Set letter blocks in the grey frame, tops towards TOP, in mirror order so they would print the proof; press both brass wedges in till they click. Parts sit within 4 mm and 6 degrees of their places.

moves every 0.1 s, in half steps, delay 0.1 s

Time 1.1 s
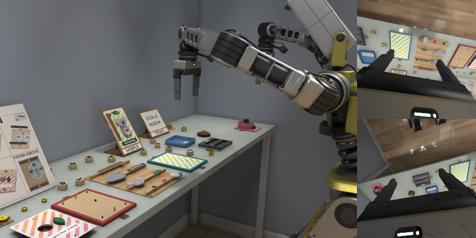C512 R592544640500600500446500416110e656500671 L510551571500600500446500416110e536507505

hold
B503500499
B512500495
B525500489
B537499484
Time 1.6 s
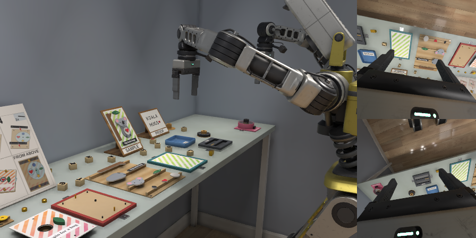C512 R590544643500600500445500417110e654500673 L506551576500600500444500417110e531507509

B547499479
B555499476
B561499473
B564498472
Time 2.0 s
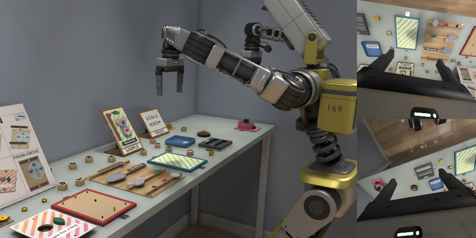C512 R579544657500600500440500420110e647500682 L492551595500600500440500420110e516507524

B565498471
R502500500 L502500502 B564498472
B561499473
B554499476
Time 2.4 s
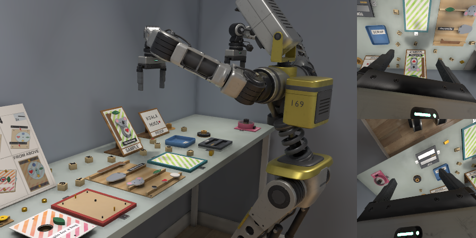C512 R564544681500600500432500426110e632500701 L471552628500600500432500426110e486507558

B546499480
B536499484
L501498496 B525500489
B512500494
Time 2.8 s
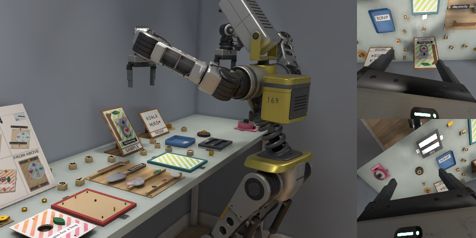C512 R557544694500600500429500430110e627500709 L462552645500600500429500430110e474507573

hold
hold
hold
hold
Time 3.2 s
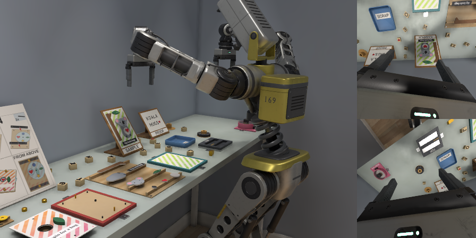C512 R557544695500600500429500430110e626500711 L461551646500600500428500430110e472507576

hold
R500500500
hold
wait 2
R500500502 L500500500500498500460
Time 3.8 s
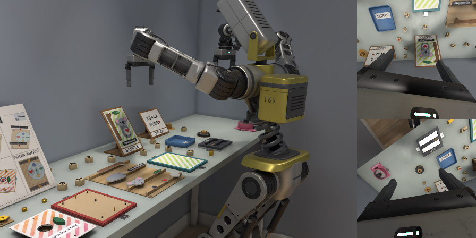C512 R556544695500600500429500430110e626500711 L461551646500600500428500430110e472507575

R498500508 L496500497500490500460
R497500522 L491500492500478500460
R493500554 L480500479500452500468
R488502587 L468500467500426500500
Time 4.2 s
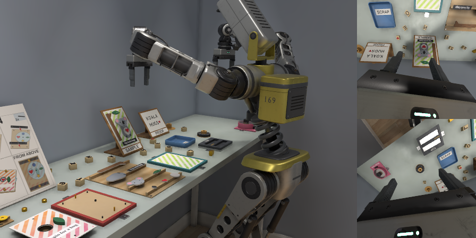C512 R556544699500600500429500430110e626501711 L460551645500600500438500422056e472507575

R485506611 L457502454500410500500
R486514618e483516511 L449506449500404500500e500500461
R488538598e485518511 L448522446500402500500e498504459
R491560570e489526512 L450542447500402500500e494514460
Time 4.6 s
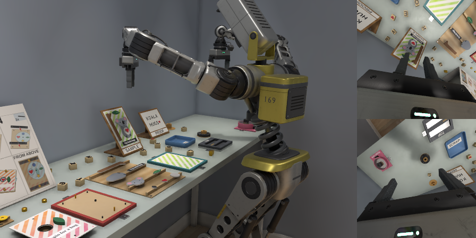C512 R553546722500600499428500430110e623505714 L450553635500600500500500400038e471507568

R494556538 L448564446500402500500e492526460
R497536514 L448574448500402500500e494530462
R500516502 L448578446500402500500
L448578446500402500500e491542467
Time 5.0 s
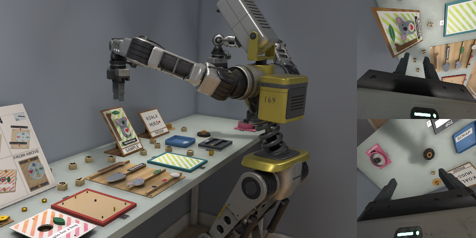C512 R552556729500600500429500430110e622510716 L438568622500600500573500432038e470514557

L450580447500402500500e492544468
L450580447500402500500
L448578446500402500500e494542480
L448576448500402502500e495540485
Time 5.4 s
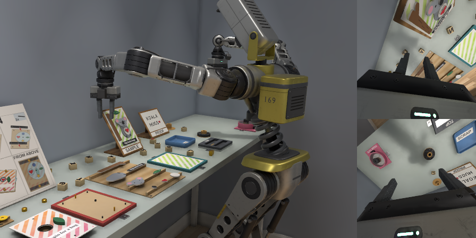C512 R552556729500600500429500430110e622510716 L427586610501600500600499498038e468523552

L449578449500402502500
L453578451500404500500
L463578462500418500500
L475572474500438502500
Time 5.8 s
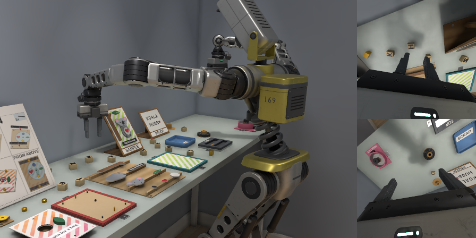C512 R552556729500600500429500430110e622510716 L418600601501600500582499557038e468529551

L488552487500464502500
L497530495500486500500
L500514500e500514498
Le500508498
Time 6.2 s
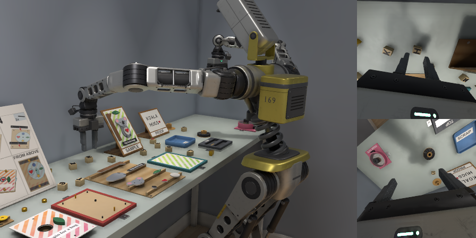C512 R552556729500600500429500430110e622510716 L416611598500600500567500574038e467534552

hold
hold
hold
L498510502
L498524502500502500500
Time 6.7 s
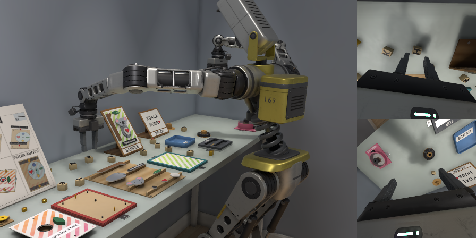C512 R552556729500600500429500430110e622510716 L415611598500600500567500574038e467534553

L500534502500504500500
L500536502
L498530500
L498524500
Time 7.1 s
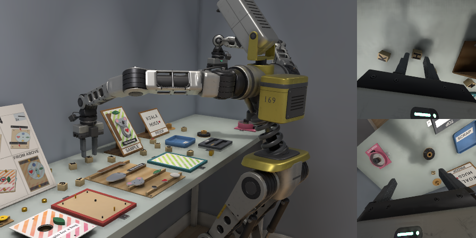C512 R552556729500600500429500430110e622510716 L415618599500600500569500573038e466537555

L500514500
L500508500500500500462
hold
hold
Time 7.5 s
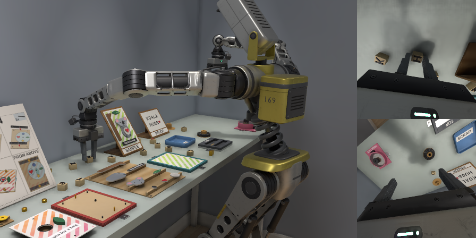C512 R552556729500600500429500430110e622510716 L415621599500600500569500573025e466538555

hold
L500498500
L500488500
L502470500
L507442504500504500500
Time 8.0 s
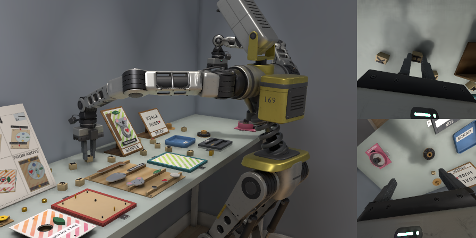C512 R552556729500600500429500430110e622510716 L415618599500600500569500573025e466537554

L516422510500506500500
L542428523498514500500
L570452535498522498500
L592476548498526498500
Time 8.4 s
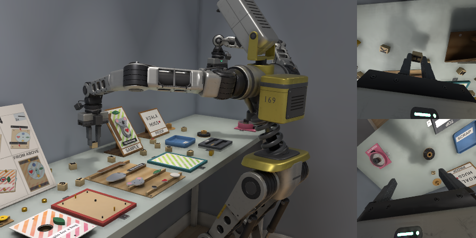C512 R552556729500600500429500430110e622510716 L424604603500600500576500565025e468532549

L603492552498526498500e503486495
L609500556500528498500e498488508
L610502558501528496500e497490516
L610502558501528496500e495492525
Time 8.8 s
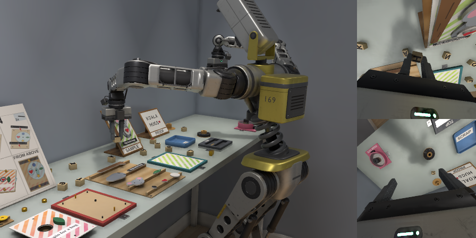C512 R552556729500600500429500430110e622509716 L444603614501600499586500551025e468530548

L610500558498528498500e493490535
L610500558500528498500e492490547
L611500556501528496500e494488560
L609500556501526496500e496488569
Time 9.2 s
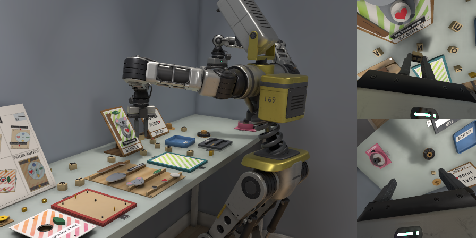C512 R552556729500600500429500430110e622510716 L471603628502600498596498529025e466527560

L609500558501526496500
L610500558501528496500
L611500556501528496500
L611500556500528498500
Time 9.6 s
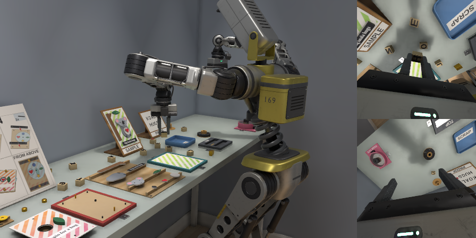C512 R552556729500600500429500430110e622510716 L494603640504600498600496509025e466525578

L609500558500528498500e525494605
L609500558501528496500e535492605
L609500556501528496500e540500600
L611500556501528496500e547510598
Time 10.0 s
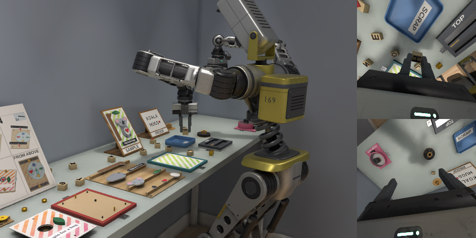C512 R552556729500600500429500430110e622510716 L518603653505600497599495488025e473524601

L610500558501526496500e559508598
L609500558503526496500
L609498556503528496500
L607500553503528496500
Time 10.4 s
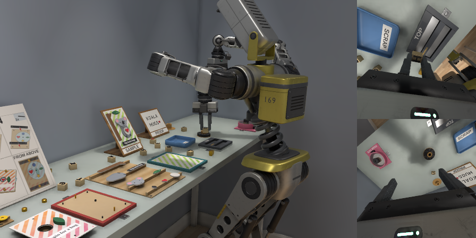C512 R552556729500600500429500430110e622510716 L541603665506600496594493468025e487527621

L601500552501526496500
L579502541500522498500
L553504528502518498500
L526520514502510498500
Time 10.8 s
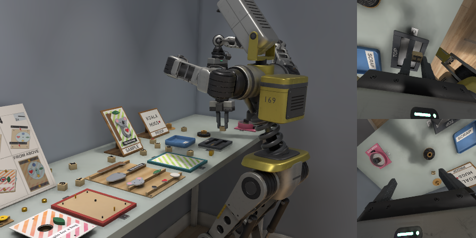C512 R552556729500600500429500430110e622510716 L557603674507600495588491453025e498529631

L509536506
L500536502
L500524500
L500512500
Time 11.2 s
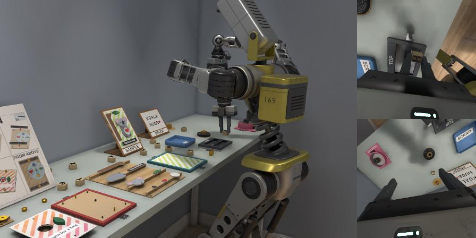C512 R552556729500600500429500430110e622510716 L560609675508600496587491451025e502533634

hold
L498500500500502500500
hold
L500500500500500500500
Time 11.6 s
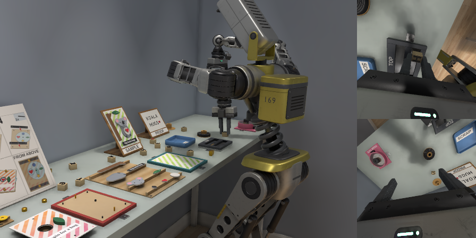C512 R552556729500600500429500430110e622510716 L560610675508600496586491450025e502534634

hold
hold
L499508496
L497516493
L497518495
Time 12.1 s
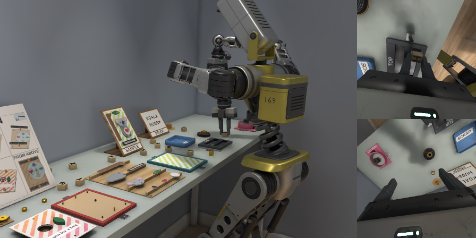C512 R552556729500600500429500430110e622510716 L559612674508600496586491451025e502535634

L498518498
L500516500
L500514500
L498510502
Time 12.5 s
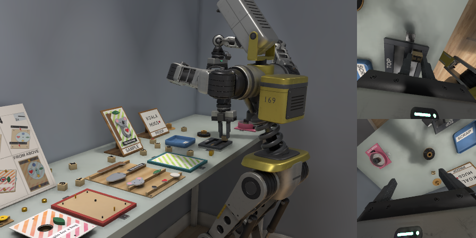C512 R552556729500600500429500430110e622510716 L559615674508600496586491451025e502537634

L495506503
L498506502503500505500
L500508502504500509500
L502510502506500511500
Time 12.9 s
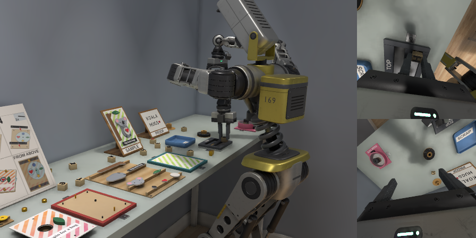C512 R552556728500600500429500430110e622510716 L559617674505600497586495450025e503537634

L502510502506500509500
L504506503
L504502503
L502502502
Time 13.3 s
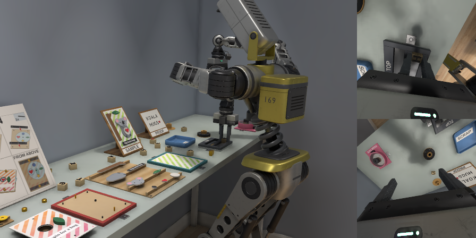C512 R552556729500600500429500430110e622510716 L560618675500600500587500450025e505536636

L500500500500500500500
L500500500
hold
L500500500500500500510
hold
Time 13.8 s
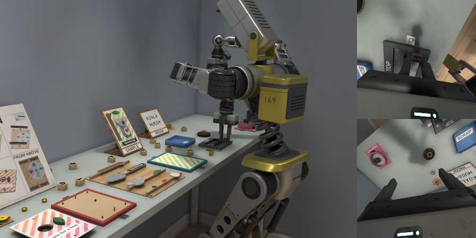C512 R552556729500600500429500430110e622510716 L560618675500600500587500450030e505536636

L500498500
L500488500
L500472500500498500500
L495450497500492500500
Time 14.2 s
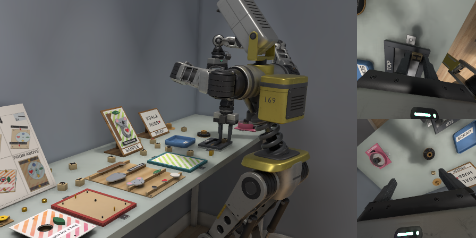C512 R552556729500600500429500430110e622510716 L560616675500600500587500450035e505535635

L484440488500482500503
L456454474500458500500
L429478459500436500500
L407494446500424500500
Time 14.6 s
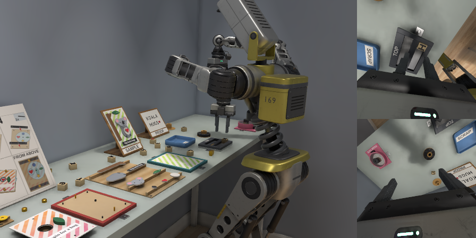C512 R552556729500600500429500430110e622510716 L553607671500600500596500471038e500529632

L397500437498420500500e421472426
L391502434498418500500
L389500434500416500500
L389500434500416500500
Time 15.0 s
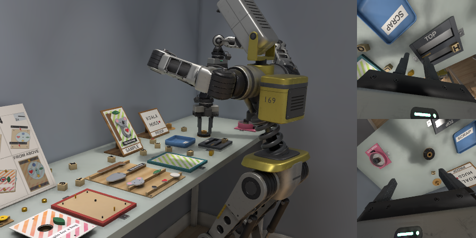C512 R552556729500600500429500430110e622510716 L531606657500600500595500530038e483523616

L391500434498416502500
L391502434498418502500
L389500436500418500500e463492384
L389500434500418500500
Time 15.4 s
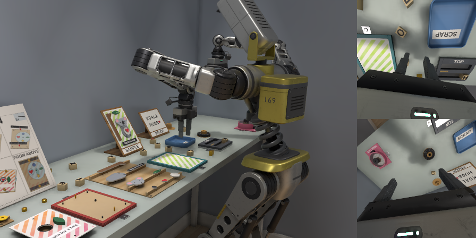C512 R552556729500600500429500430110e622510716 L508606643500600500560500580038e470522592

L391500434498418502500
L391500434498418502500
L389500436500416500500e497532389
L389500434500416500500
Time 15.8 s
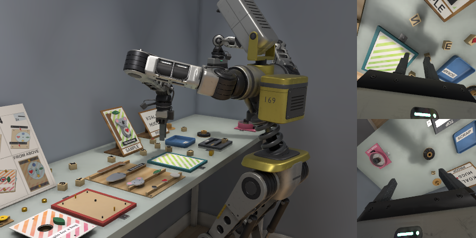C512 R552556729500600500429500430110e622510716 L481606627500600501494499600038e466525561

L390502432498418502500
L391500434498420502500e514532425
L391500436500418502500e516530436
L389502434500418502500e517514450
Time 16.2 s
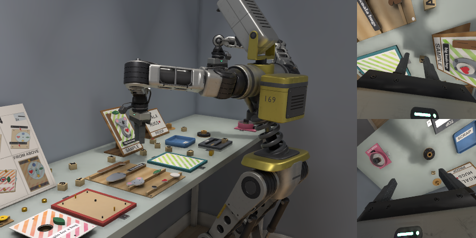C512 R552556729500600500429500430110e622509716 L458606612500600500437500578038e469531544

L391500434500418500500
L391498436500418500500
L391498436500418502500
L391500434498418502500
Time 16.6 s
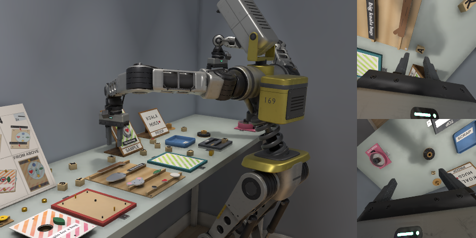C512 R552556728500600500429500430110e622510716 L434606598500600500404500527038e472533539

L391500434498418500500
L393500437500418500500
L400504442500420502500e486500540
L422512455500432502500e485502544
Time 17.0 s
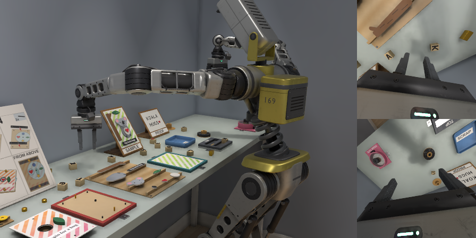C512 R552556729500600500429500430110e622510716 L414606585501600500404501473038e470534542

L445520470500448502500
L471522484500470502500
L489514496
L498506500
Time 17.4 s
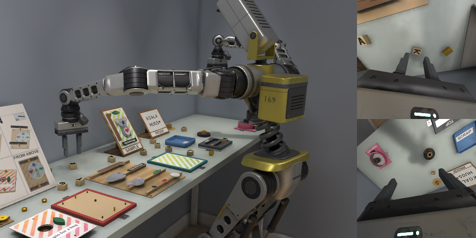C512 R552556729500600500429500430110e622510716 L404610579500600501418501443038e467536550

hold
hold
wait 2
L500512502
L500524502
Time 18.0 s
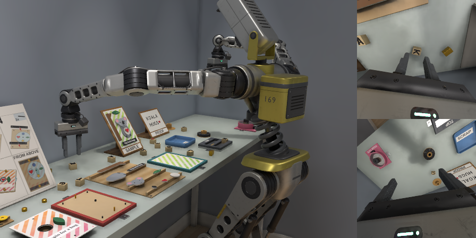C512 R552556729500600500429500430110e622509716 L404611579500600500417500444038e467536550

L500534502
L500536500
L500532500
L500524500
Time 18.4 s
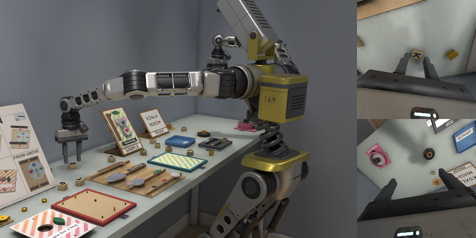C512 R552556729500600500429500430110e622509716 L404618579500600500417500444038e467540552

L500514500
L500508500498500500462
hold
hold
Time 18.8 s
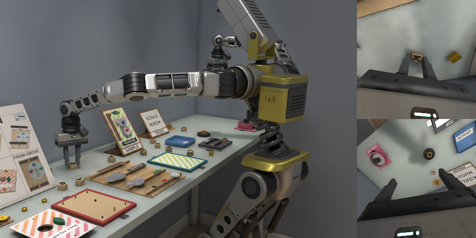C512 R552556729500600500429500430110e622509716 L404621579500600500417500444025e466541554

hold
L500498500
L500488500
L502472502500502500500
L507442506500508500500
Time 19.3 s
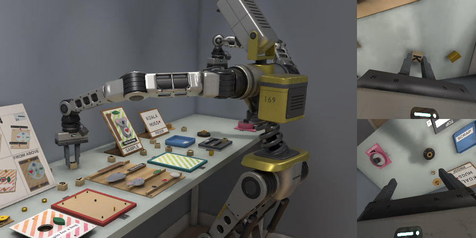C512 R552556729500600500429500430110e622509716 L404619579500600500417500444025e467540553

L516420510500520500500
L540428525500542500500
L565452542500562498500
L584478558498576498500
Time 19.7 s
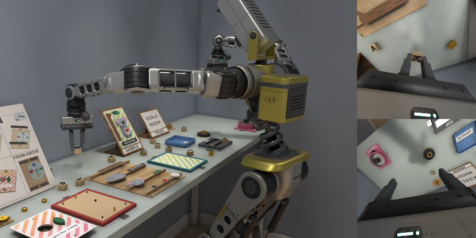C512 R552556729500600500429500430110e622509716 L410605584500600500407500464025e468534546

L596494567498582498500
L602500568501582496500e504492491
L604500569501582496500
L604500571501582496500
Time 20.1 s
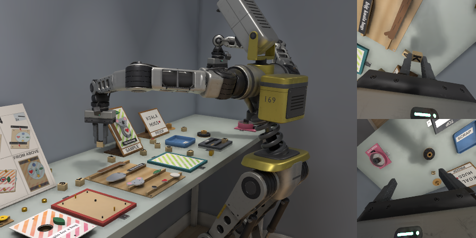C512 R552556729500600500429500430110e622510716 L430603598501600499403501523025e471532541

L604500571501582496500
L602502568501582494500
L602502568501582496500e489484543
L602500570501582496500
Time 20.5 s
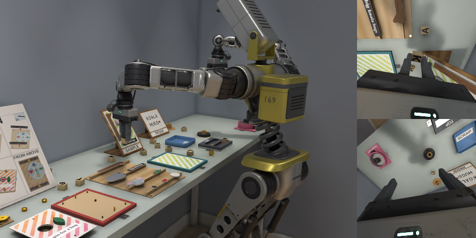C512 R552556729500600500429500430110e622510716 L453603613502600498434503575025e469531545

L602498570503582496500
L604500569503582495500
L602500568503582495500
L602500570503582496500
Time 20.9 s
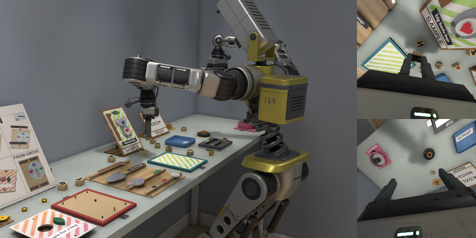C512 R552556728500600500429500430110e622510716 L477603630504600498498502600025e466527563

L602500570503582496500e502488598
L602500568503582496500
L602500568503582495500
L602502568503582495500
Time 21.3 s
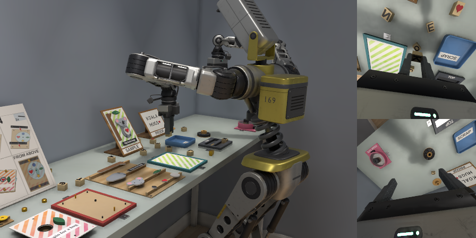C512 R552556729500600500429500430110e622510716 L499603645504600497557500582025e467526585

L602500570505582495500
L604498571505582495500
L602500568505582495500
L602500568505582495500
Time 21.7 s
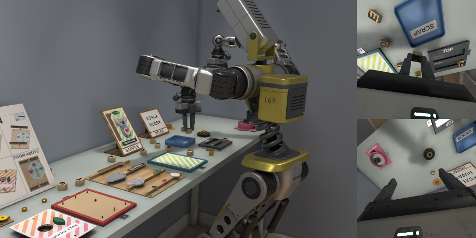C512 R552556729500600500429500430110e622510716 L519603659506600496591496541025e473528602

L600500568505582495500e565512589
L598500568505582495500e574510585
L593500562505578495500e573516572
L573500550505568495500
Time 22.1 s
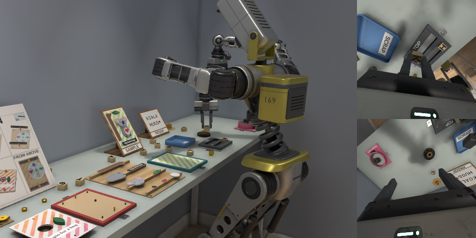C512 R552556729500600500429500430110e622510716 L542603675507600495596492475025e491532626

L550504535505554497500
L525522517502530498500
L509536506502512498500
L500534500
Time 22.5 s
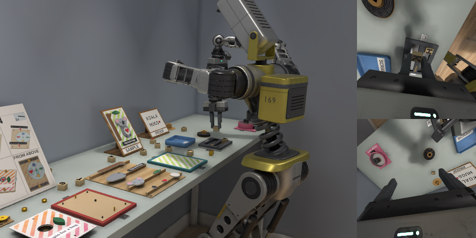C512 R552556729500600500429500430110e622510716 L549606680507600495587491451025e497535631

L498524500
L500512500
L500504500
hold
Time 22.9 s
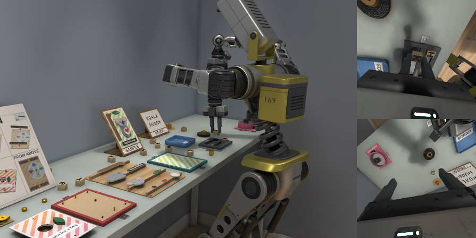C512 R552556729500600500429500430110e622510716 L549610680508600496586491450025e497538631

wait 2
L500508500
L500516500
L500520500
L500518500
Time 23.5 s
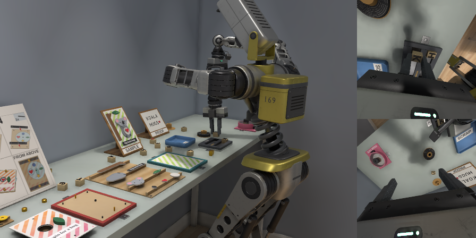C512 R552556729500600500429500430110e622510716 L549612680508600496586491450025e497539631

L500516500
L500514502
L498510502
L496506501
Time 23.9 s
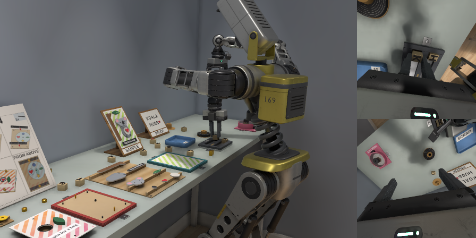C512 R552556729500600500429500430110e622510716 L549616680508600496586491450025e498541631

L498506502501498504500
L500508502504498509500
L502510502506500511500
L502510502506500509500
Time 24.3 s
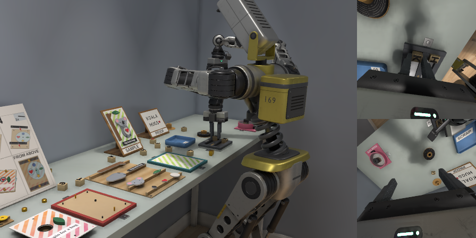C512 R552556729500600500429500430110e622510716 L549617680503600498587497450025e499541632

L502506502
L502504502502500502500
hold
L502500502
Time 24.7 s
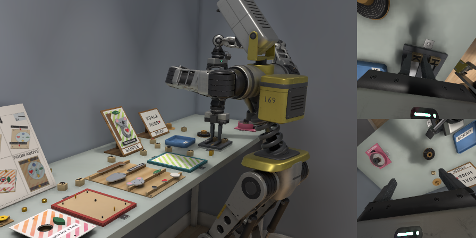C512 R552556729500600500429500430110e622510716 L549618680500600500587500450025e500540633

hold
hold
L500500500500500500510
hold
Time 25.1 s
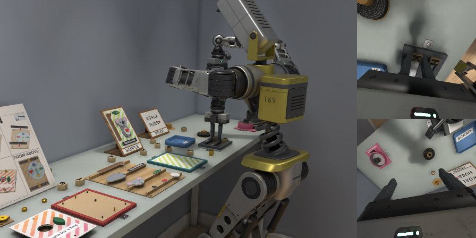C512 R552556729500600500429500430110e622510716 L550618681500600500587500450027e501540633

hold
hold
L500498500
L500486500
L500472500
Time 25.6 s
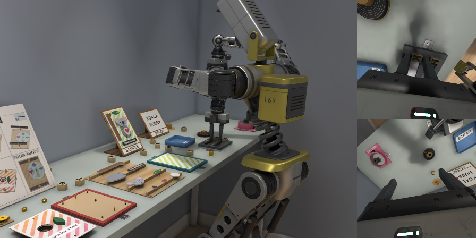C512 R552556729500600500429500430110e622510716 L550617681500600500587500450035e500540633

L495452495500496500500
L484440488500490500503
L461454473500478500500
L436480456500468500500
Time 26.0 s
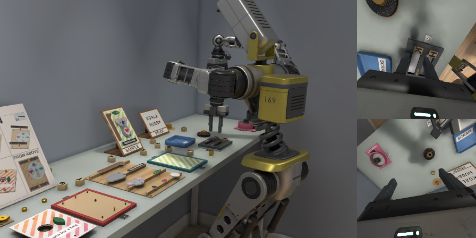C512 R552556729500600500429500430110e622510716 L547608679500600500589500455038e498535631

L416496444500462500500
L405500435500460500500
L400500430498458500500
L400500430498458500500e435484409
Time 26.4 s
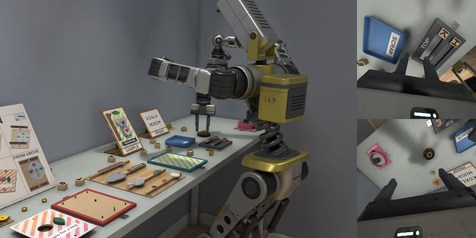C512 R552556729500600500429500430110e622510716 L529606666500600500598500482038e483531618

L400500432500460500500
L400502430500460500500
L402502432498458500500
L409504436498460502500
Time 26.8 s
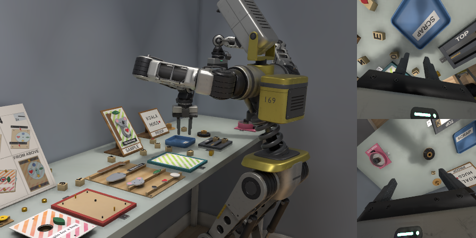C512 R552556729500600500429500430110e622510716 L508606651501600501599499513038e470529596

L429512450500466502500
L450520465500474500500
L473520482498484500500
L491514494
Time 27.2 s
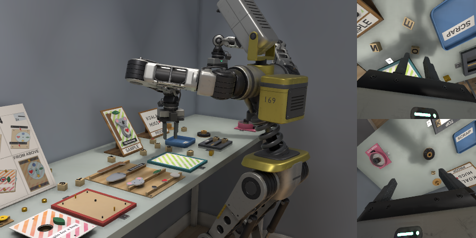C512 R552556728500600500429500430110e622510716 L494610641501600500593499537038e466531578

L500506500e502496509
hold
hold
hold
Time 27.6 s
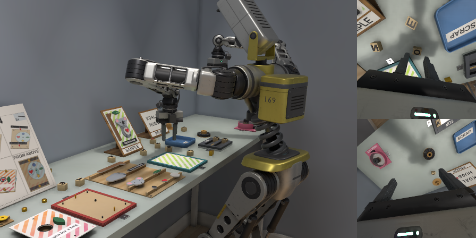C512 R552556729500600500429500430110e622510716 L494611641500600500593500537038e466530579

hold
L500512500500494500500
L502524500502488500500
L502534500500486500500
L500536500500490500500
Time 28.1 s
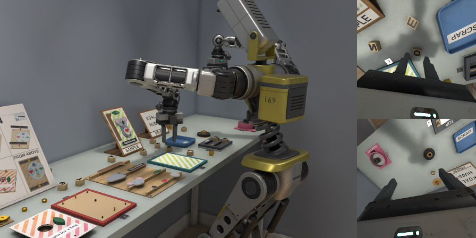C512 R552556729500600500429500430110e622510716 L494614641500600500591500542038e466533580

L500532500500494500500
L500524500
L500514500
L500506500500500500462
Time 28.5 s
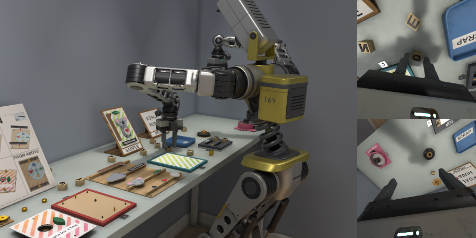C512 R552556729500600500429500430110e622510716 L494620641500600500589500545038e466536581

L500502500
hold
hold
L500500500
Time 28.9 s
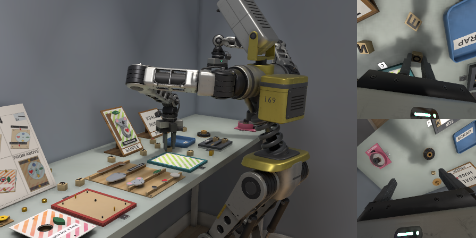C512 R552556729500600500429500430110e622510716 L494620641500600500589500546025e466536581

L500488500
L502472500
L505442505500504500500
L514422509500510500500
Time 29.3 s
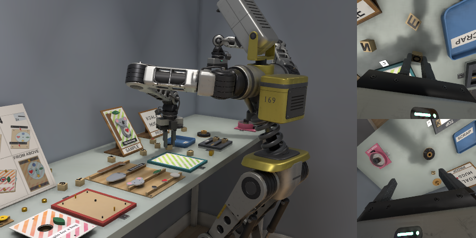C512 R552556729500600500429500430110e622510716 L494616641500600500589500545025e466534581

L536428524498524498500e508460522
L562452537498536498500e515468554
L579476551498542498500
L590492558499544496500
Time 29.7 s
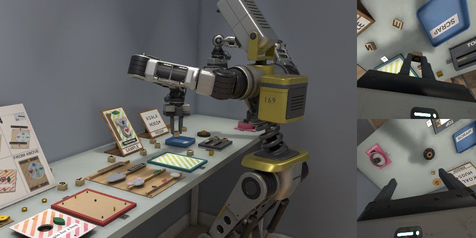C512 R552556729500600500429500430110e622510716 L503603647501600499596499526025e467527586

L596500561499546494500
L596502561499546494500
L596500561501546494500
L594500561501546496500
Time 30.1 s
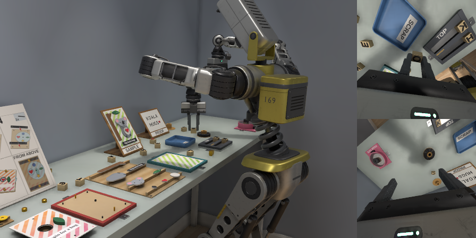C512 R552556729500600500429500430110e622510716 L526603662505600497599495488025e478529611

L592500558501546496500
L587500555501544494500
L566502545503538495500
L547506530503528496500
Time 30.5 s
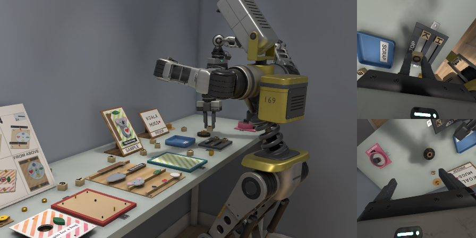C512 R552556729500600500429500430110e622510716 L544603674507600496590492457025e491533626

L523520515500516498500
L507534506500506498500
L500536500
L498526500
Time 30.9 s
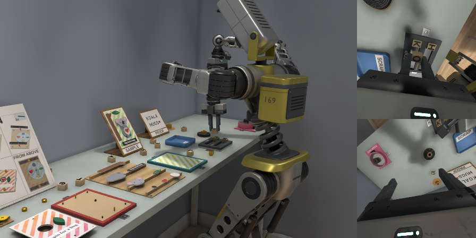C512 R552556729500600500429500430110e622510716 L547609676508600495586491450025e494537628

L500512500
L500504500
hold
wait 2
L500506500
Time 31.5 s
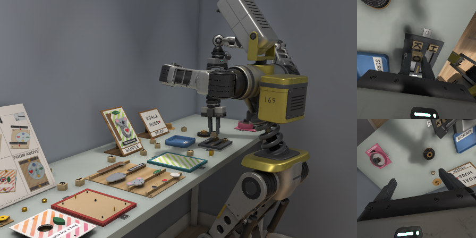C512 R552556729500600500429500430110e622510716 L547610676508600496587491451025e494538628

L500514500
L500520500
L500518500
L500516500
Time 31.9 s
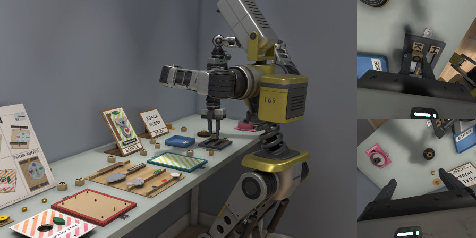C512 R552556729500600500429500430110e622510716 L547614676508600496587491451025e494540629

L500514500
L498510502
L495508503
L498506502503500505500
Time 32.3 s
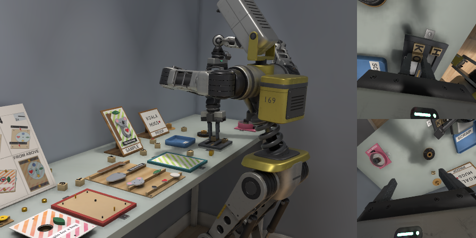C512 R552556729500600500429500430110e622510716 L547616676508600496587491451025e494541629

L500508502506500509500e511486508
L502508502506500511500
L502508502506500509500
L502506502
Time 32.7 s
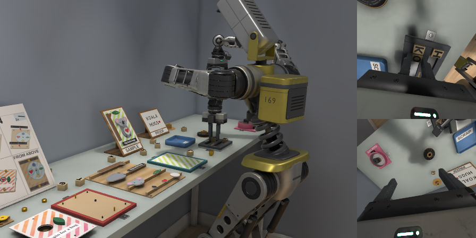C512 R552556729500600500429500430110e622510716 L547618676502600499587498450025e496539630

L502504502
L502502502
L502502502500500500500
hold
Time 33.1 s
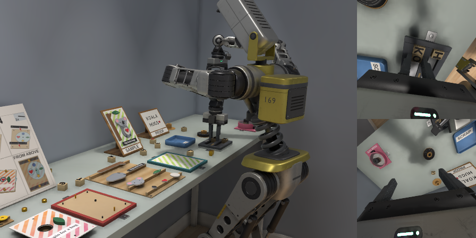C512 R552556728500600500429500430110e622510716 L547618676500600500587500450025e497539631

hold
R498500502500510500460 L502500502500500500510
R491500502500524500460
R481500504500550500460
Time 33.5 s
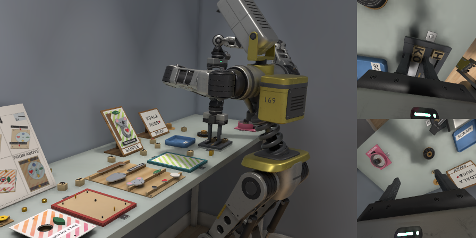C512 R551556729500600500425500434074e622510716 L547618677500600500587500450035e497539631

R470502506500576500468 L500498500
R461504508500592500500e460484494 L500488500
R455508509500600500500e455484493 L498472500
R453526509500602500500e454494494 L493452494
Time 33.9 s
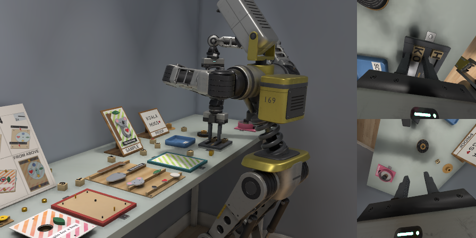C512 R543557730500600500400500495038e613507715 L547616677500600500587500450035e497537631

R453548509500602500500e454506496 L484440488500500500503
R453562511500602500500e454512496 L457456473
R453568511502600502500 L430480455500502500500
R451570508502600502500 L406494439
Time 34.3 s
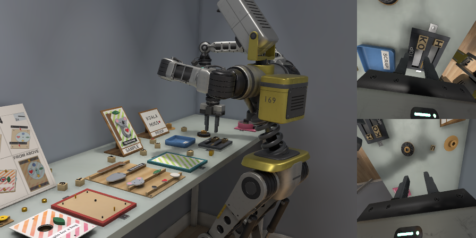C512 R533569732500600500424500564038e602509714 L538607671500600500586500450038e488531623

R453570509500602500500 L394498431500502500500
R453570509500602500500 L388500428500502500500
R453570509500602500500 L389502426498502500500
R453570509502600500500 L389502426498502500500
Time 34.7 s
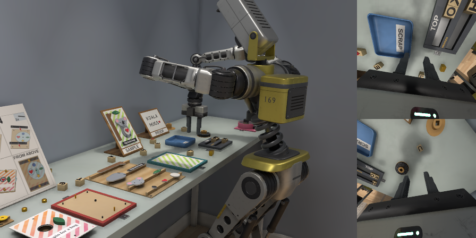C512 R523585734500600500489500599038e590516712 L515606655500600500586500448038e472529601

R453570511502600500500 L388500428
R455570509502602500500 L388500428500502502500e469494383
R459570510500600502500 L388500428e481494386
R468568508500584502500e457562483 L388500428498502500500
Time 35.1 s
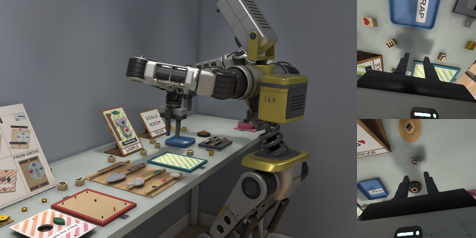C512 R513600736500600500559500581038e577527708 L492606639500600501585501447038e466529575

R476564505500564500500e467562483 L388500428498502500500
R487548501502538500500e483544492 L388500428
R496528499502514500500e493520496 L389500426500504502500
R500512502 L389500426
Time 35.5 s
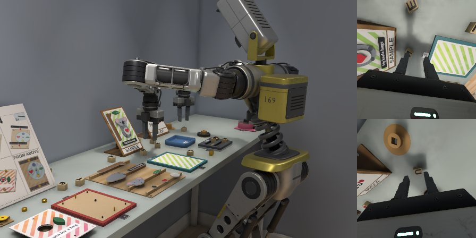C512 R510610736500600500581500558038e573537706 L468606623500600500584500446038e467530554

R500504502500500500500 L388500428
L392500430498502500500
L399504434
L421512449500502500500
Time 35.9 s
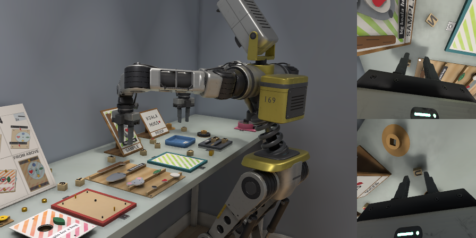C512 R510611737500600500581500558038e572537705 L447607609501600500583500445038e469533544

L444520464500502502500
L471520482500502502500
L489514494
hold
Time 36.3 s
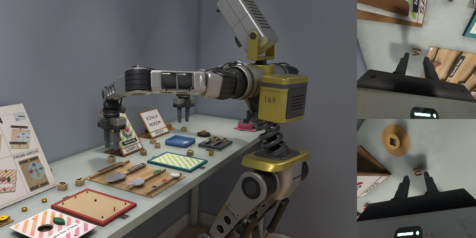C512 R510611737500600500581500558038e572537705 L437610602500600500583500444038e470535542

hold
hold
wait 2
L500512500500498500500
L502524500500494500500
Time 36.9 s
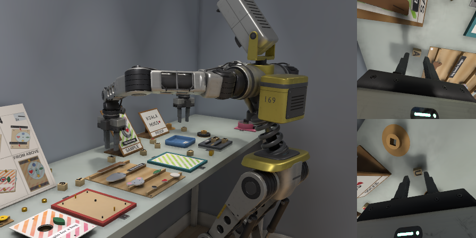C512 R510611737500600500581500558038e572537705 L437611603500600500583500444038e470535542

L502534500500494500500
L500536500500496500500
L500532500
L500524500e498500510
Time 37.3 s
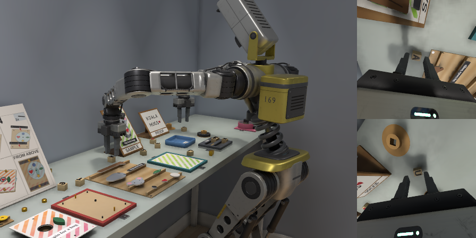C512 R510611737500600500581500558038e572537705 L437618603500600500585500447038e469537544

L500514500
L500506502500500500462
hold
hold
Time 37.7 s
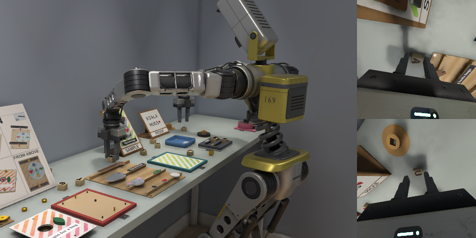C512 R510611737500600500581500558038e572537705 L437621603500600500585500447027e469537545

hold
L500498498
L500488498
L502472500
L507444506500508500500
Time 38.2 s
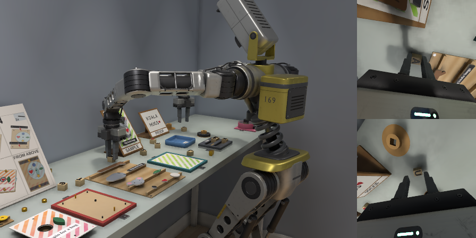C512 R510611737500600500581500558038e572537705 L437619602500600500585500447025e469536544

L516422512500520500500
L541428527500542498500
L569452543498564498500
L590476556498578498500e493482525
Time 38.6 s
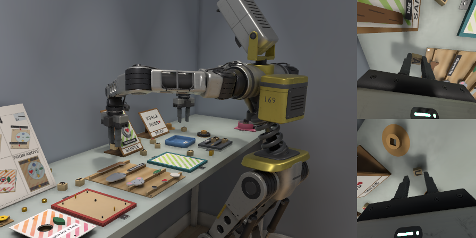C512 R510611737500600500581500558038e572537705 L444605607501600500571500429025e470533542

L601492564498584498500
L606500567499584496500
L608502570501584494500
L608502568501584494500
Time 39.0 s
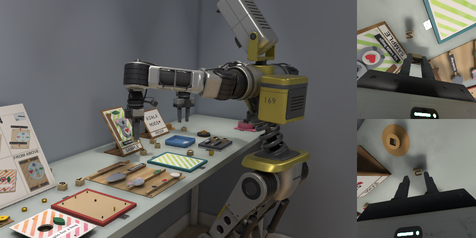C512 R510611737500600500581500558038e572537705 L465603621502600498516498401025e467530554

L608500568501586496500e490486586
L608500568503584496500
L608498568503584495500
L608500568503584495500
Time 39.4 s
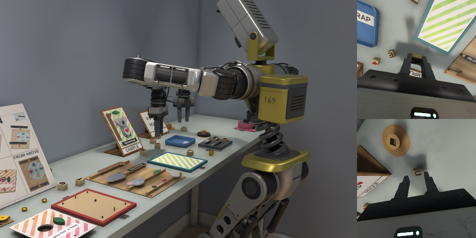C512 R510611737500600500581500558038e572537705 L489603636503600498454499411025e466528574

L608500568503584495500
L608500568503584495500e529502614
L608500568503584495500e538502612
L608500570503584495500e547506608
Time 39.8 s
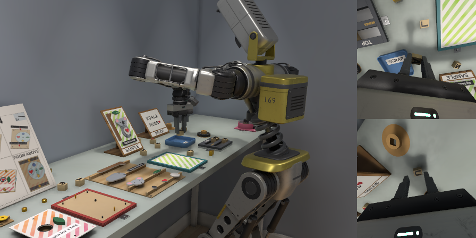C512 R510611737500600500581500558038e572537705 L512603650505600497410503456025e471529598

L606500567503584495500e554514601
L605500565505584495500e560514592
L599500562506582493500e564516583
L578500549505572495500e553514560
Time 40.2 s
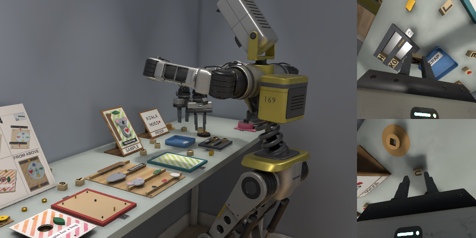C512 R510611737500600500581500558038e572537705 L535603665506600496402507517025e484532619

L552506533505556497500e540512541
L527522516502532498500
L509534506
L500534502500502498500
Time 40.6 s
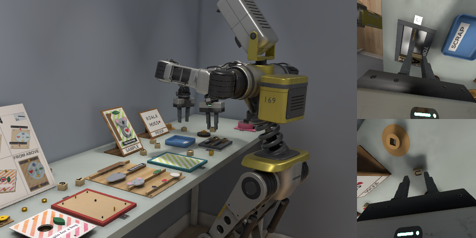C512 R510611737500600500581500558038e572537705 L545606671507600495414509550025e490535625

L498526500
hold
L500504500
hold
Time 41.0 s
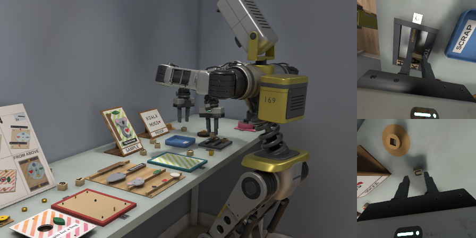C512 R510611737500600500581500558038e572537705 L544611671508600495414509550025e490538625

hold
hold
L498508498
L498514498
L498518500
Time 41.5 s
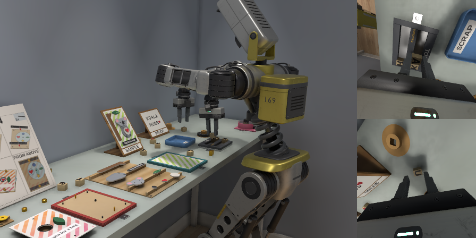C512 R510611737500600500581500558038e572537705 L544612671508600495414509550025e490538625

L500518502
L500518500
L500514500
L498510502
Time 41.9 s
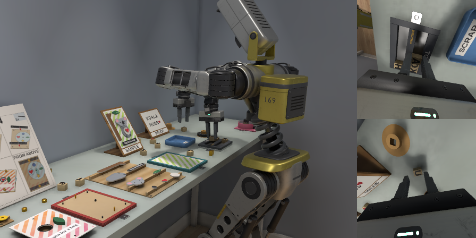C512 R510611737500600500581500558038e572537705 L544615671508600495414509550025e490540625

L495506503502500502500
L498506502503500505500
L500508500506500509500
L502510502506500511500
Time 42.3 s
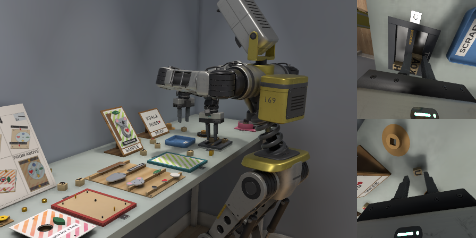C512 R510611737500600500581500558038e572537705 L544617671505600498413505550025e491540626

L504508503506500509500
L502506502
L502504502
L502502502500500500500
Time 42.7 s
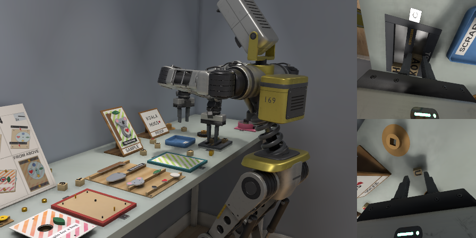C512 R510611737500600500581500558038e572537705 L544619672500600500413500550025e492540627

hold
R500500500
hold
L502500502500500500510
hold
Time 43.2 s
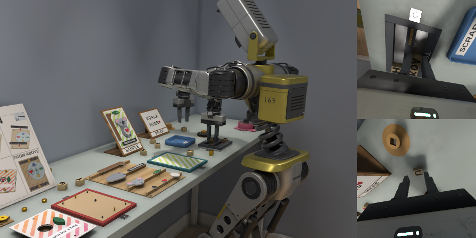C512 R510611736500600500581500558038e572537705 L544619672500600500413500550035e493540628

hold
hold
L500498500
L500488500
L498472498
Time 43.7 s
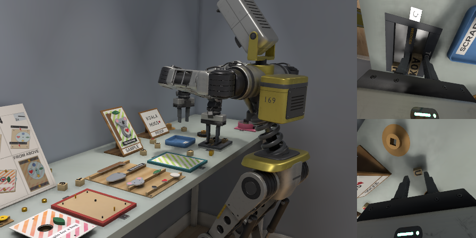C512 R510611737500600500581500558038e572537705 L545618672500600500413500550035e493540628

L497450493500492500500
L491438486500480500503
L477454464500456500500
L461480441500434500500
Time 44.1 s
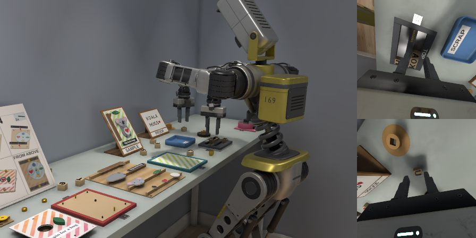C512 R510611737500600500581500558038e572537705 L543608670500600500408500540038e491534626

L451494424500422500500
L442500414500416500500e440480426
L440502408500414500500
L442500406498412500500
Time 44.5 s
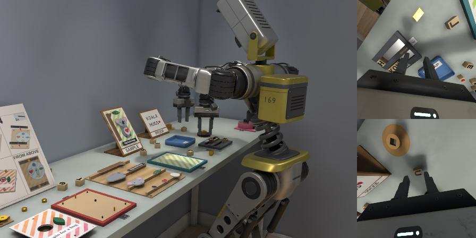C512 R510611737500600500581500558038e572537705 L531606650500600501403500475038e476529608

L444500408498412500500
L446504417500416500500
L457512434500428500500
L471520453498444500500
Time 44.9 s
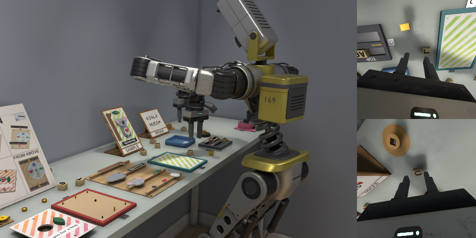C512 R510611736500600500581500558038e572537705 L520607632500600501435501424038e468530588

L485520476498468500500
L493514492498488502500
L498508500
L500504500500500500500
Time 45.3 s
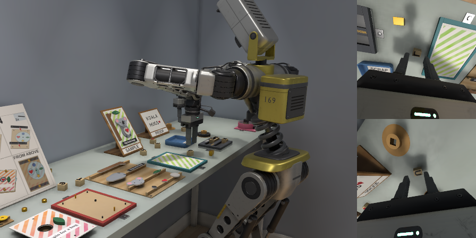C512 R510611737500600500581500558038e572537705 L518611629500600499447499415038e467532585

hold
hold
hold
L500510500
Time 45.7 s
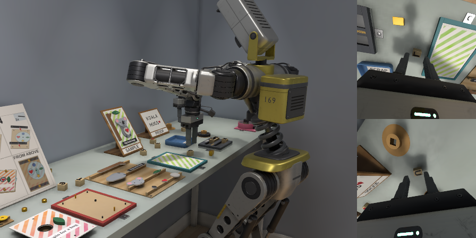C512 R510611737500600500581500558038e572537705 L518611629500600500447500415038e466532584

L498522498e503508507
L498532498e502512509
L498536498
L500532498
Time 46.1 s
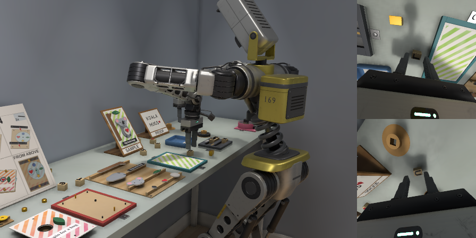C512 R510611737500600500581500558038e572537705 L518616629500600500447500415038e467534585

L500524500
L500514500
L500506500500500500462
L500502500
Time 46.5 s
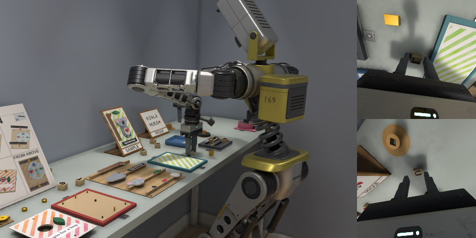C512 R510611736500600500581500558038e572537705 L518620629500600500447500415033e467537586

hold
hold
L500498500
L500488500
L502472500500502500500
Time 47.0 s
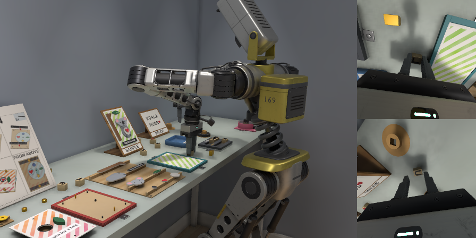C512 R510611736500600500581500558038e572537705 L518619629500600500447500415025e467537586

L505444507500510500500
L510422519500524500500
L526432542498554498500
L545456569497584495500
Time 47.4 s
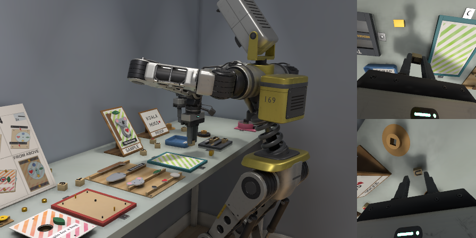C512 R510611736500600500581500558038e572537705 L520606633501600500430500428025e468529589

L558480592497600493500e540488600
L568494604500608492500
L570500607504610491500
L565500599504606491500
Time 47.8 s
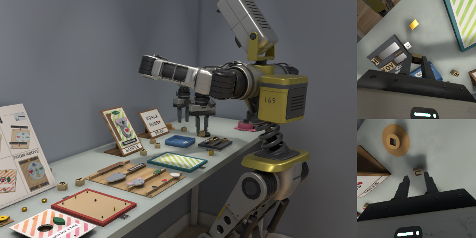C512 R510611737500600500581500558038e572537705 L532603652504600497401504488025e475528606

L549502578504592493500
L536508553503572495500
L519524528503542496500
L504540511502516498500
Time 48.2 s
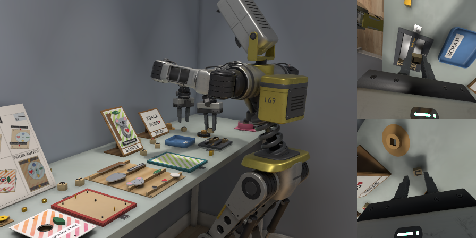C512 R510611737500600500581500558038e572537705 L542604666507600495412509547025e486533621

L498540502
L500528500
L500516500
hold
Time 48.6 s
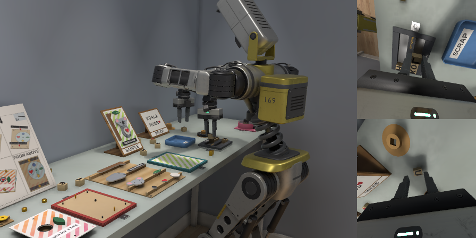C512 R510611736500600500581500558038e572537705 L542612667507600496414509550025e487538622

hold
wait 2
L500508498
L500516498
L500518500
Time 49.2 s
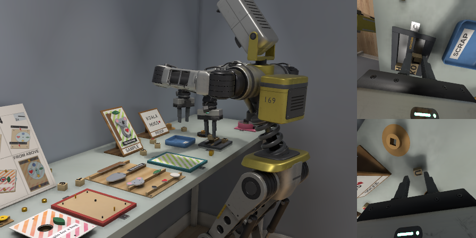C512 R510611736500600500581500558038e572537705 L542613667507600496414508550025e487539622

L500516500
L498510502
L495506503
L498506502504500503500
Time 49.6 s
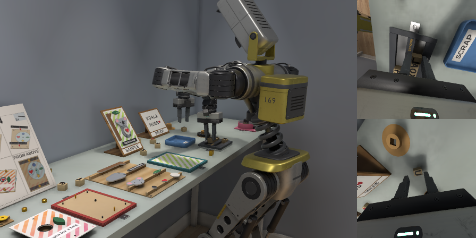C512 R510611736500600500581500558038e572537705 L542616667507600496414509550025e487541622

L500508500505500507500
L502508502506500511500
L504508503506500511500
L502508502
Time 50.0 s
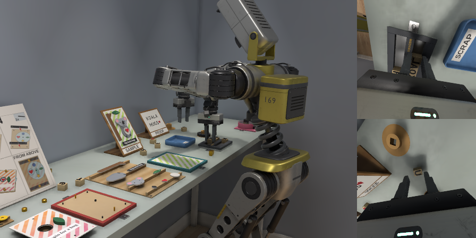C512 R510611736500600500581500558038e572537705 L542617667503600498413503550025e488540624

L502504502
L502502502
hold
hold
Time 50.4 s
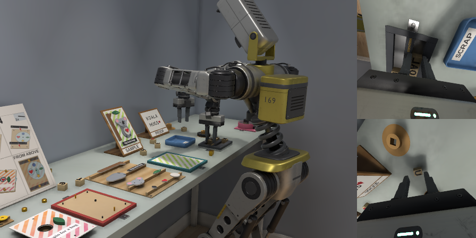C512 R510611736500600500581500558038e572537705 L542618668500600500413500550025e489540625

R502512500 L502500502500500500510
R504524501500498500500
R505534503
R504536503 L500498498500500500503
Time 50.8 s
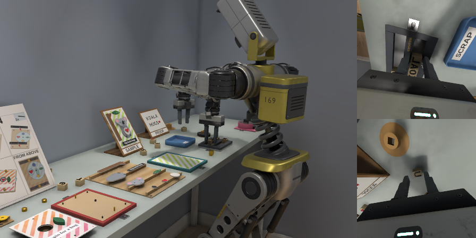C512 R511615737500600500581500559038e572540705 L542618668500600500413500550035e490540625

R502532500 L500488498
R500524500 L498472500e496478497
R500514500 L495452495500494500500e491464492
R500508500500500500462 L487440485502486500500
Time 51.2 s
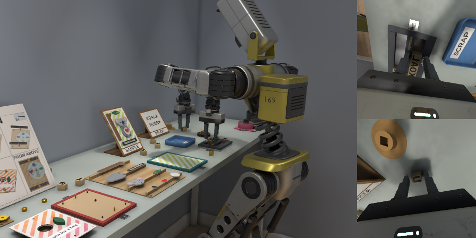C512 R511620737500600500581500559038e571543704 L542614668500600500413500549038e489538625

L467456464502470500500
L444480445500454500500
L425494427500446500500
R498498500 L415498417500442500500
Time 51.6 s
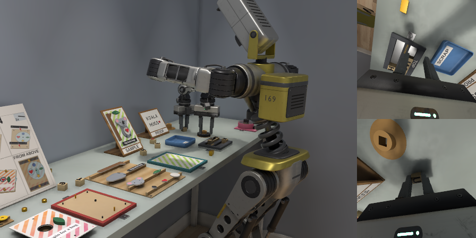C512 R511621737500600500581500559025e571543704 L531606656499600501402499520038e478531612

R498488500 L415500411500440500500
R500470498500498500500 L413502410500440500500
R505440495500492500500 L413502410500440500500e458494369
R511420486500482500500 L413500410500440500500e472496361
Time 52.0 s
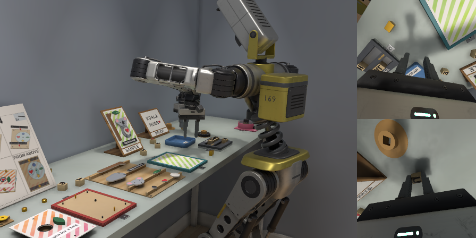C512 R511614736500600500579500561025e573538706 L513607637499600501403500475038e467530585

R527428461498460500500 L414498413500440500500e485500358
R544452436496440497500 L412500412500440500500
R556478416496428497500 L413502410500440500500
R563494403496424497500 L413500410500440500500
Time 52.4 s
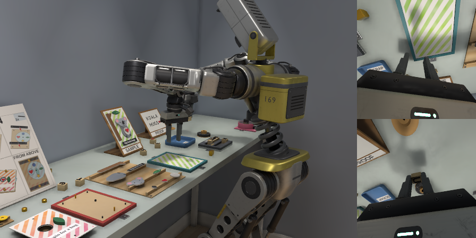C512 R518603727501600500556500583025e582527711 L497606620500600502420501440038e466530561

R568500398496422497500 L413500410500442502500
R568502398495420497500 L413500410500442502500
R568502398493420496500 L413500410500440500500
R566502397495420497500e532482505 L410500412502440500500
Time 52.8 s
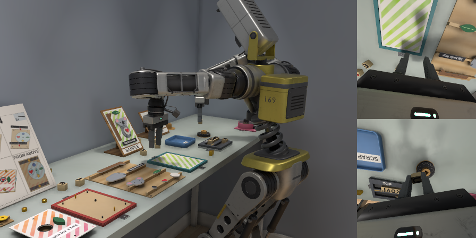C512 R532603706503600499501501600025e595520715 L478606601499600502453501412038e475536532

R566502397494420499500e524484501 L413500410502440500500
R568502400492422498500e520492502 L413500410500440500500
R566500401492422498500e510494500 L413500410500440500500
R562500409492424498500e500494498 L412500412500440500500
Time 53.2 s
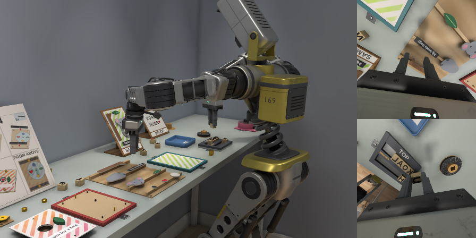C512 R549603682505600497439506579025e602516716 L457606579498600503502503400038e490542513

R548504426494434499500 L412500412502440498500e524518483
R533508450494450499500 L412500412502440500500
R518526473496472499500 L412500412500440500500
R508544489498490500500 L412500412500442500500
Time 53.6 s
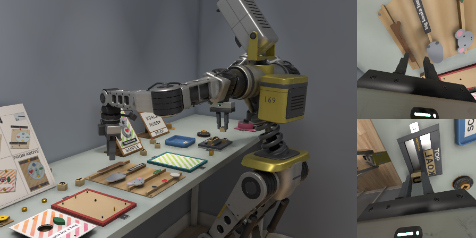C512 R556604670507600496415508552025e600516716 L441606562498600504541504409038e494544510

R500544498 L412500414502442500500
R500530500500500500500 L412500412502440498500
R500516500 L414500414500440498500
L420502422500442500500
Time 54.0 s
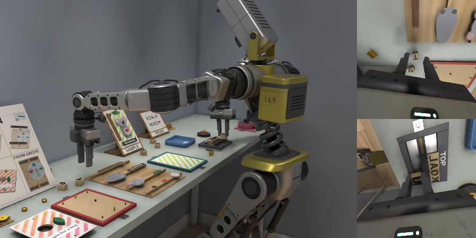C512 R557612670507600496414509550025e597521716 L421607540498600504580504440038e489541514

L437512440500452500500
L456520458500462500500
L474518480500478502500
L489512494500492502500
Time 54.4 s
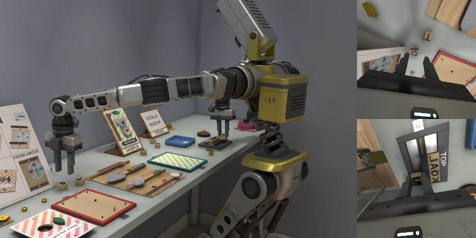C512 R557612670507600496414509550025e597522716 L411610530497600504594504465038e483539521

L496506499
hold
hold
hold
R498508502
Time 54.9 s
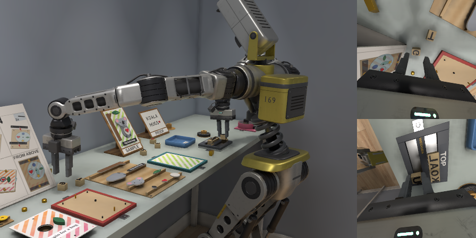C512 R557612670507600496414509550025e597522716 L410610530497600504594504466038e482539522

R498516502
R498518500
R498514500
R498510502
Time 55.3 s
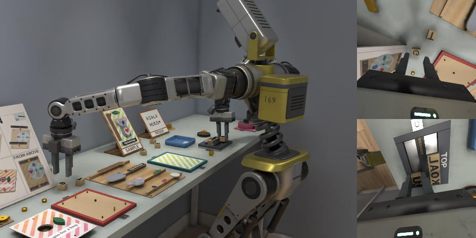C512 R556615670507600496414509550025e596524717 L410610530497600504594504466038e482539522

R495508503
R498506502503500505500
R500508502506500509500
R502510502506500509500
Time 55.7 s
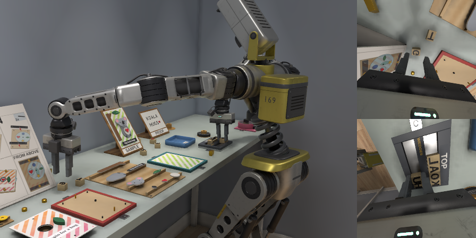C512 R556617670504600498414505550025e596524717 L410610530497600504594504466038e482539522

R502510502504500509500
R502506502503500507500
R503502505
hold
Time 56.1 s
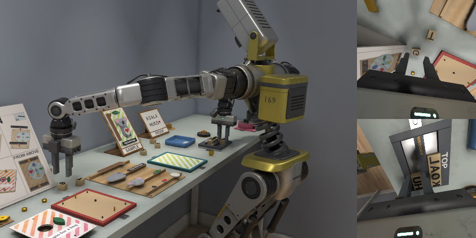C512 R557618671500600500413500550025e596525717 L410610530497600504594504466038e482539522

hold
R500500502502500498510 L500504500500494500500
L498510500500488500500
R500500500500500500500 L498518500500482498500
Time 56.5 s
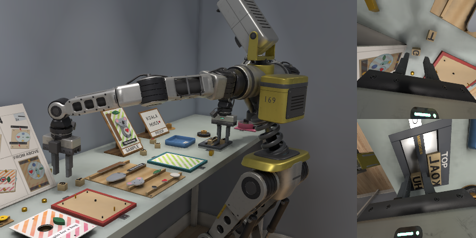C512 R557619671500600500413500550035e597525717 L410611530497600504595504470038e482539522

R502498498 L498522502500480498500
R502488500e504486499 L498526502500482500500
R500472502e509474498 L498528500500486500500
R499442506 L498526500
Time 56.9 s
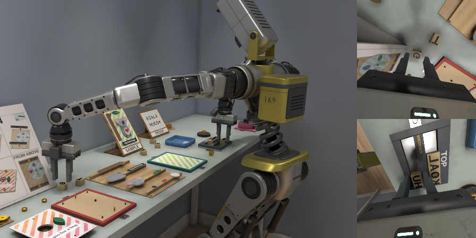C512 R557616671500600500413500550035e598522717 L410617530497600504598503482038e480540524

R498416520 L498522500
R496408548 L500514500
R494416578 L502506500500500500462
R492444605
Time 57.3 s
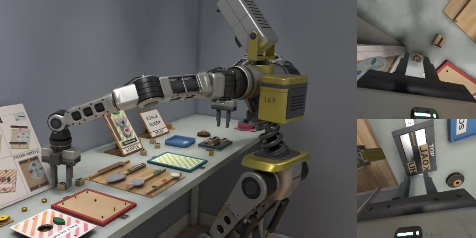C512 R556597681499600500413500550035e612514717 L410620530497600504598503483026e479540526

R491472621 L500500500
R490492627e538512504
R490500627e522512503 L500498500
R491500623e509514504 L500488500
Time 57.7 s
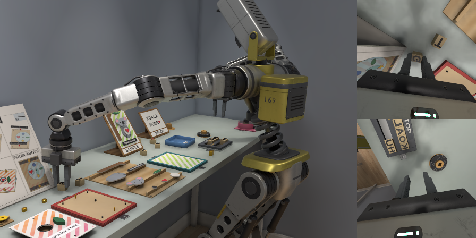C512 R553594707500600499413500550035e621516718 L410620530497600504599503483025e479540526

R492500615 L500472500
R493502593 L505444505
R495502562 L516422513500502500500
R495500532 L538430534500504500500
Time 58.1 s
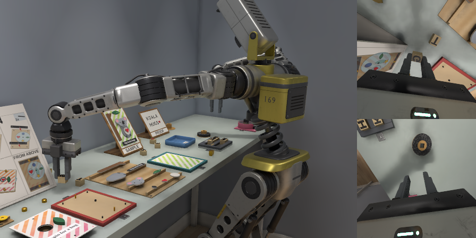C512 R552594727500600499413500550035e621519719 L411609531497600504598504482025e483539521

R498500512 L560452554500504498500
L579476572498506498500
L591494582498506498500
L596502588500506498500
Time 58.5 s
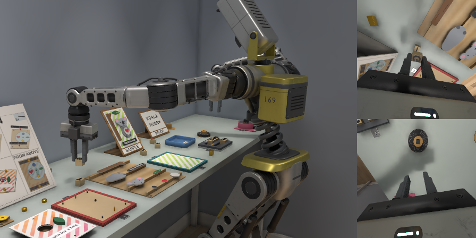C512 R552594729500600500413500550035e620519719 L426602546497600503598503478025e492542512

L596502590501506496500e522510484
L598502590501506496500
L598502590501506496500
L598502588501508496500
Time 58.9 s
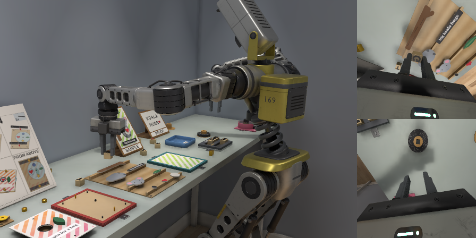C512 R551594729500600500413500550035e620519719 L447602565498600503597502474025e495543509

L598502590501508496500
L598504590499506496500
L598502590499506496500
L598502590501506496500
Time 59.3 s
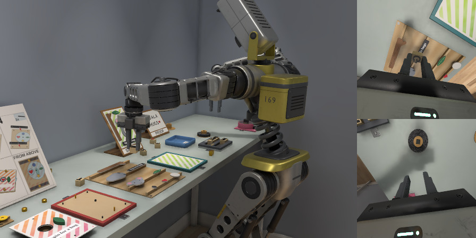C512 R551594728500600500413500550035e620519719 L464603581500600502595501470025e492541512

L598502590501506496500
L598502590501508496500
Re498500500 L596502590500508498500e431478604
L596502590500506498500e433474623
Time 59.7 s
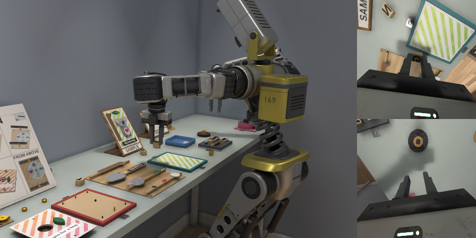C512 R551594728500600500413500550035e620519719 L488603603501600502593500464025e475537532

L596500588500506498500e444474641
L598500588501506496500
L596500590501506496500
L596502590499506496500
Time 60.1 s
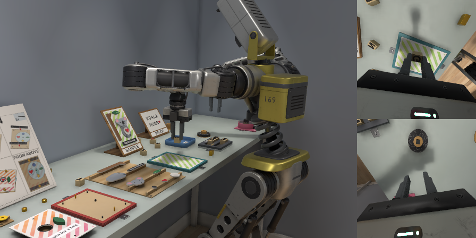C512 R551594728500600500413500550035e620519719 L508603622502600502592498460025e465533564

L598502590501506496500e511494660
L598500590500506498500
L596500590500506498500
L596500590501506496500
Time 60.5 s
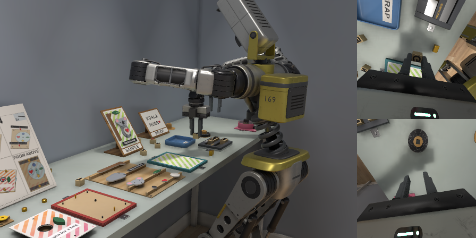C512 R551594728500600500413500550035e620518719 L526603639503600501590497456025e468532590

L596500588501506496500
L594500587500506498500
L587500582500506498500e577504592
L568502565500506498500
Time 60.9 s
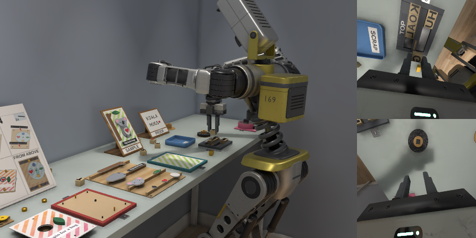C512 R551594729500600500413500550035e620519719 L548603659505600500587496452025e485535621

L546506544
L523524525
L508542510
L500542502
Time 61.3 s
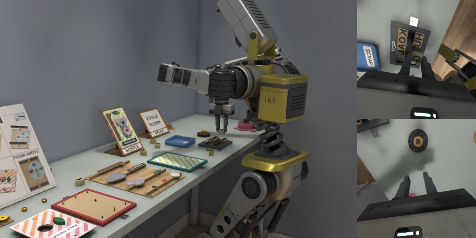C512 R551594728500600500413500550035e620519719 L555608666506600500587495450025e492538627

L498530502
L500516500
L500506500
hold
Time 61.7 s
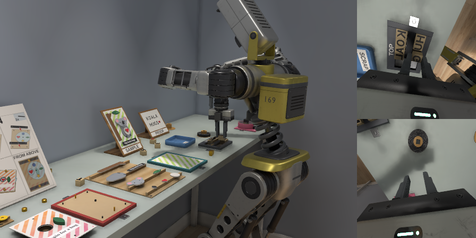C512 R551594728500600500413500550035e620519719 L554612666506600501587495450025e492540627

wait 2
L500508500
L502516500
L502518500
L500516500
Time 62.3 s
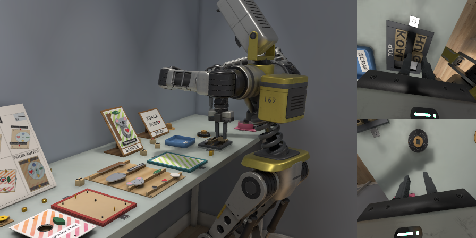C512 R551594728500600500413500550035e620519719 L555614666506600500587495450025e493542627

L498510502
L495506503
L498506502504500503500
L500508500507500508500
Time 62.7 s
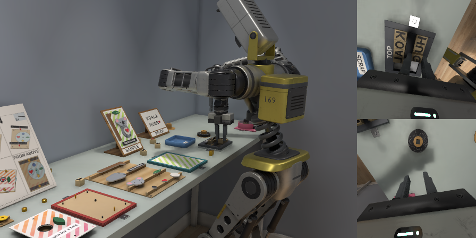C512 R551594728500600500413500550035e620519719 L554616666506600501587495450025e493543627

L502508502506500511500
L504508503506500509500
L504506503
L504504503502500502500
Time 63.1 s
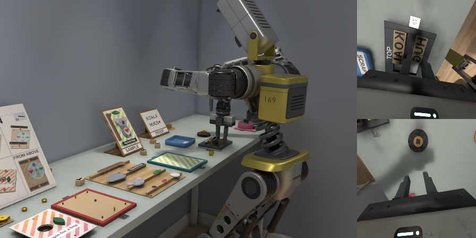C512 R551594728500600500413500550035e620519719 L555618666499600505587503450025e495542629

hold
hold
hold
L503500505500500498510
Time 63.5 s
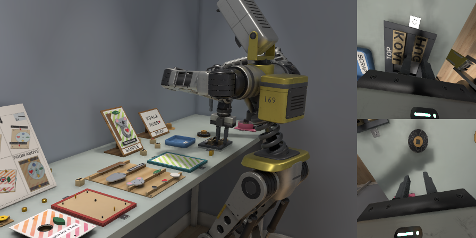C512 R551594728500600500413500550035e620519719 L555618666498600505587504450025e496542630

hold
hold
L500500498
L500492498
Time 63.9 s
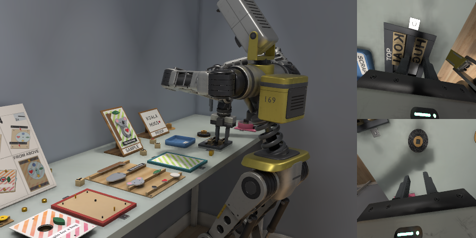C512 R551594729500600500413500550035e620519719 L555618667499600505587504450035e496542630

L500480500
L496462501500498500500
L488444499500494500500
L465448501500484500503
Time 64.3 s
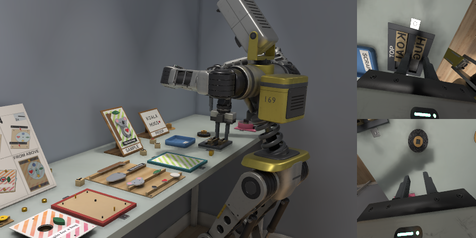C512 R551594729500600500413500550035e620519719 L554612667499600505587504451035e495540629

L436470505498470500500
L407490507498460500500
L386498509498456502500
L376500507500454502500
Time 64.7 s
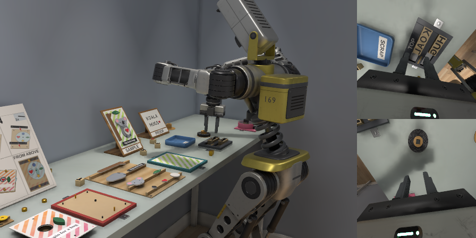C512 R551594729500600500413500550035e620519719 L535606668497600503597503477038e484535619

L374500508500454502500
L371500510500454502500
L374500508500454502500
L374500508500454502500
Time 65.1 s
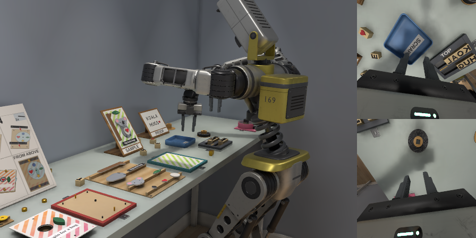C512 R551594728500600500413500550035e620519719 L511606669496600502600504507038e477535610

L374500508500454502500
L374500508499454504500e487498475
L376500509501454504500e493496486
L378500509501454504500
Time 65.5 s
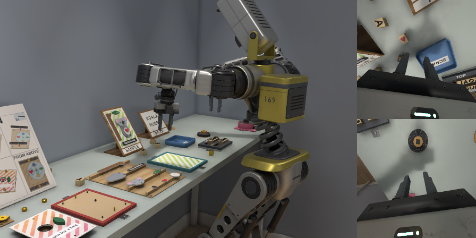C512 R551594728500600500413500550035e620519719 L481606671494600500589506544038e472535602

L379502509502454502500
L396508507502458502500
L423516504501466504500
L454520503501478504500
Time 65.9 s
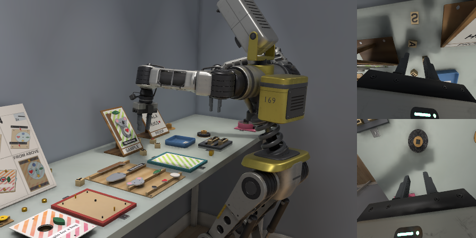C512 R551594728500600500413500550035e620519719 L459608672492600498572507570038e473538603

L481516502502490502500
L496510501
L500504502500500500500
hold
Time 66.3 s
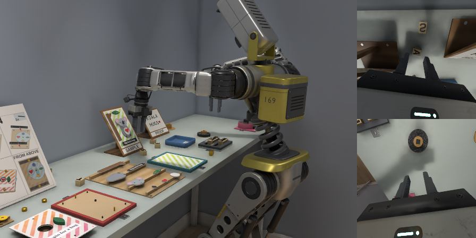C512 R551594728500600500413500550035e620519719 L456610672492600498568507573038e473540604

hold
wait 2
L500504500
L498510502
L495518503
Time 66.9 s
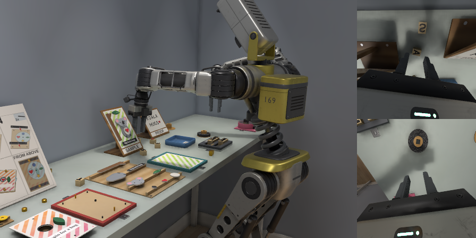C512 R551594728500600500413500550035e620519719 L456611672492600498568507573038e473540604

L493524503
L493528503
L498530502
L500526502
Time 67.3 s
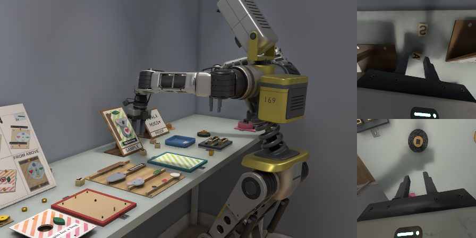C512 R551594728500600500413500550035e620519719 L455616673492600498568507573038e474544606

L500522500
L500514500
L500506500500500502462
L500502500
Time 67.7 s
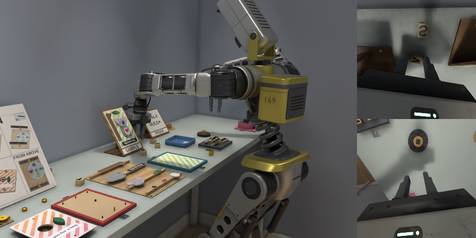C512 R551594728500600500413500550035e620519719 L455620673492600498568507573038e475545606

L500500500500500500500
hold
L498498500
L498488500
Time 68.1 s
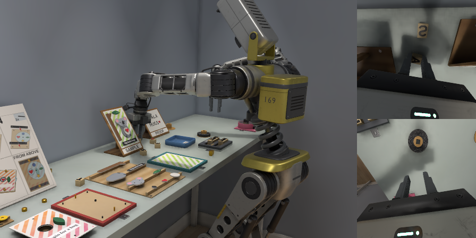C512 R551594728500600500413500550035e620519719 L455620673491600498568507573025e475545606

L500472500
L504442499498510500500
L513422499496524497500
L529430498495550495500
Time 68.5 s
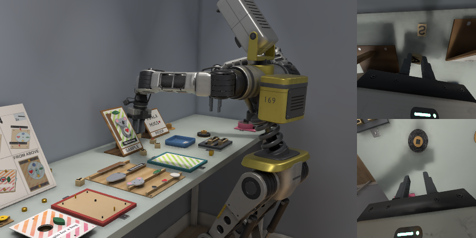C512 R551594729500600500413500550035e620519719 L455612673491600498572508569025e474542605

L544454495493576494500
L557478492491594494500
L565492491491600492500
L570498490492602490500
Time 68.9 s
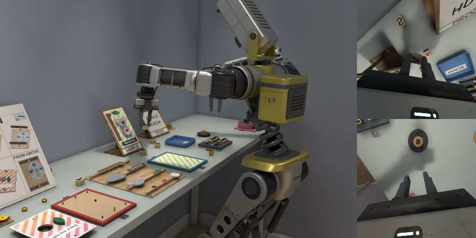C512 R551594728500600500413500550035e620519719 L465603672494600497598507518025e473536603

L570500490492602490500
L570502490494602491500
L571502492496602491500e503496507
L571500492496602489500e503494505
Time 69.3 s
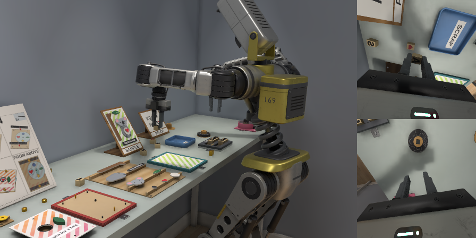C512 R551594729500600500413500550035e620519719 L480603670497600495583499445025e472536602

L570498490496602489500
L570500490496602489500
L569500492498602489500
L569500492499602487500
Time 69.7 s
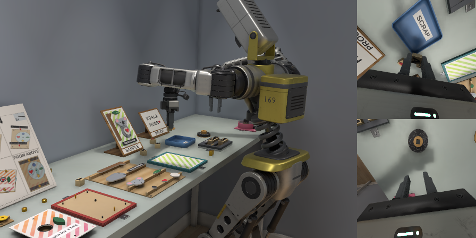C512 R551594728500600500413500550035e620519719 L498603668501600493513493401025e473536604

L570500490499602487500
L570500490501602486500
L570500490501602486500
L570500490501600486500
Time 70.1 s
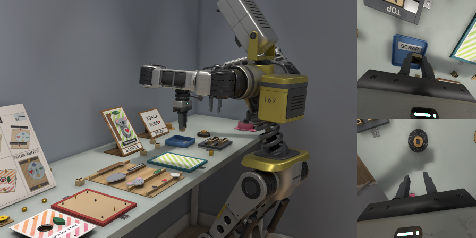C512 R551594728500600500413500550035e620519719 L513603666505599491440496420025e476538608

L569500492503600486500
L569500492505602485500e515502524
L570500490505602485500
L568500490505600485500
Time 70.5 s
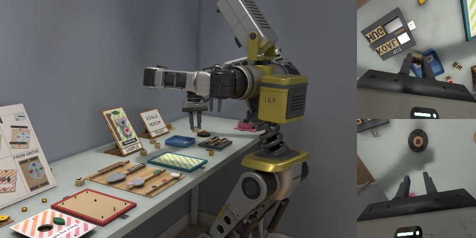C512 R551594728500600500413500550035e620519719 L528603664508599489402506483025e479539613

L565500491505598485500
L550502494507584485500
L533508497506566489500
L517526497504538493500
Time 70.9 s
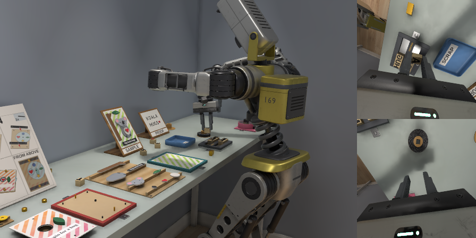C512 R551594729500600500413500550035e620519719 L538603663511599488409515539025e482541617

L507542497500514498500
L502542500
L500530502500500500500
L498516500
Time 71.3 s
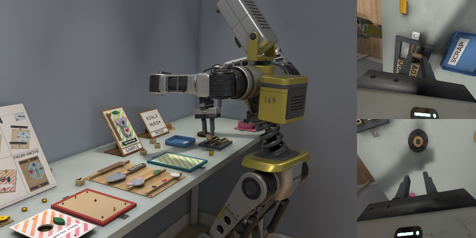C512 R551594729500600500413500550035e620519719 L540611663511599487414516549025e484547618

hold
hold
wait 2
L500508500
L500516500
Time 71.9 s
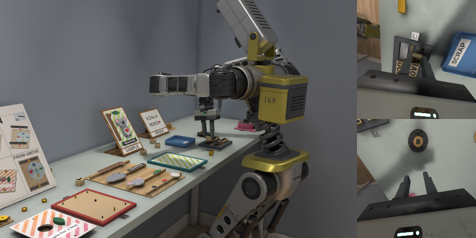C512 R551594728500600500413500550035e620519719 L539613663511599488414516549025e484547618

L502518500
L500514500
L498510502
L495508503502500500500
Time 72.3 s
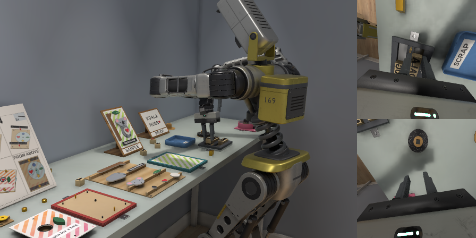C512 R551594728500600500413500550035e620519719 L539616663511599487414516549025e484549618

L498506502503500505500
L500506500504500509500
L502508502506500509500
L504510503506500509500
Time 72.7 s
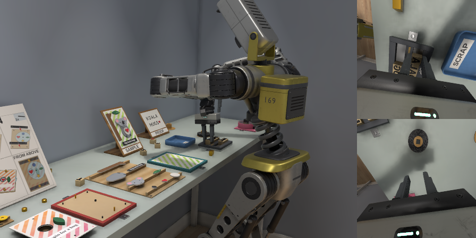C512 R552594728500600500413500550035e620519719 L539617663507599491414510550025e485549619

L504508503
L504504503
L502502502500500500500
hold
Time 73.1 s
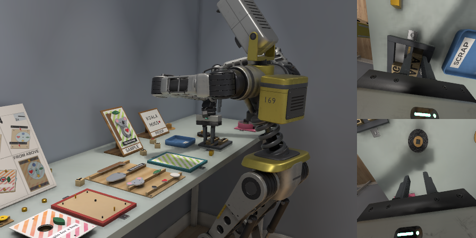C512 R551594728500600500413500550035e620519719 L540618663504600492414507550025e486549620

hold
L502500500500500500510
hold
hold
hold
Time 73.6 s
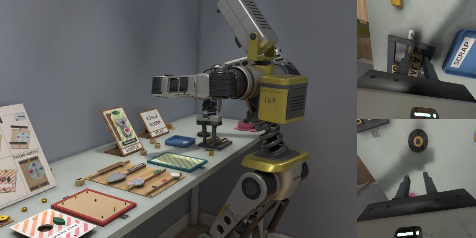C512 R551594728500600500413500550035e620519719 L540618663504600492414507550035e486549620

L500494500
L500482500
L496462501500494500500
L487442503502486502500
L466446507503464507503
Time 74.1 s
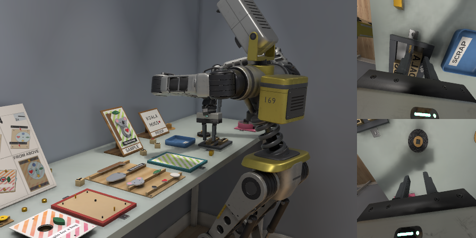C512 R551594729500600500413500550035e620519719 L540614664504600492413507548035e485546620

L436468513502432509500
L408488520504408511500
L388498526506398511500
L380500526508396512500
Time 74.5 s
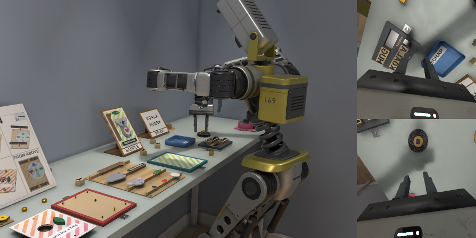C512 R551594728500600500413500550035e620519719 L527606666500600495400501505038e480541615

L378500527510394510500
L376500527512394509500
L376502527515394507500e483496472
L376500525515394507500e488496479
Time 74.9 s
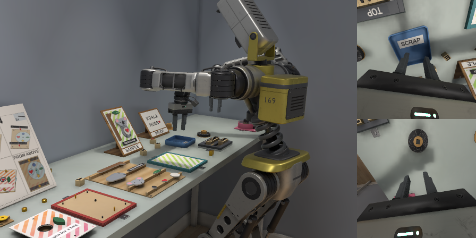C512 R551594728500600500413500550035e620519719 L497606672494600501433497426038e474540605

L378500526515394505500e493500486
L378502527518396504500
L378498527520396502500
L380498526522396501500
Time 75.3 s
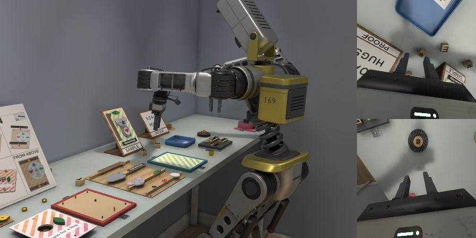C512 R551594729500600500413500550035e620519719 L471606678488599506505506400038e473541604

L382502526522396501500
L399508524521406498500
L426516519519422498500
L457518511515448499500
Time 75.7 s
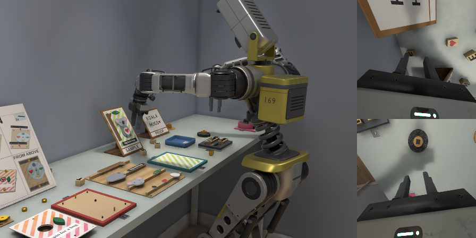C512 R551594729500600500413500550035e620519719 L447607682483598510570519431038e476545608

L482516507508476502500
L495510503
hold
L502500502500500500500
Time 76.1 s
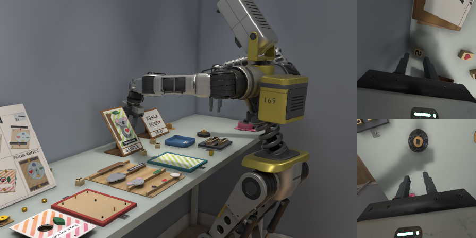C512 R551594728500600500413500550035e620519719 L443610683481597512581522446038e477546609

L502500500
hold
hold
hold
L500512502
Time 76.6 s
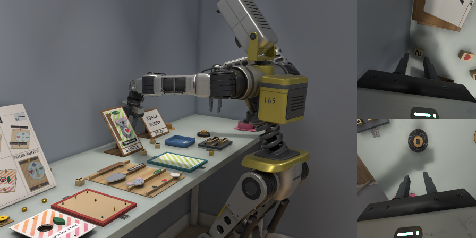C512 R551594728500600500413500550035e620519719 L443610684481597512581522446038e477546609

L501524504
L501534504
L499536504
L500532500
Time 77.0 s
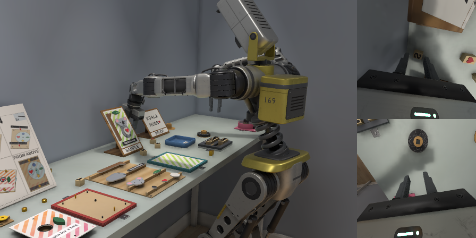C512 R551594729500600500413500550035e620519719 L443614684481597512581522446038e478548611

L500524500
L500514500
L500508500500500500462
L500502500
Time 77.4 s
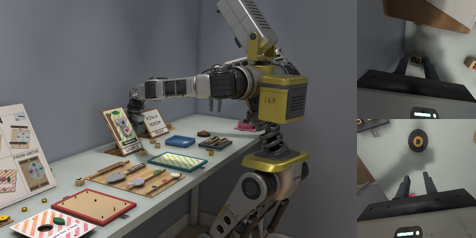C512 R551594728500600500413500550035e620519719 L443620684481597512581522446037e480551612

hold
L500504500
L500500500
L500490500
L500474500500502500500
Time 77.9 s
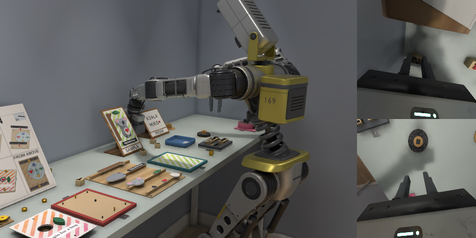C512 R551594728500600500413500550035e620519719 L443620684481597512581522446025e479551612

L506442499498508500500
L519420496494520499500
L547428489488546499500
L577454483484570499500
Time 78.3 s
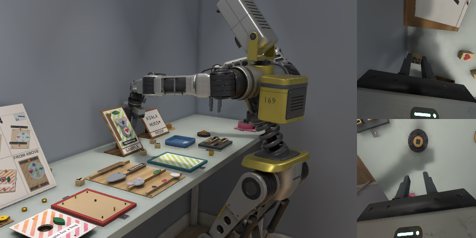C512 R551594729500600500413500550035e620519719 L445609684482598512577521440025e477545610

L601480478480586496500
L616494473480592496500
L622500473483594494500
L624502473485594493500
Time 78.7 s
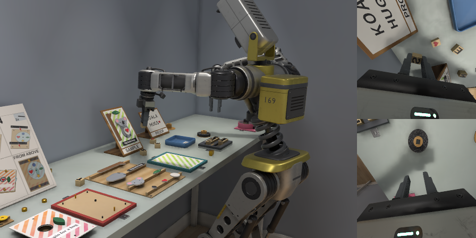C512 R551594729500600500413500550035e620519719 L468603679490599507521509403025e473540603

L624502473486594491500
L624502473488594489500
L624502473490594488500
L624502473493594486500
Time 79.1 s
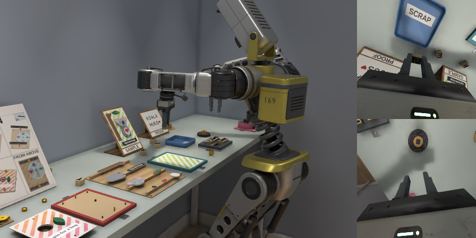C512 R551594729500600500413500550035e620519719 L492603674498600502461501408025e473540604

L622500473495594487500e517502528
L622500473499594485500e519504528
L622500474501594484500e524512534
L622500474502594482500e529518539
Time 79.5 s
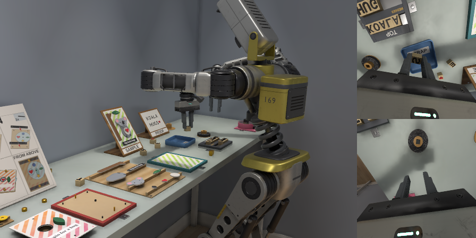C512 R551594729500600500413500550035e620518719 L521603668508600496407506463025e478542611

L618500474504592480500e531516539
L612500474506590481500
L588500480506576483500
L560506486505558487500
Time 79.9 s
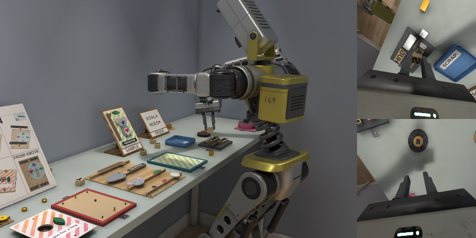C512 R551594728500600500413500550035e620519719 L546603662517598491406519529025e484546619

L532524492504534491500
L511542498503514496500
L500542500
L500530500500500500500
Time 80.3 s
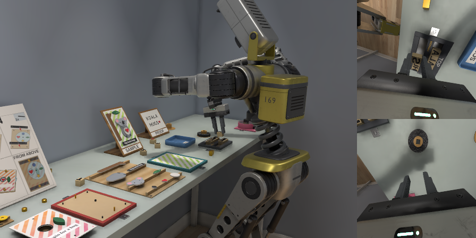C512 R551594728500600500413500550035e620519719 L552609661520597489416523549025e486550620

L500516500
hold
hold
hold
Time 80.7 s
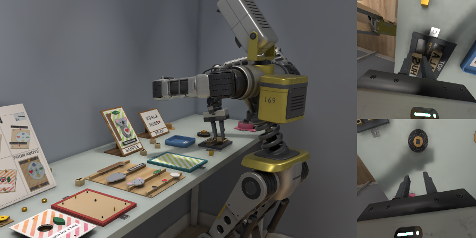C512 R551594728500600500413500550035e620519719 L552612661520597489416523549025e487552620

hold
L500508500
L498516500
L500518500
L500514500
L498510502
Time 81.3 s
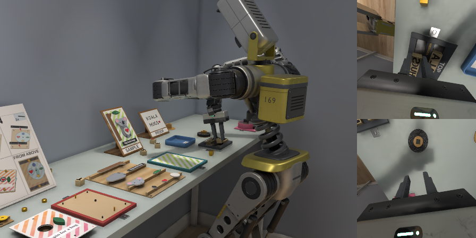C512 R551594728500600500413500550035e620519719 L552614661520597489416523549025e487553620

L495508503
L496506501503500505500
L500506500505500507500
L504508501506500509500
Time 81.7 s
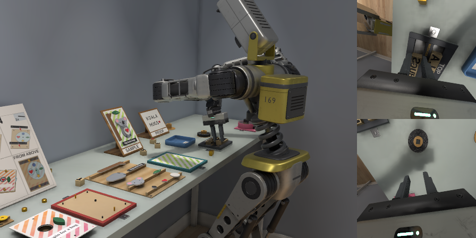C512 R551594728500600500413500550035e620519719 L551616661518598490415521549025e487553620

L504510503506498509500
L504506503
L504504503502500502500
hold
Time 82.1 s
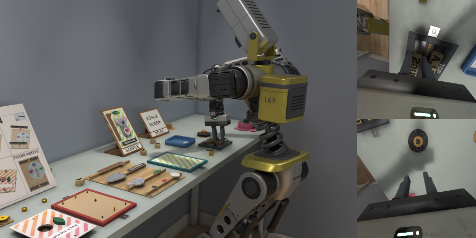C512 R551594728500600500413500550035e620519719 L552618662513599493414515549025e488553622

hold
hold
L502502500500500498510
hold
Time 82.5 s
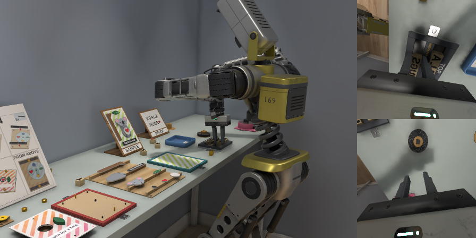C512 R551594728500600500413500550035e620519719 L552618662512599494414514550035e489553622

hold
hold
L502494500
L502482500
L498462502498494500500
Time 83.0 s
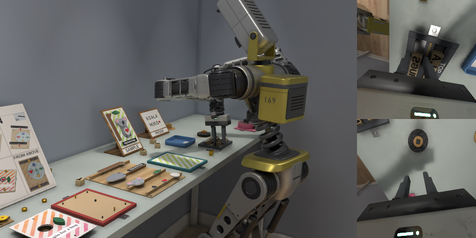C512 R551594729500600500413500550035e620519719 L552616662513599494414514550035e488552622

L492444500498486502500
L477446503497466504503
L454470507494438507500
L433490508492418509500
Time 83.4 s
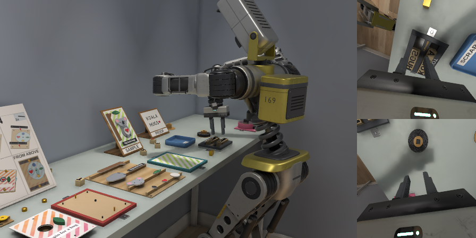C512 R552594728500600500413500550035e620519719 L549607663512599494406513532038e487547621

L420498510490408508500
L414500513492404509500
L412500512492404509500
L412500512494404509500
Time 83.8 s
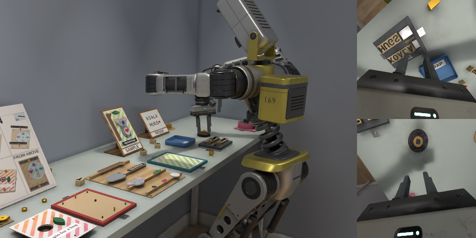C512 R551594728500600500413500550035e620519719 L529606665509599495410506457038e478545612

L412500512494402509500
L412500512494402509500
L412500512496404507500
L414500513496404507500
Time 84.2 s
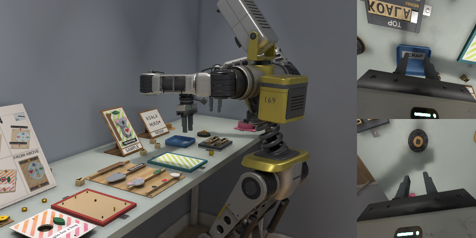C512 R551594728500600500413500550035e620519719 L512606667507600496454500411038e475544607

L414500513498402508500
L412500512498402508500e490488481
L412500512499404506500
L414500511499404506500
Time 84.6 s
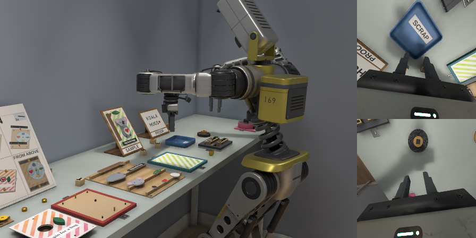C512 R551594728500600500413500550035e620519719 L491606670503600498533497406038e472542601

L416502511501404506500
L429508510501412504500
L447518507501426504500
L469522504501450504500
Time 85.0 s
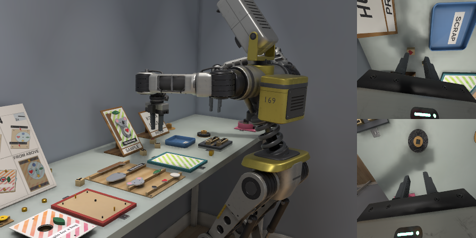C512 R551594728500600500413500550035e620519719 L476608672501600500583499444038e472544600

L485518501502478502500
L496510501500494500500
hold
hold
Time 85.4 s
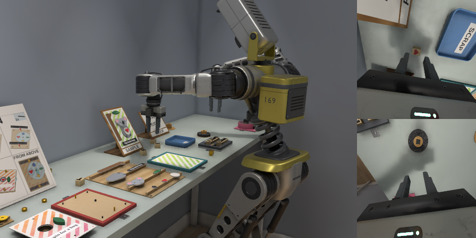C512 R551594728500600500413500550035e620519719 L474611672500600500589500454038e472545601

hold
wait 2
L498512500
L498524498500498500500
L498534498
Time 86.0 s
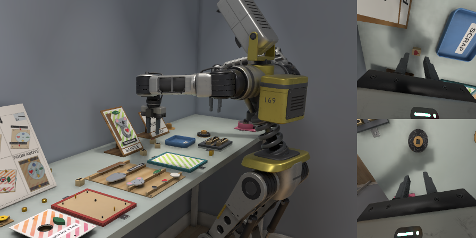C512 R551594728500600500413500550035e620519719 L474612672500600500589500453038e472545601

L500536500
L500532500
L500524500
L500514500
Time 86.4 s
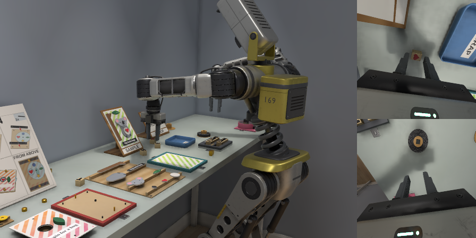C512 R551594728500600500413500550035e620519719 L473620672500600500589500454038e473549601

L500508500500500500462
L500502500
hold
hold
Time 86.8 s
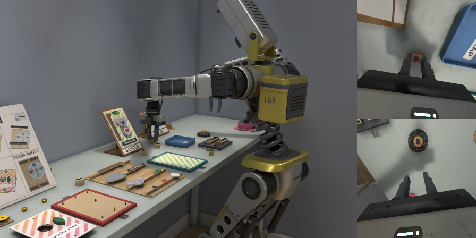C512 R551594728500600500413500550035e620519719 L473621672500600500589500454025e473550601

L500498500
L500488500
L502472500
L508442500
L521420496
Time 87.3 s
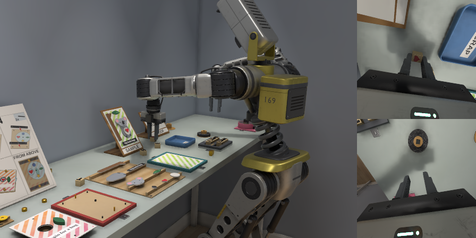C512 R551594729500600500413500550035e620519719 L474617672500600500589500454025e473548601

L551428488500500498500
L583452483498502498500
L611476478497502495500
L628492476497502495500
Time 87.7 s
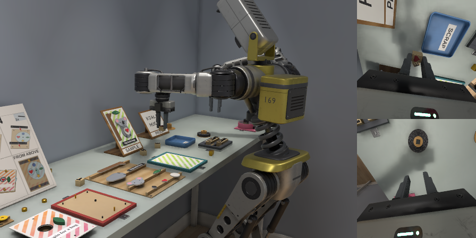C512 R551594728500600500413500550035e620519719 L487603669501600500588499453025e471542599

L634500473497502495500
L634502473497502495500
L634502473497502495500e522498541
L634500473499502496500e532500552
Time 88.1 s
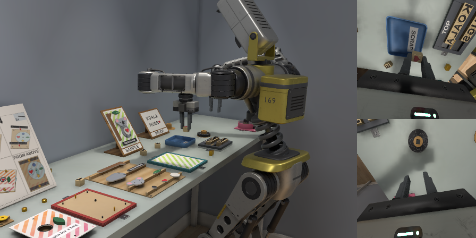C512 R551594728500600500413500550035e620519719 L516603664504600498588495452025e473542604

L630498474499502496500e538506555
L621500476499502496500
L596504479497502495500
L566506485
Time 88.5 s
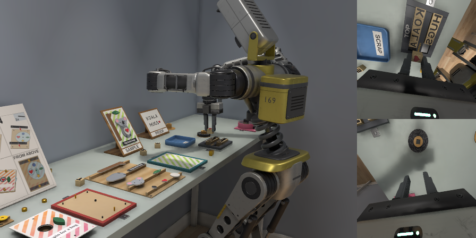C512 R552594729500600500413500550035e620519719 L545603658506600496587492451025e483543618

L534524493
L513544499
L502544500
L500530500
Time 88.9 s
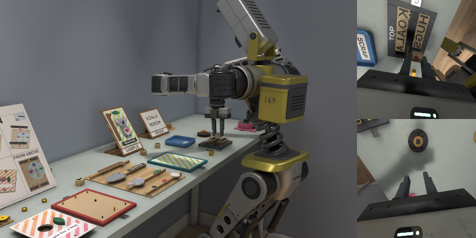C512 R551594729500600500413500550035e620519719 L550610657507600496587491451025e486548620

L498516500
hold
hold
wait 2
L500508500
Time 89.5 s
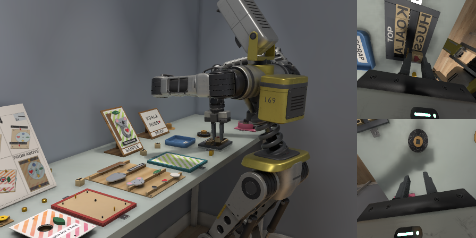C512 R551594728500600500413500550035e620519719 L549612657507600496587491451025e486549620

L500516500
L500518500
L498514502
L498510502
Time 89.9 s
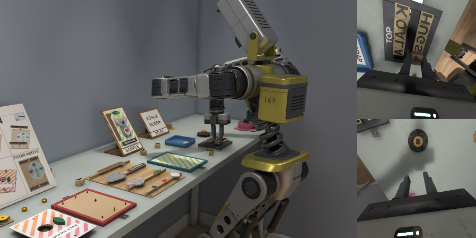C512 R551594729500600500413500550035e620519719 L549615657507600496587492451025e486550620

L495508503
L498506502503502505500
L500508502504500509500
L502510502506500509500
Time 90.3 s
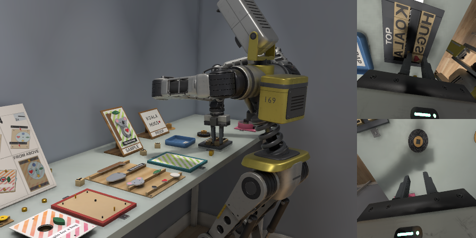C512 R552594728500600500413500550035e620519719 L549617657506600497586494450025e486551620

L502510502506500509500
L502506502
L501504504502500502500
hold
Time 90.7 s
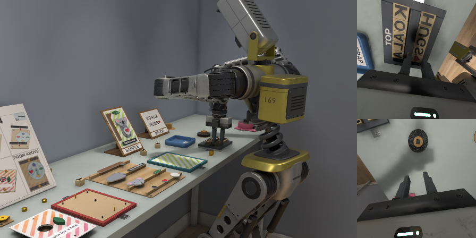C512 R551594728500600500413500550035e620519719 L550619658500600500586500450025e488551622

hold
L502500502500500500510
hold
hold
hold
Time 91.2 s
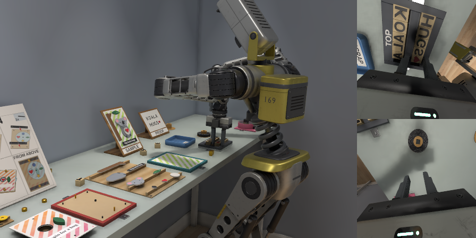C512 R551594728500600500413500550035e620519719 L550619658500600500586500450035e488551622

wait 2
L500498500500500500503
L500488500
L498472500
L493452496
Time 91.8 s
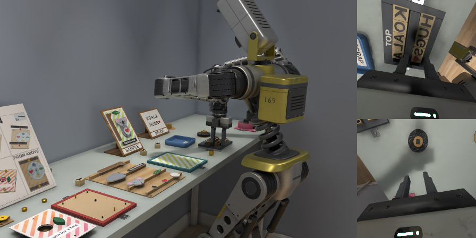C512 R551594728500600500413500550035e620519719 L550618658500600500586500450038e488550622

L482440490500504500500
L456454474500510502500
R500500500500500500503 L429478459497514504500
R500500492500494500500 L405494445497516504500
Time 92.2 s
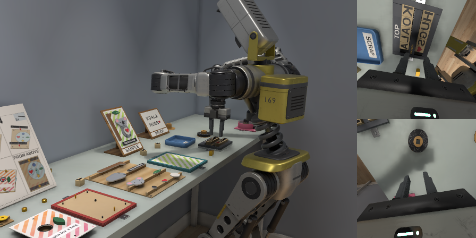C512 R552594729500600500413500550037e620519719 L543607654499600500584501446038e481543615

R498500481500486500500 L393500437495518503500
R494498452500472500500 L387500433495520503500
R490498422500456500500 L385500433495520503500e452482380
R487500397500446500500 L385500433497518504500e463478376
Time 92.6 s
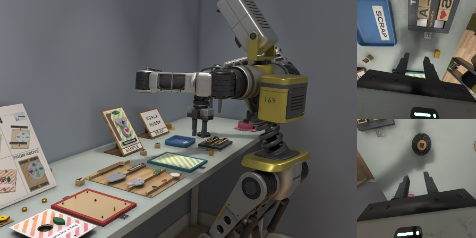C512 R551594724500600500408500540038e620519719 L523606642497600498577501436038e470541597

R485500385500444500500 L387502433497518505500
R487500379500442500500e458484493 L387500433495518505500
R485498376500442500500 L385498433495518503500
R485500376500442500500 L385500433495518503500
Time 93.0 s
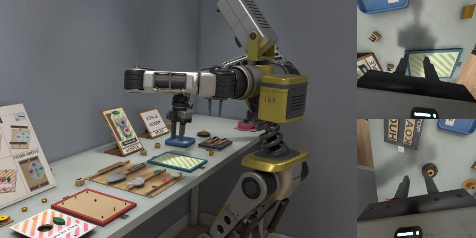C512 R548594700500600500400500500038e614516718 L499606627494600496567501426038e465537570

R487502377498444500500 L385502433495520503500
R487502379498444500500 L387500435495520503500
R485500378498442500500e409486467 L387500433495518503500
R485500376500442500500 L387500433495518503500
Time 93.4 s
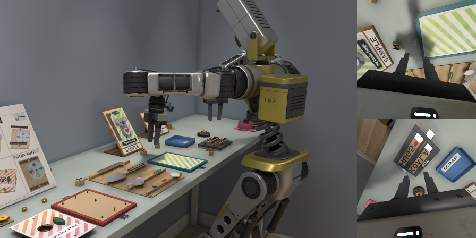C512 R545594670500600500412500453038e594512712 L472606611492599494555500417038e470537542

R487502379500444500500 L387500433495520503500
R486518381498444500500 L387498433495520503500
R487536389498444500500 L387500433495518503500
R488560412498452500500 L387500435493518503500
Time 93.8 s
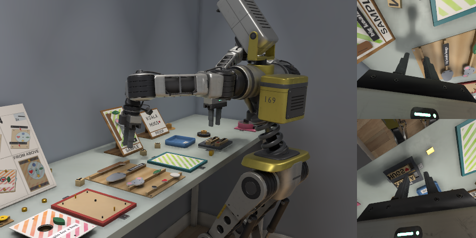C512 R543595647500600501435501424038e577513704 L450606598489599493545498411038e474538534

R492574439500464500500e433542451 L387500435493520503500
R496562469500480502500e459532469 L387498435495520503500
R500536490500492502500 L387500435495520503500
R500516500e498508502 L387500435495518505500e487494524
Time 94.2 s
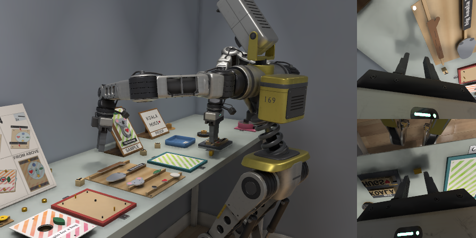C512 R542609632500600500459500409038e562521693 L423606582487599490531495405038e475538532

L388500438493518503500
L392498441493518503500
L399502444495518503500
L417508456495516503500
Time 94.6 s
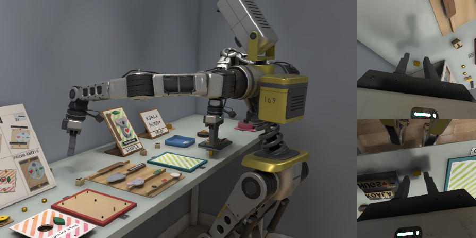C512 R542611632500600500459500409038e562522693 L400606567484598488519491402038e470539542

L441514469495514503500
L468516487
L486512497498504502500
L495506503
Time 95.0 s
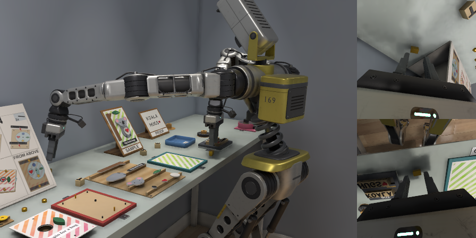C512 R542610632500600500459500409038e562522693 L389609561482598487511489401038e467541550

hold
hold
R500512500
R498524502498498500500
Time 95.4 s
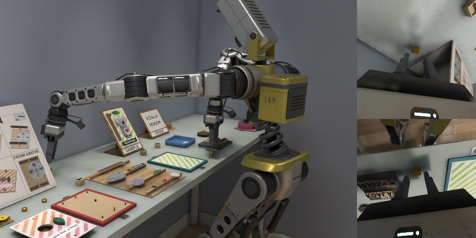C512 R542610632500600500459500409038e562522693 L389610561482597487511489401038e467542550

R498534502
R498536502
R498532500
R500524500
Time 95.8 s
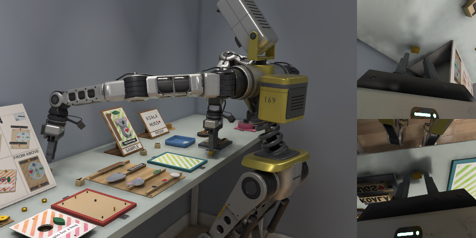C512 R541617633500600499460499408038e561526692 L389610561482597487511489401038e467542550

R500514500
R500506500500500500462
hold
hold
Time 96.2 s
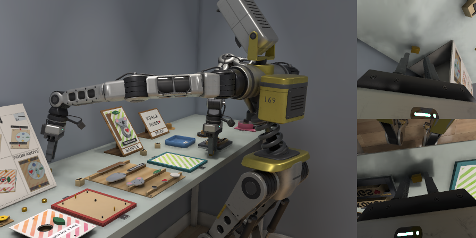C512 R541621633500600499460499408025e560528692 L389610561482597487511489401038e467542550

hold
R500498500
R500486500
R500470500
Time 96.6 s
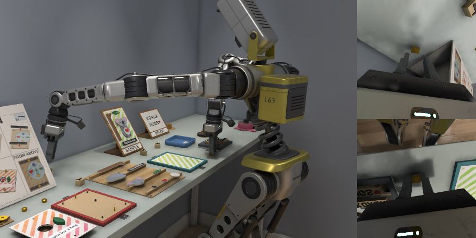C512 R541619633500600499460499408024e560528692 L389610561482597487511489401038e467542550

R499448504500508498500
R498432510500522498500
R497444522500548498500
R497470536499572496500e530474523
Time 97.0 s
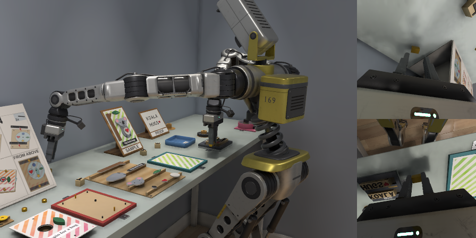C512 R541608635501600500444500417024e565521695 L389610561482597487511489401038e467542550

R494490548499586496500
R490496555499592494500
R492500558501594494500
R492502560503596495500
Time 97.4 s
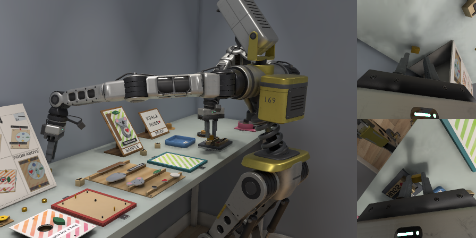C512 R539606646504600497405503470024e572519702 L389610562482597487511489401038e467542550

R492500556503594495500
R493500554504592493500e527492518
R495500542504578493500e518490510
R496504528503560495500e511494506
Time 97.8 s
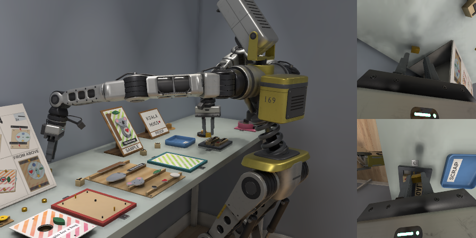C512 R537606657507600496407508535024e577518706 L389609562482597487511489401038e467542550

R497516514502536498500e502504502
R499526506500514500500e496512501
R500526500
R500518500
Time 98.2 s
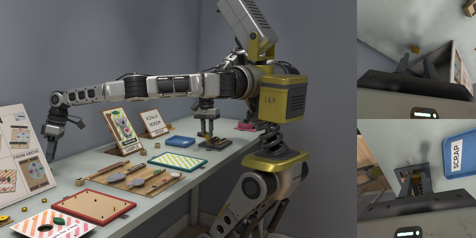C512 R537611659507600496414509550024e577520706 L389609562482597487511489401038e467541550

R500510500
hold
hold
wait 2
R500508498
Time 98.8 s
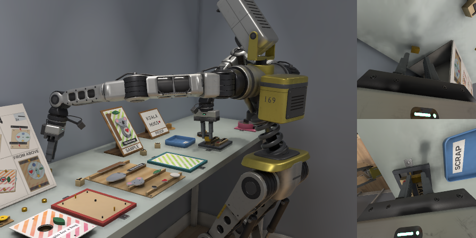C512 R537612659507600496413509549024e576520706 L389610561482597487511489401038e467542550

R498516498
R498518500
R498514500
R498510502
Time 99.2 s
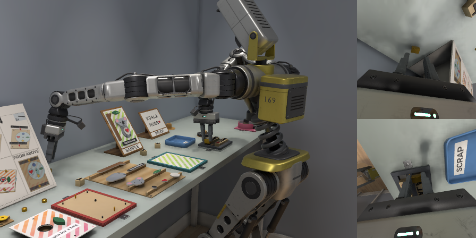C512 R537615659507600496413509549024e575522706 L389610561482597487511489401038e467542550

R495506503
R498506502503502505500
R500508500506502509500
R502510498508500512500
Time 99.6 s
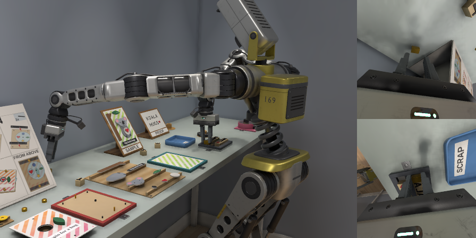C512 R537617659504600498414504550024e575523705 L389610561482597487511489401038e467541550

R502510498504500509500
hold
R500504498500500500500
hold
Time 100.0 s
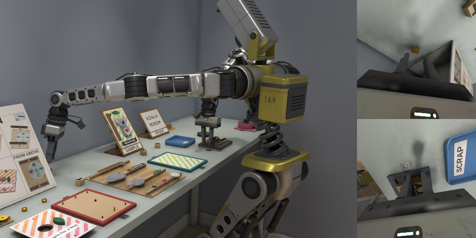C512 R537618659500600500413500550024e574522705 L389609562482597487511489401038e467541550

hold
R500508498
R500512498
R500516498
R500518498
hold
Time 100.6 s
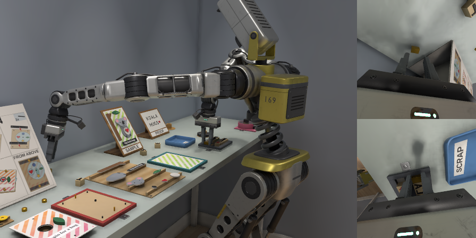C512 R537618659500600500413500550024e574522705 L389609561481597487511489401038e467541550

hold
R500512498
R500508498
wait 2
R500502498
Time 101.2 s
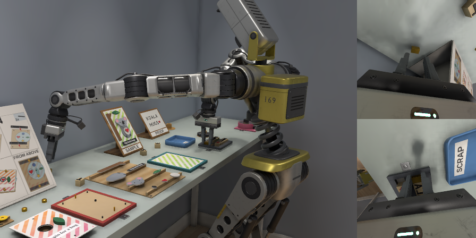C512 R537619659500600500413500550024e574522705 L389609561481597487511489401038e467542550

R500498498
R500496498
hold
hold
R500496498500500500511 L500512500
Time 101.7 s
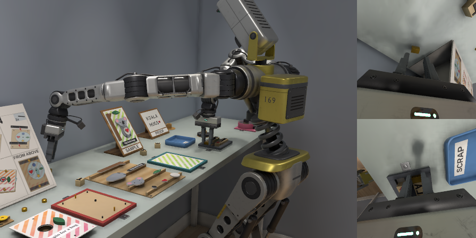C512 R537619659500600500413500550024e574522705 L389609562482597487511489401038e467542550

L500524500
L500534500
R500500502 L498536500
R500490502 L500532502
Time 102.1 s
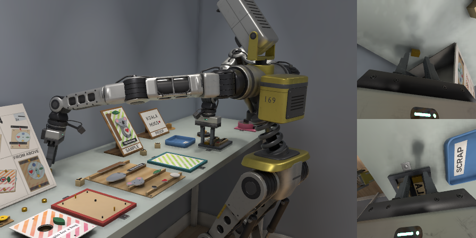C512 R537618659500600500413500550035e574522705 L389615561482597487511489401038e467544552

R500472502 L500524500
R501442506 L500516500
R500416518e539448508 L500508500502500500462
R500410547e560448517
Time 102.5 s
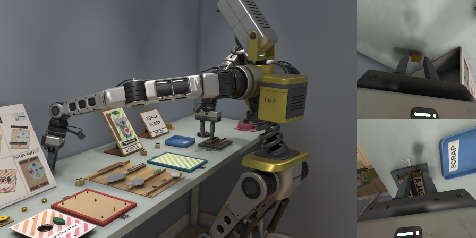C512 R537609660500600500413500550035e577518706 L389620562482597487511489401037e467546554

R501418574e576462526 L500500500500500500500
R502446598e577486531
R503476613e569506531 L498500500
R502494615e558516526 L500488498
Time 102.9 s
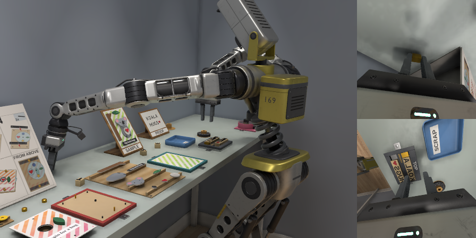C512 R537594680500600500413500550035e595511712 L389619562482597487511489401024e467547554

R502500609e545516520 L502472500
R503500584 L507442504500504500500
R502500560 L516422510500510498500
R502500531 L542432523499520494500
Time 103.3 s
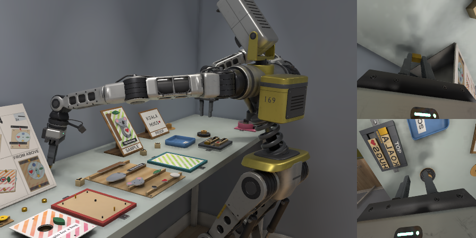C512 R537594698500600500413500550035e602513715 L390611562481597487509489401024e467543550

R500502510 L569458539498530491500
R500502502 L593480552498538489500
R500500500 L606494561500542490500
L611500564500542490500
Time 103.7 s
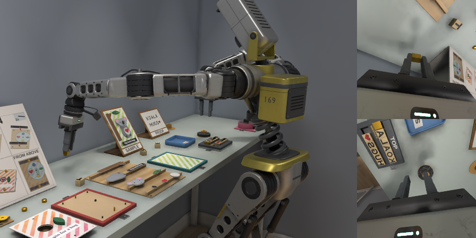C512 R537594701500600500413500550035e603514716 L406603571484598490485488402024e472538537

L613502565500542490500
L613502565502542490500
L613502565502542490500
L613502565502544490500
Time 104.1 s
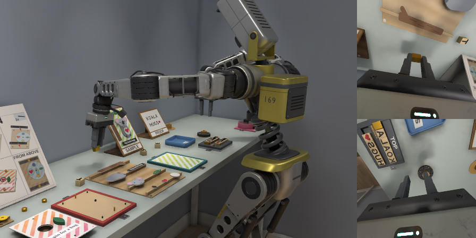C512 R537594700500600500413500550035e603514716 L432603587488599496451491413024e477538529

Re500500500 L613502565502544490500e497494505
L613502565502542492500e491492514
L613502567504542493500e487494522
L613502565504544493500e483496531
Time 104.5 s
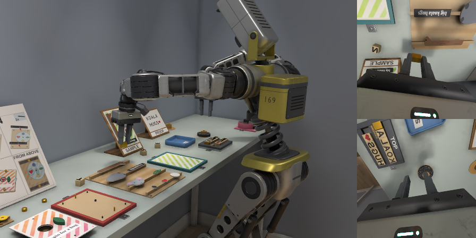C512 R537594700500600500413500550035e603514716 L453603599492600499429494430024e476537530

L613502565504544493500e477496542
L613500565503542495500e474494556
L613500565505542495500e472492564
L611500564505542495500
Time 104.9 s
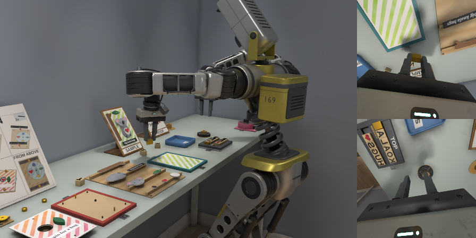C512 R537594700500600500413500550035e603514716 L477603613496600504410498456024e471536539

L611500564505542495500
L611500564507542497500
L612500562507544497500e488496616
L611500564507544497500e495498622
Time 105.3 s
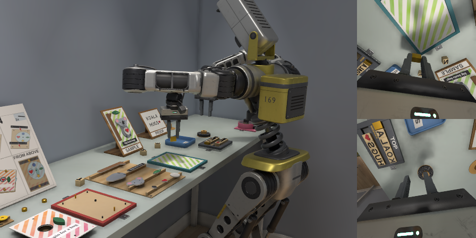C512 R537594700500600500413500550035e603514716 L504603629501600509400502491024e465535564

L611500564509542498500e505500624
L611500564509542498500e520502629
L611498564509542498500
L610498562508542500500
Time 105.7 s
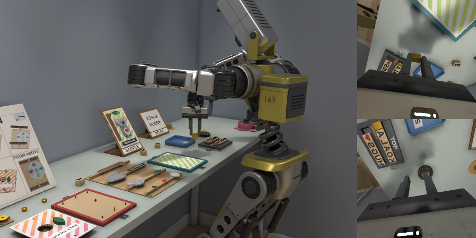C512 R537594700500600500413500550035e603514716 L528603643505599513403502523024e469535593

L602498558510540500500
L580502545508534500500
L555506530506526499500
L529522516504516499500
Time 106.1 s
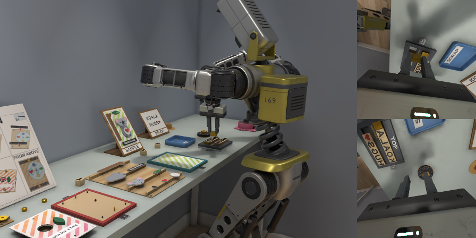C512 R537594700500600500413500550035e603514716 L546603653509598517412500547024e477537611

L511538506502506500500
L500538502
L498528500
L498514500
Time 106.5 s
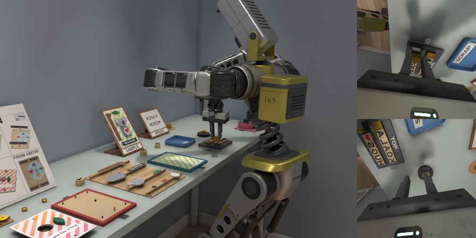C512 R537594700500600500413500550035e603514716 L547610654509598517413499549024e479541613

hold
hold
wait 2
L500508500
L502516500
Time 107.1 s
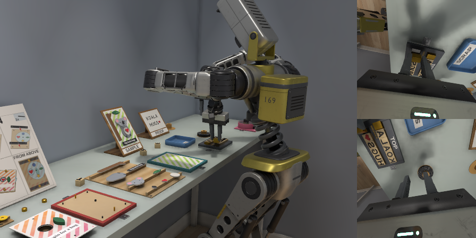C512 R537594700500600500413500550035e603514716 L547612653509598517413499549024e479542613

L502518500
L500514500
L496510501
L493508503
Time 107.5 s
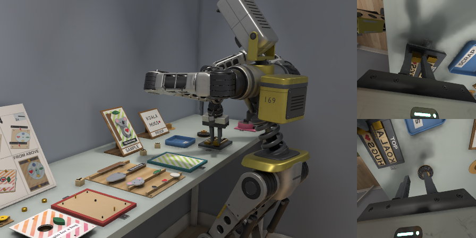C512 R537594700500600500413500550035e603514716 L547615654509598517413499549024e479544613

L498506502503500505500
L498508502506500511500
L500510500508500512500
L500510500506500509500
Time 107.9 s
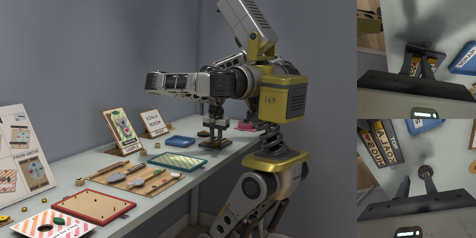C512 R537594700500600500413500550035e603514716 L547617654504598520413493549024e480545615

L500508500
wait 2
L500508502
L500512502
L500516502
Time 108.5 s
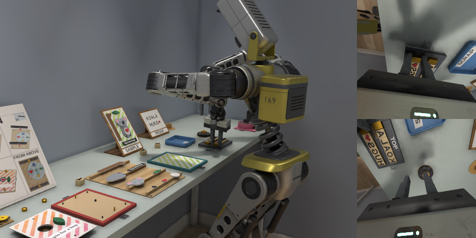C512 R537594700500600500413500550035e603514716 L547617653502598522413491549024e481545615

L500518502
hold
hold
L500508502
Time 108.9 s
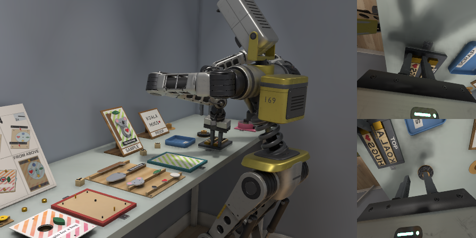C512 R537594700500600500413500550035e603514716 L547618653502598522413491549024e481546615

L500504502
hold
hold
L500500502
L500496502
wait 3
L500496502502500502510
hold
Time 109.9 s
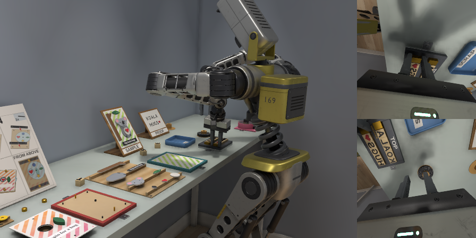C512 R537594700500600500413500550035e603514716 L547618653502598521413492549024e481545616

L500498500
hold
L500494500
L500482500
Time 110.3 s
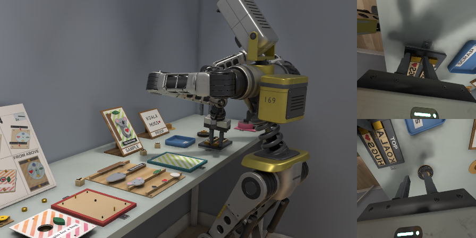C512 R537594700500600500413500550035e603514716 L547617654502598522413490549034e481545616

L494458499498498500500
L486428497494498499500
L466408495488494499526
L439402489477490501500
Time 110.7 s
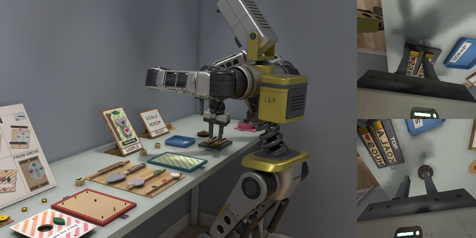C512 R537594700500600500413500550035e603514716 L546608653502598520413492548034e480539614

L427416487473488501500
L433440490475488501500
L453466492484492501500
L476486497492496500500
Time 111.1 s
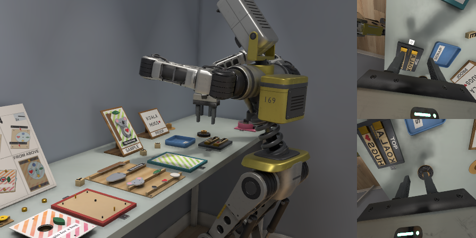C512 R537594700500600500413500550035e603514716 L531590651500600502409499541060e474527604

hold
hold
hold
hold
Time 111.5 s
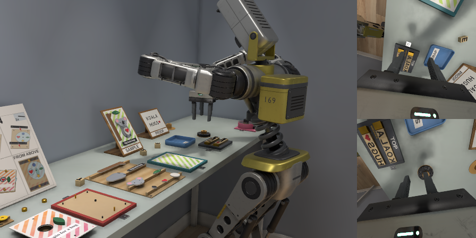C512 R537594700500600500413500550035e603514716 L529589650500600500408500540060e474527604

L500500500
hold
hold
hold
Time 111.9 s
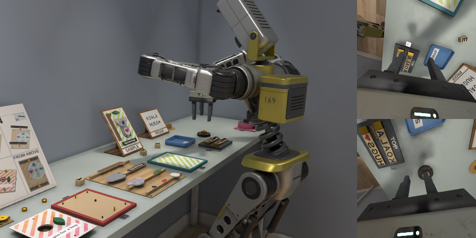C512 R537594700500600500413500550035e603514716 L529589650500600500408500540060e474527604

hold
hold
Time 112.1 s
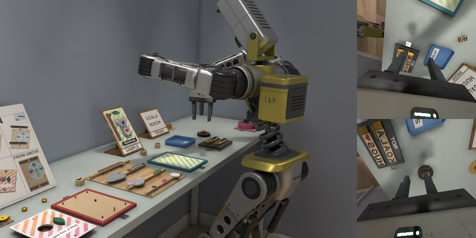C512 R537594700500600500413500550035e603514716 L529589650500600500408500540060e474527604

hold
hold
hold
hold
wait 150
done
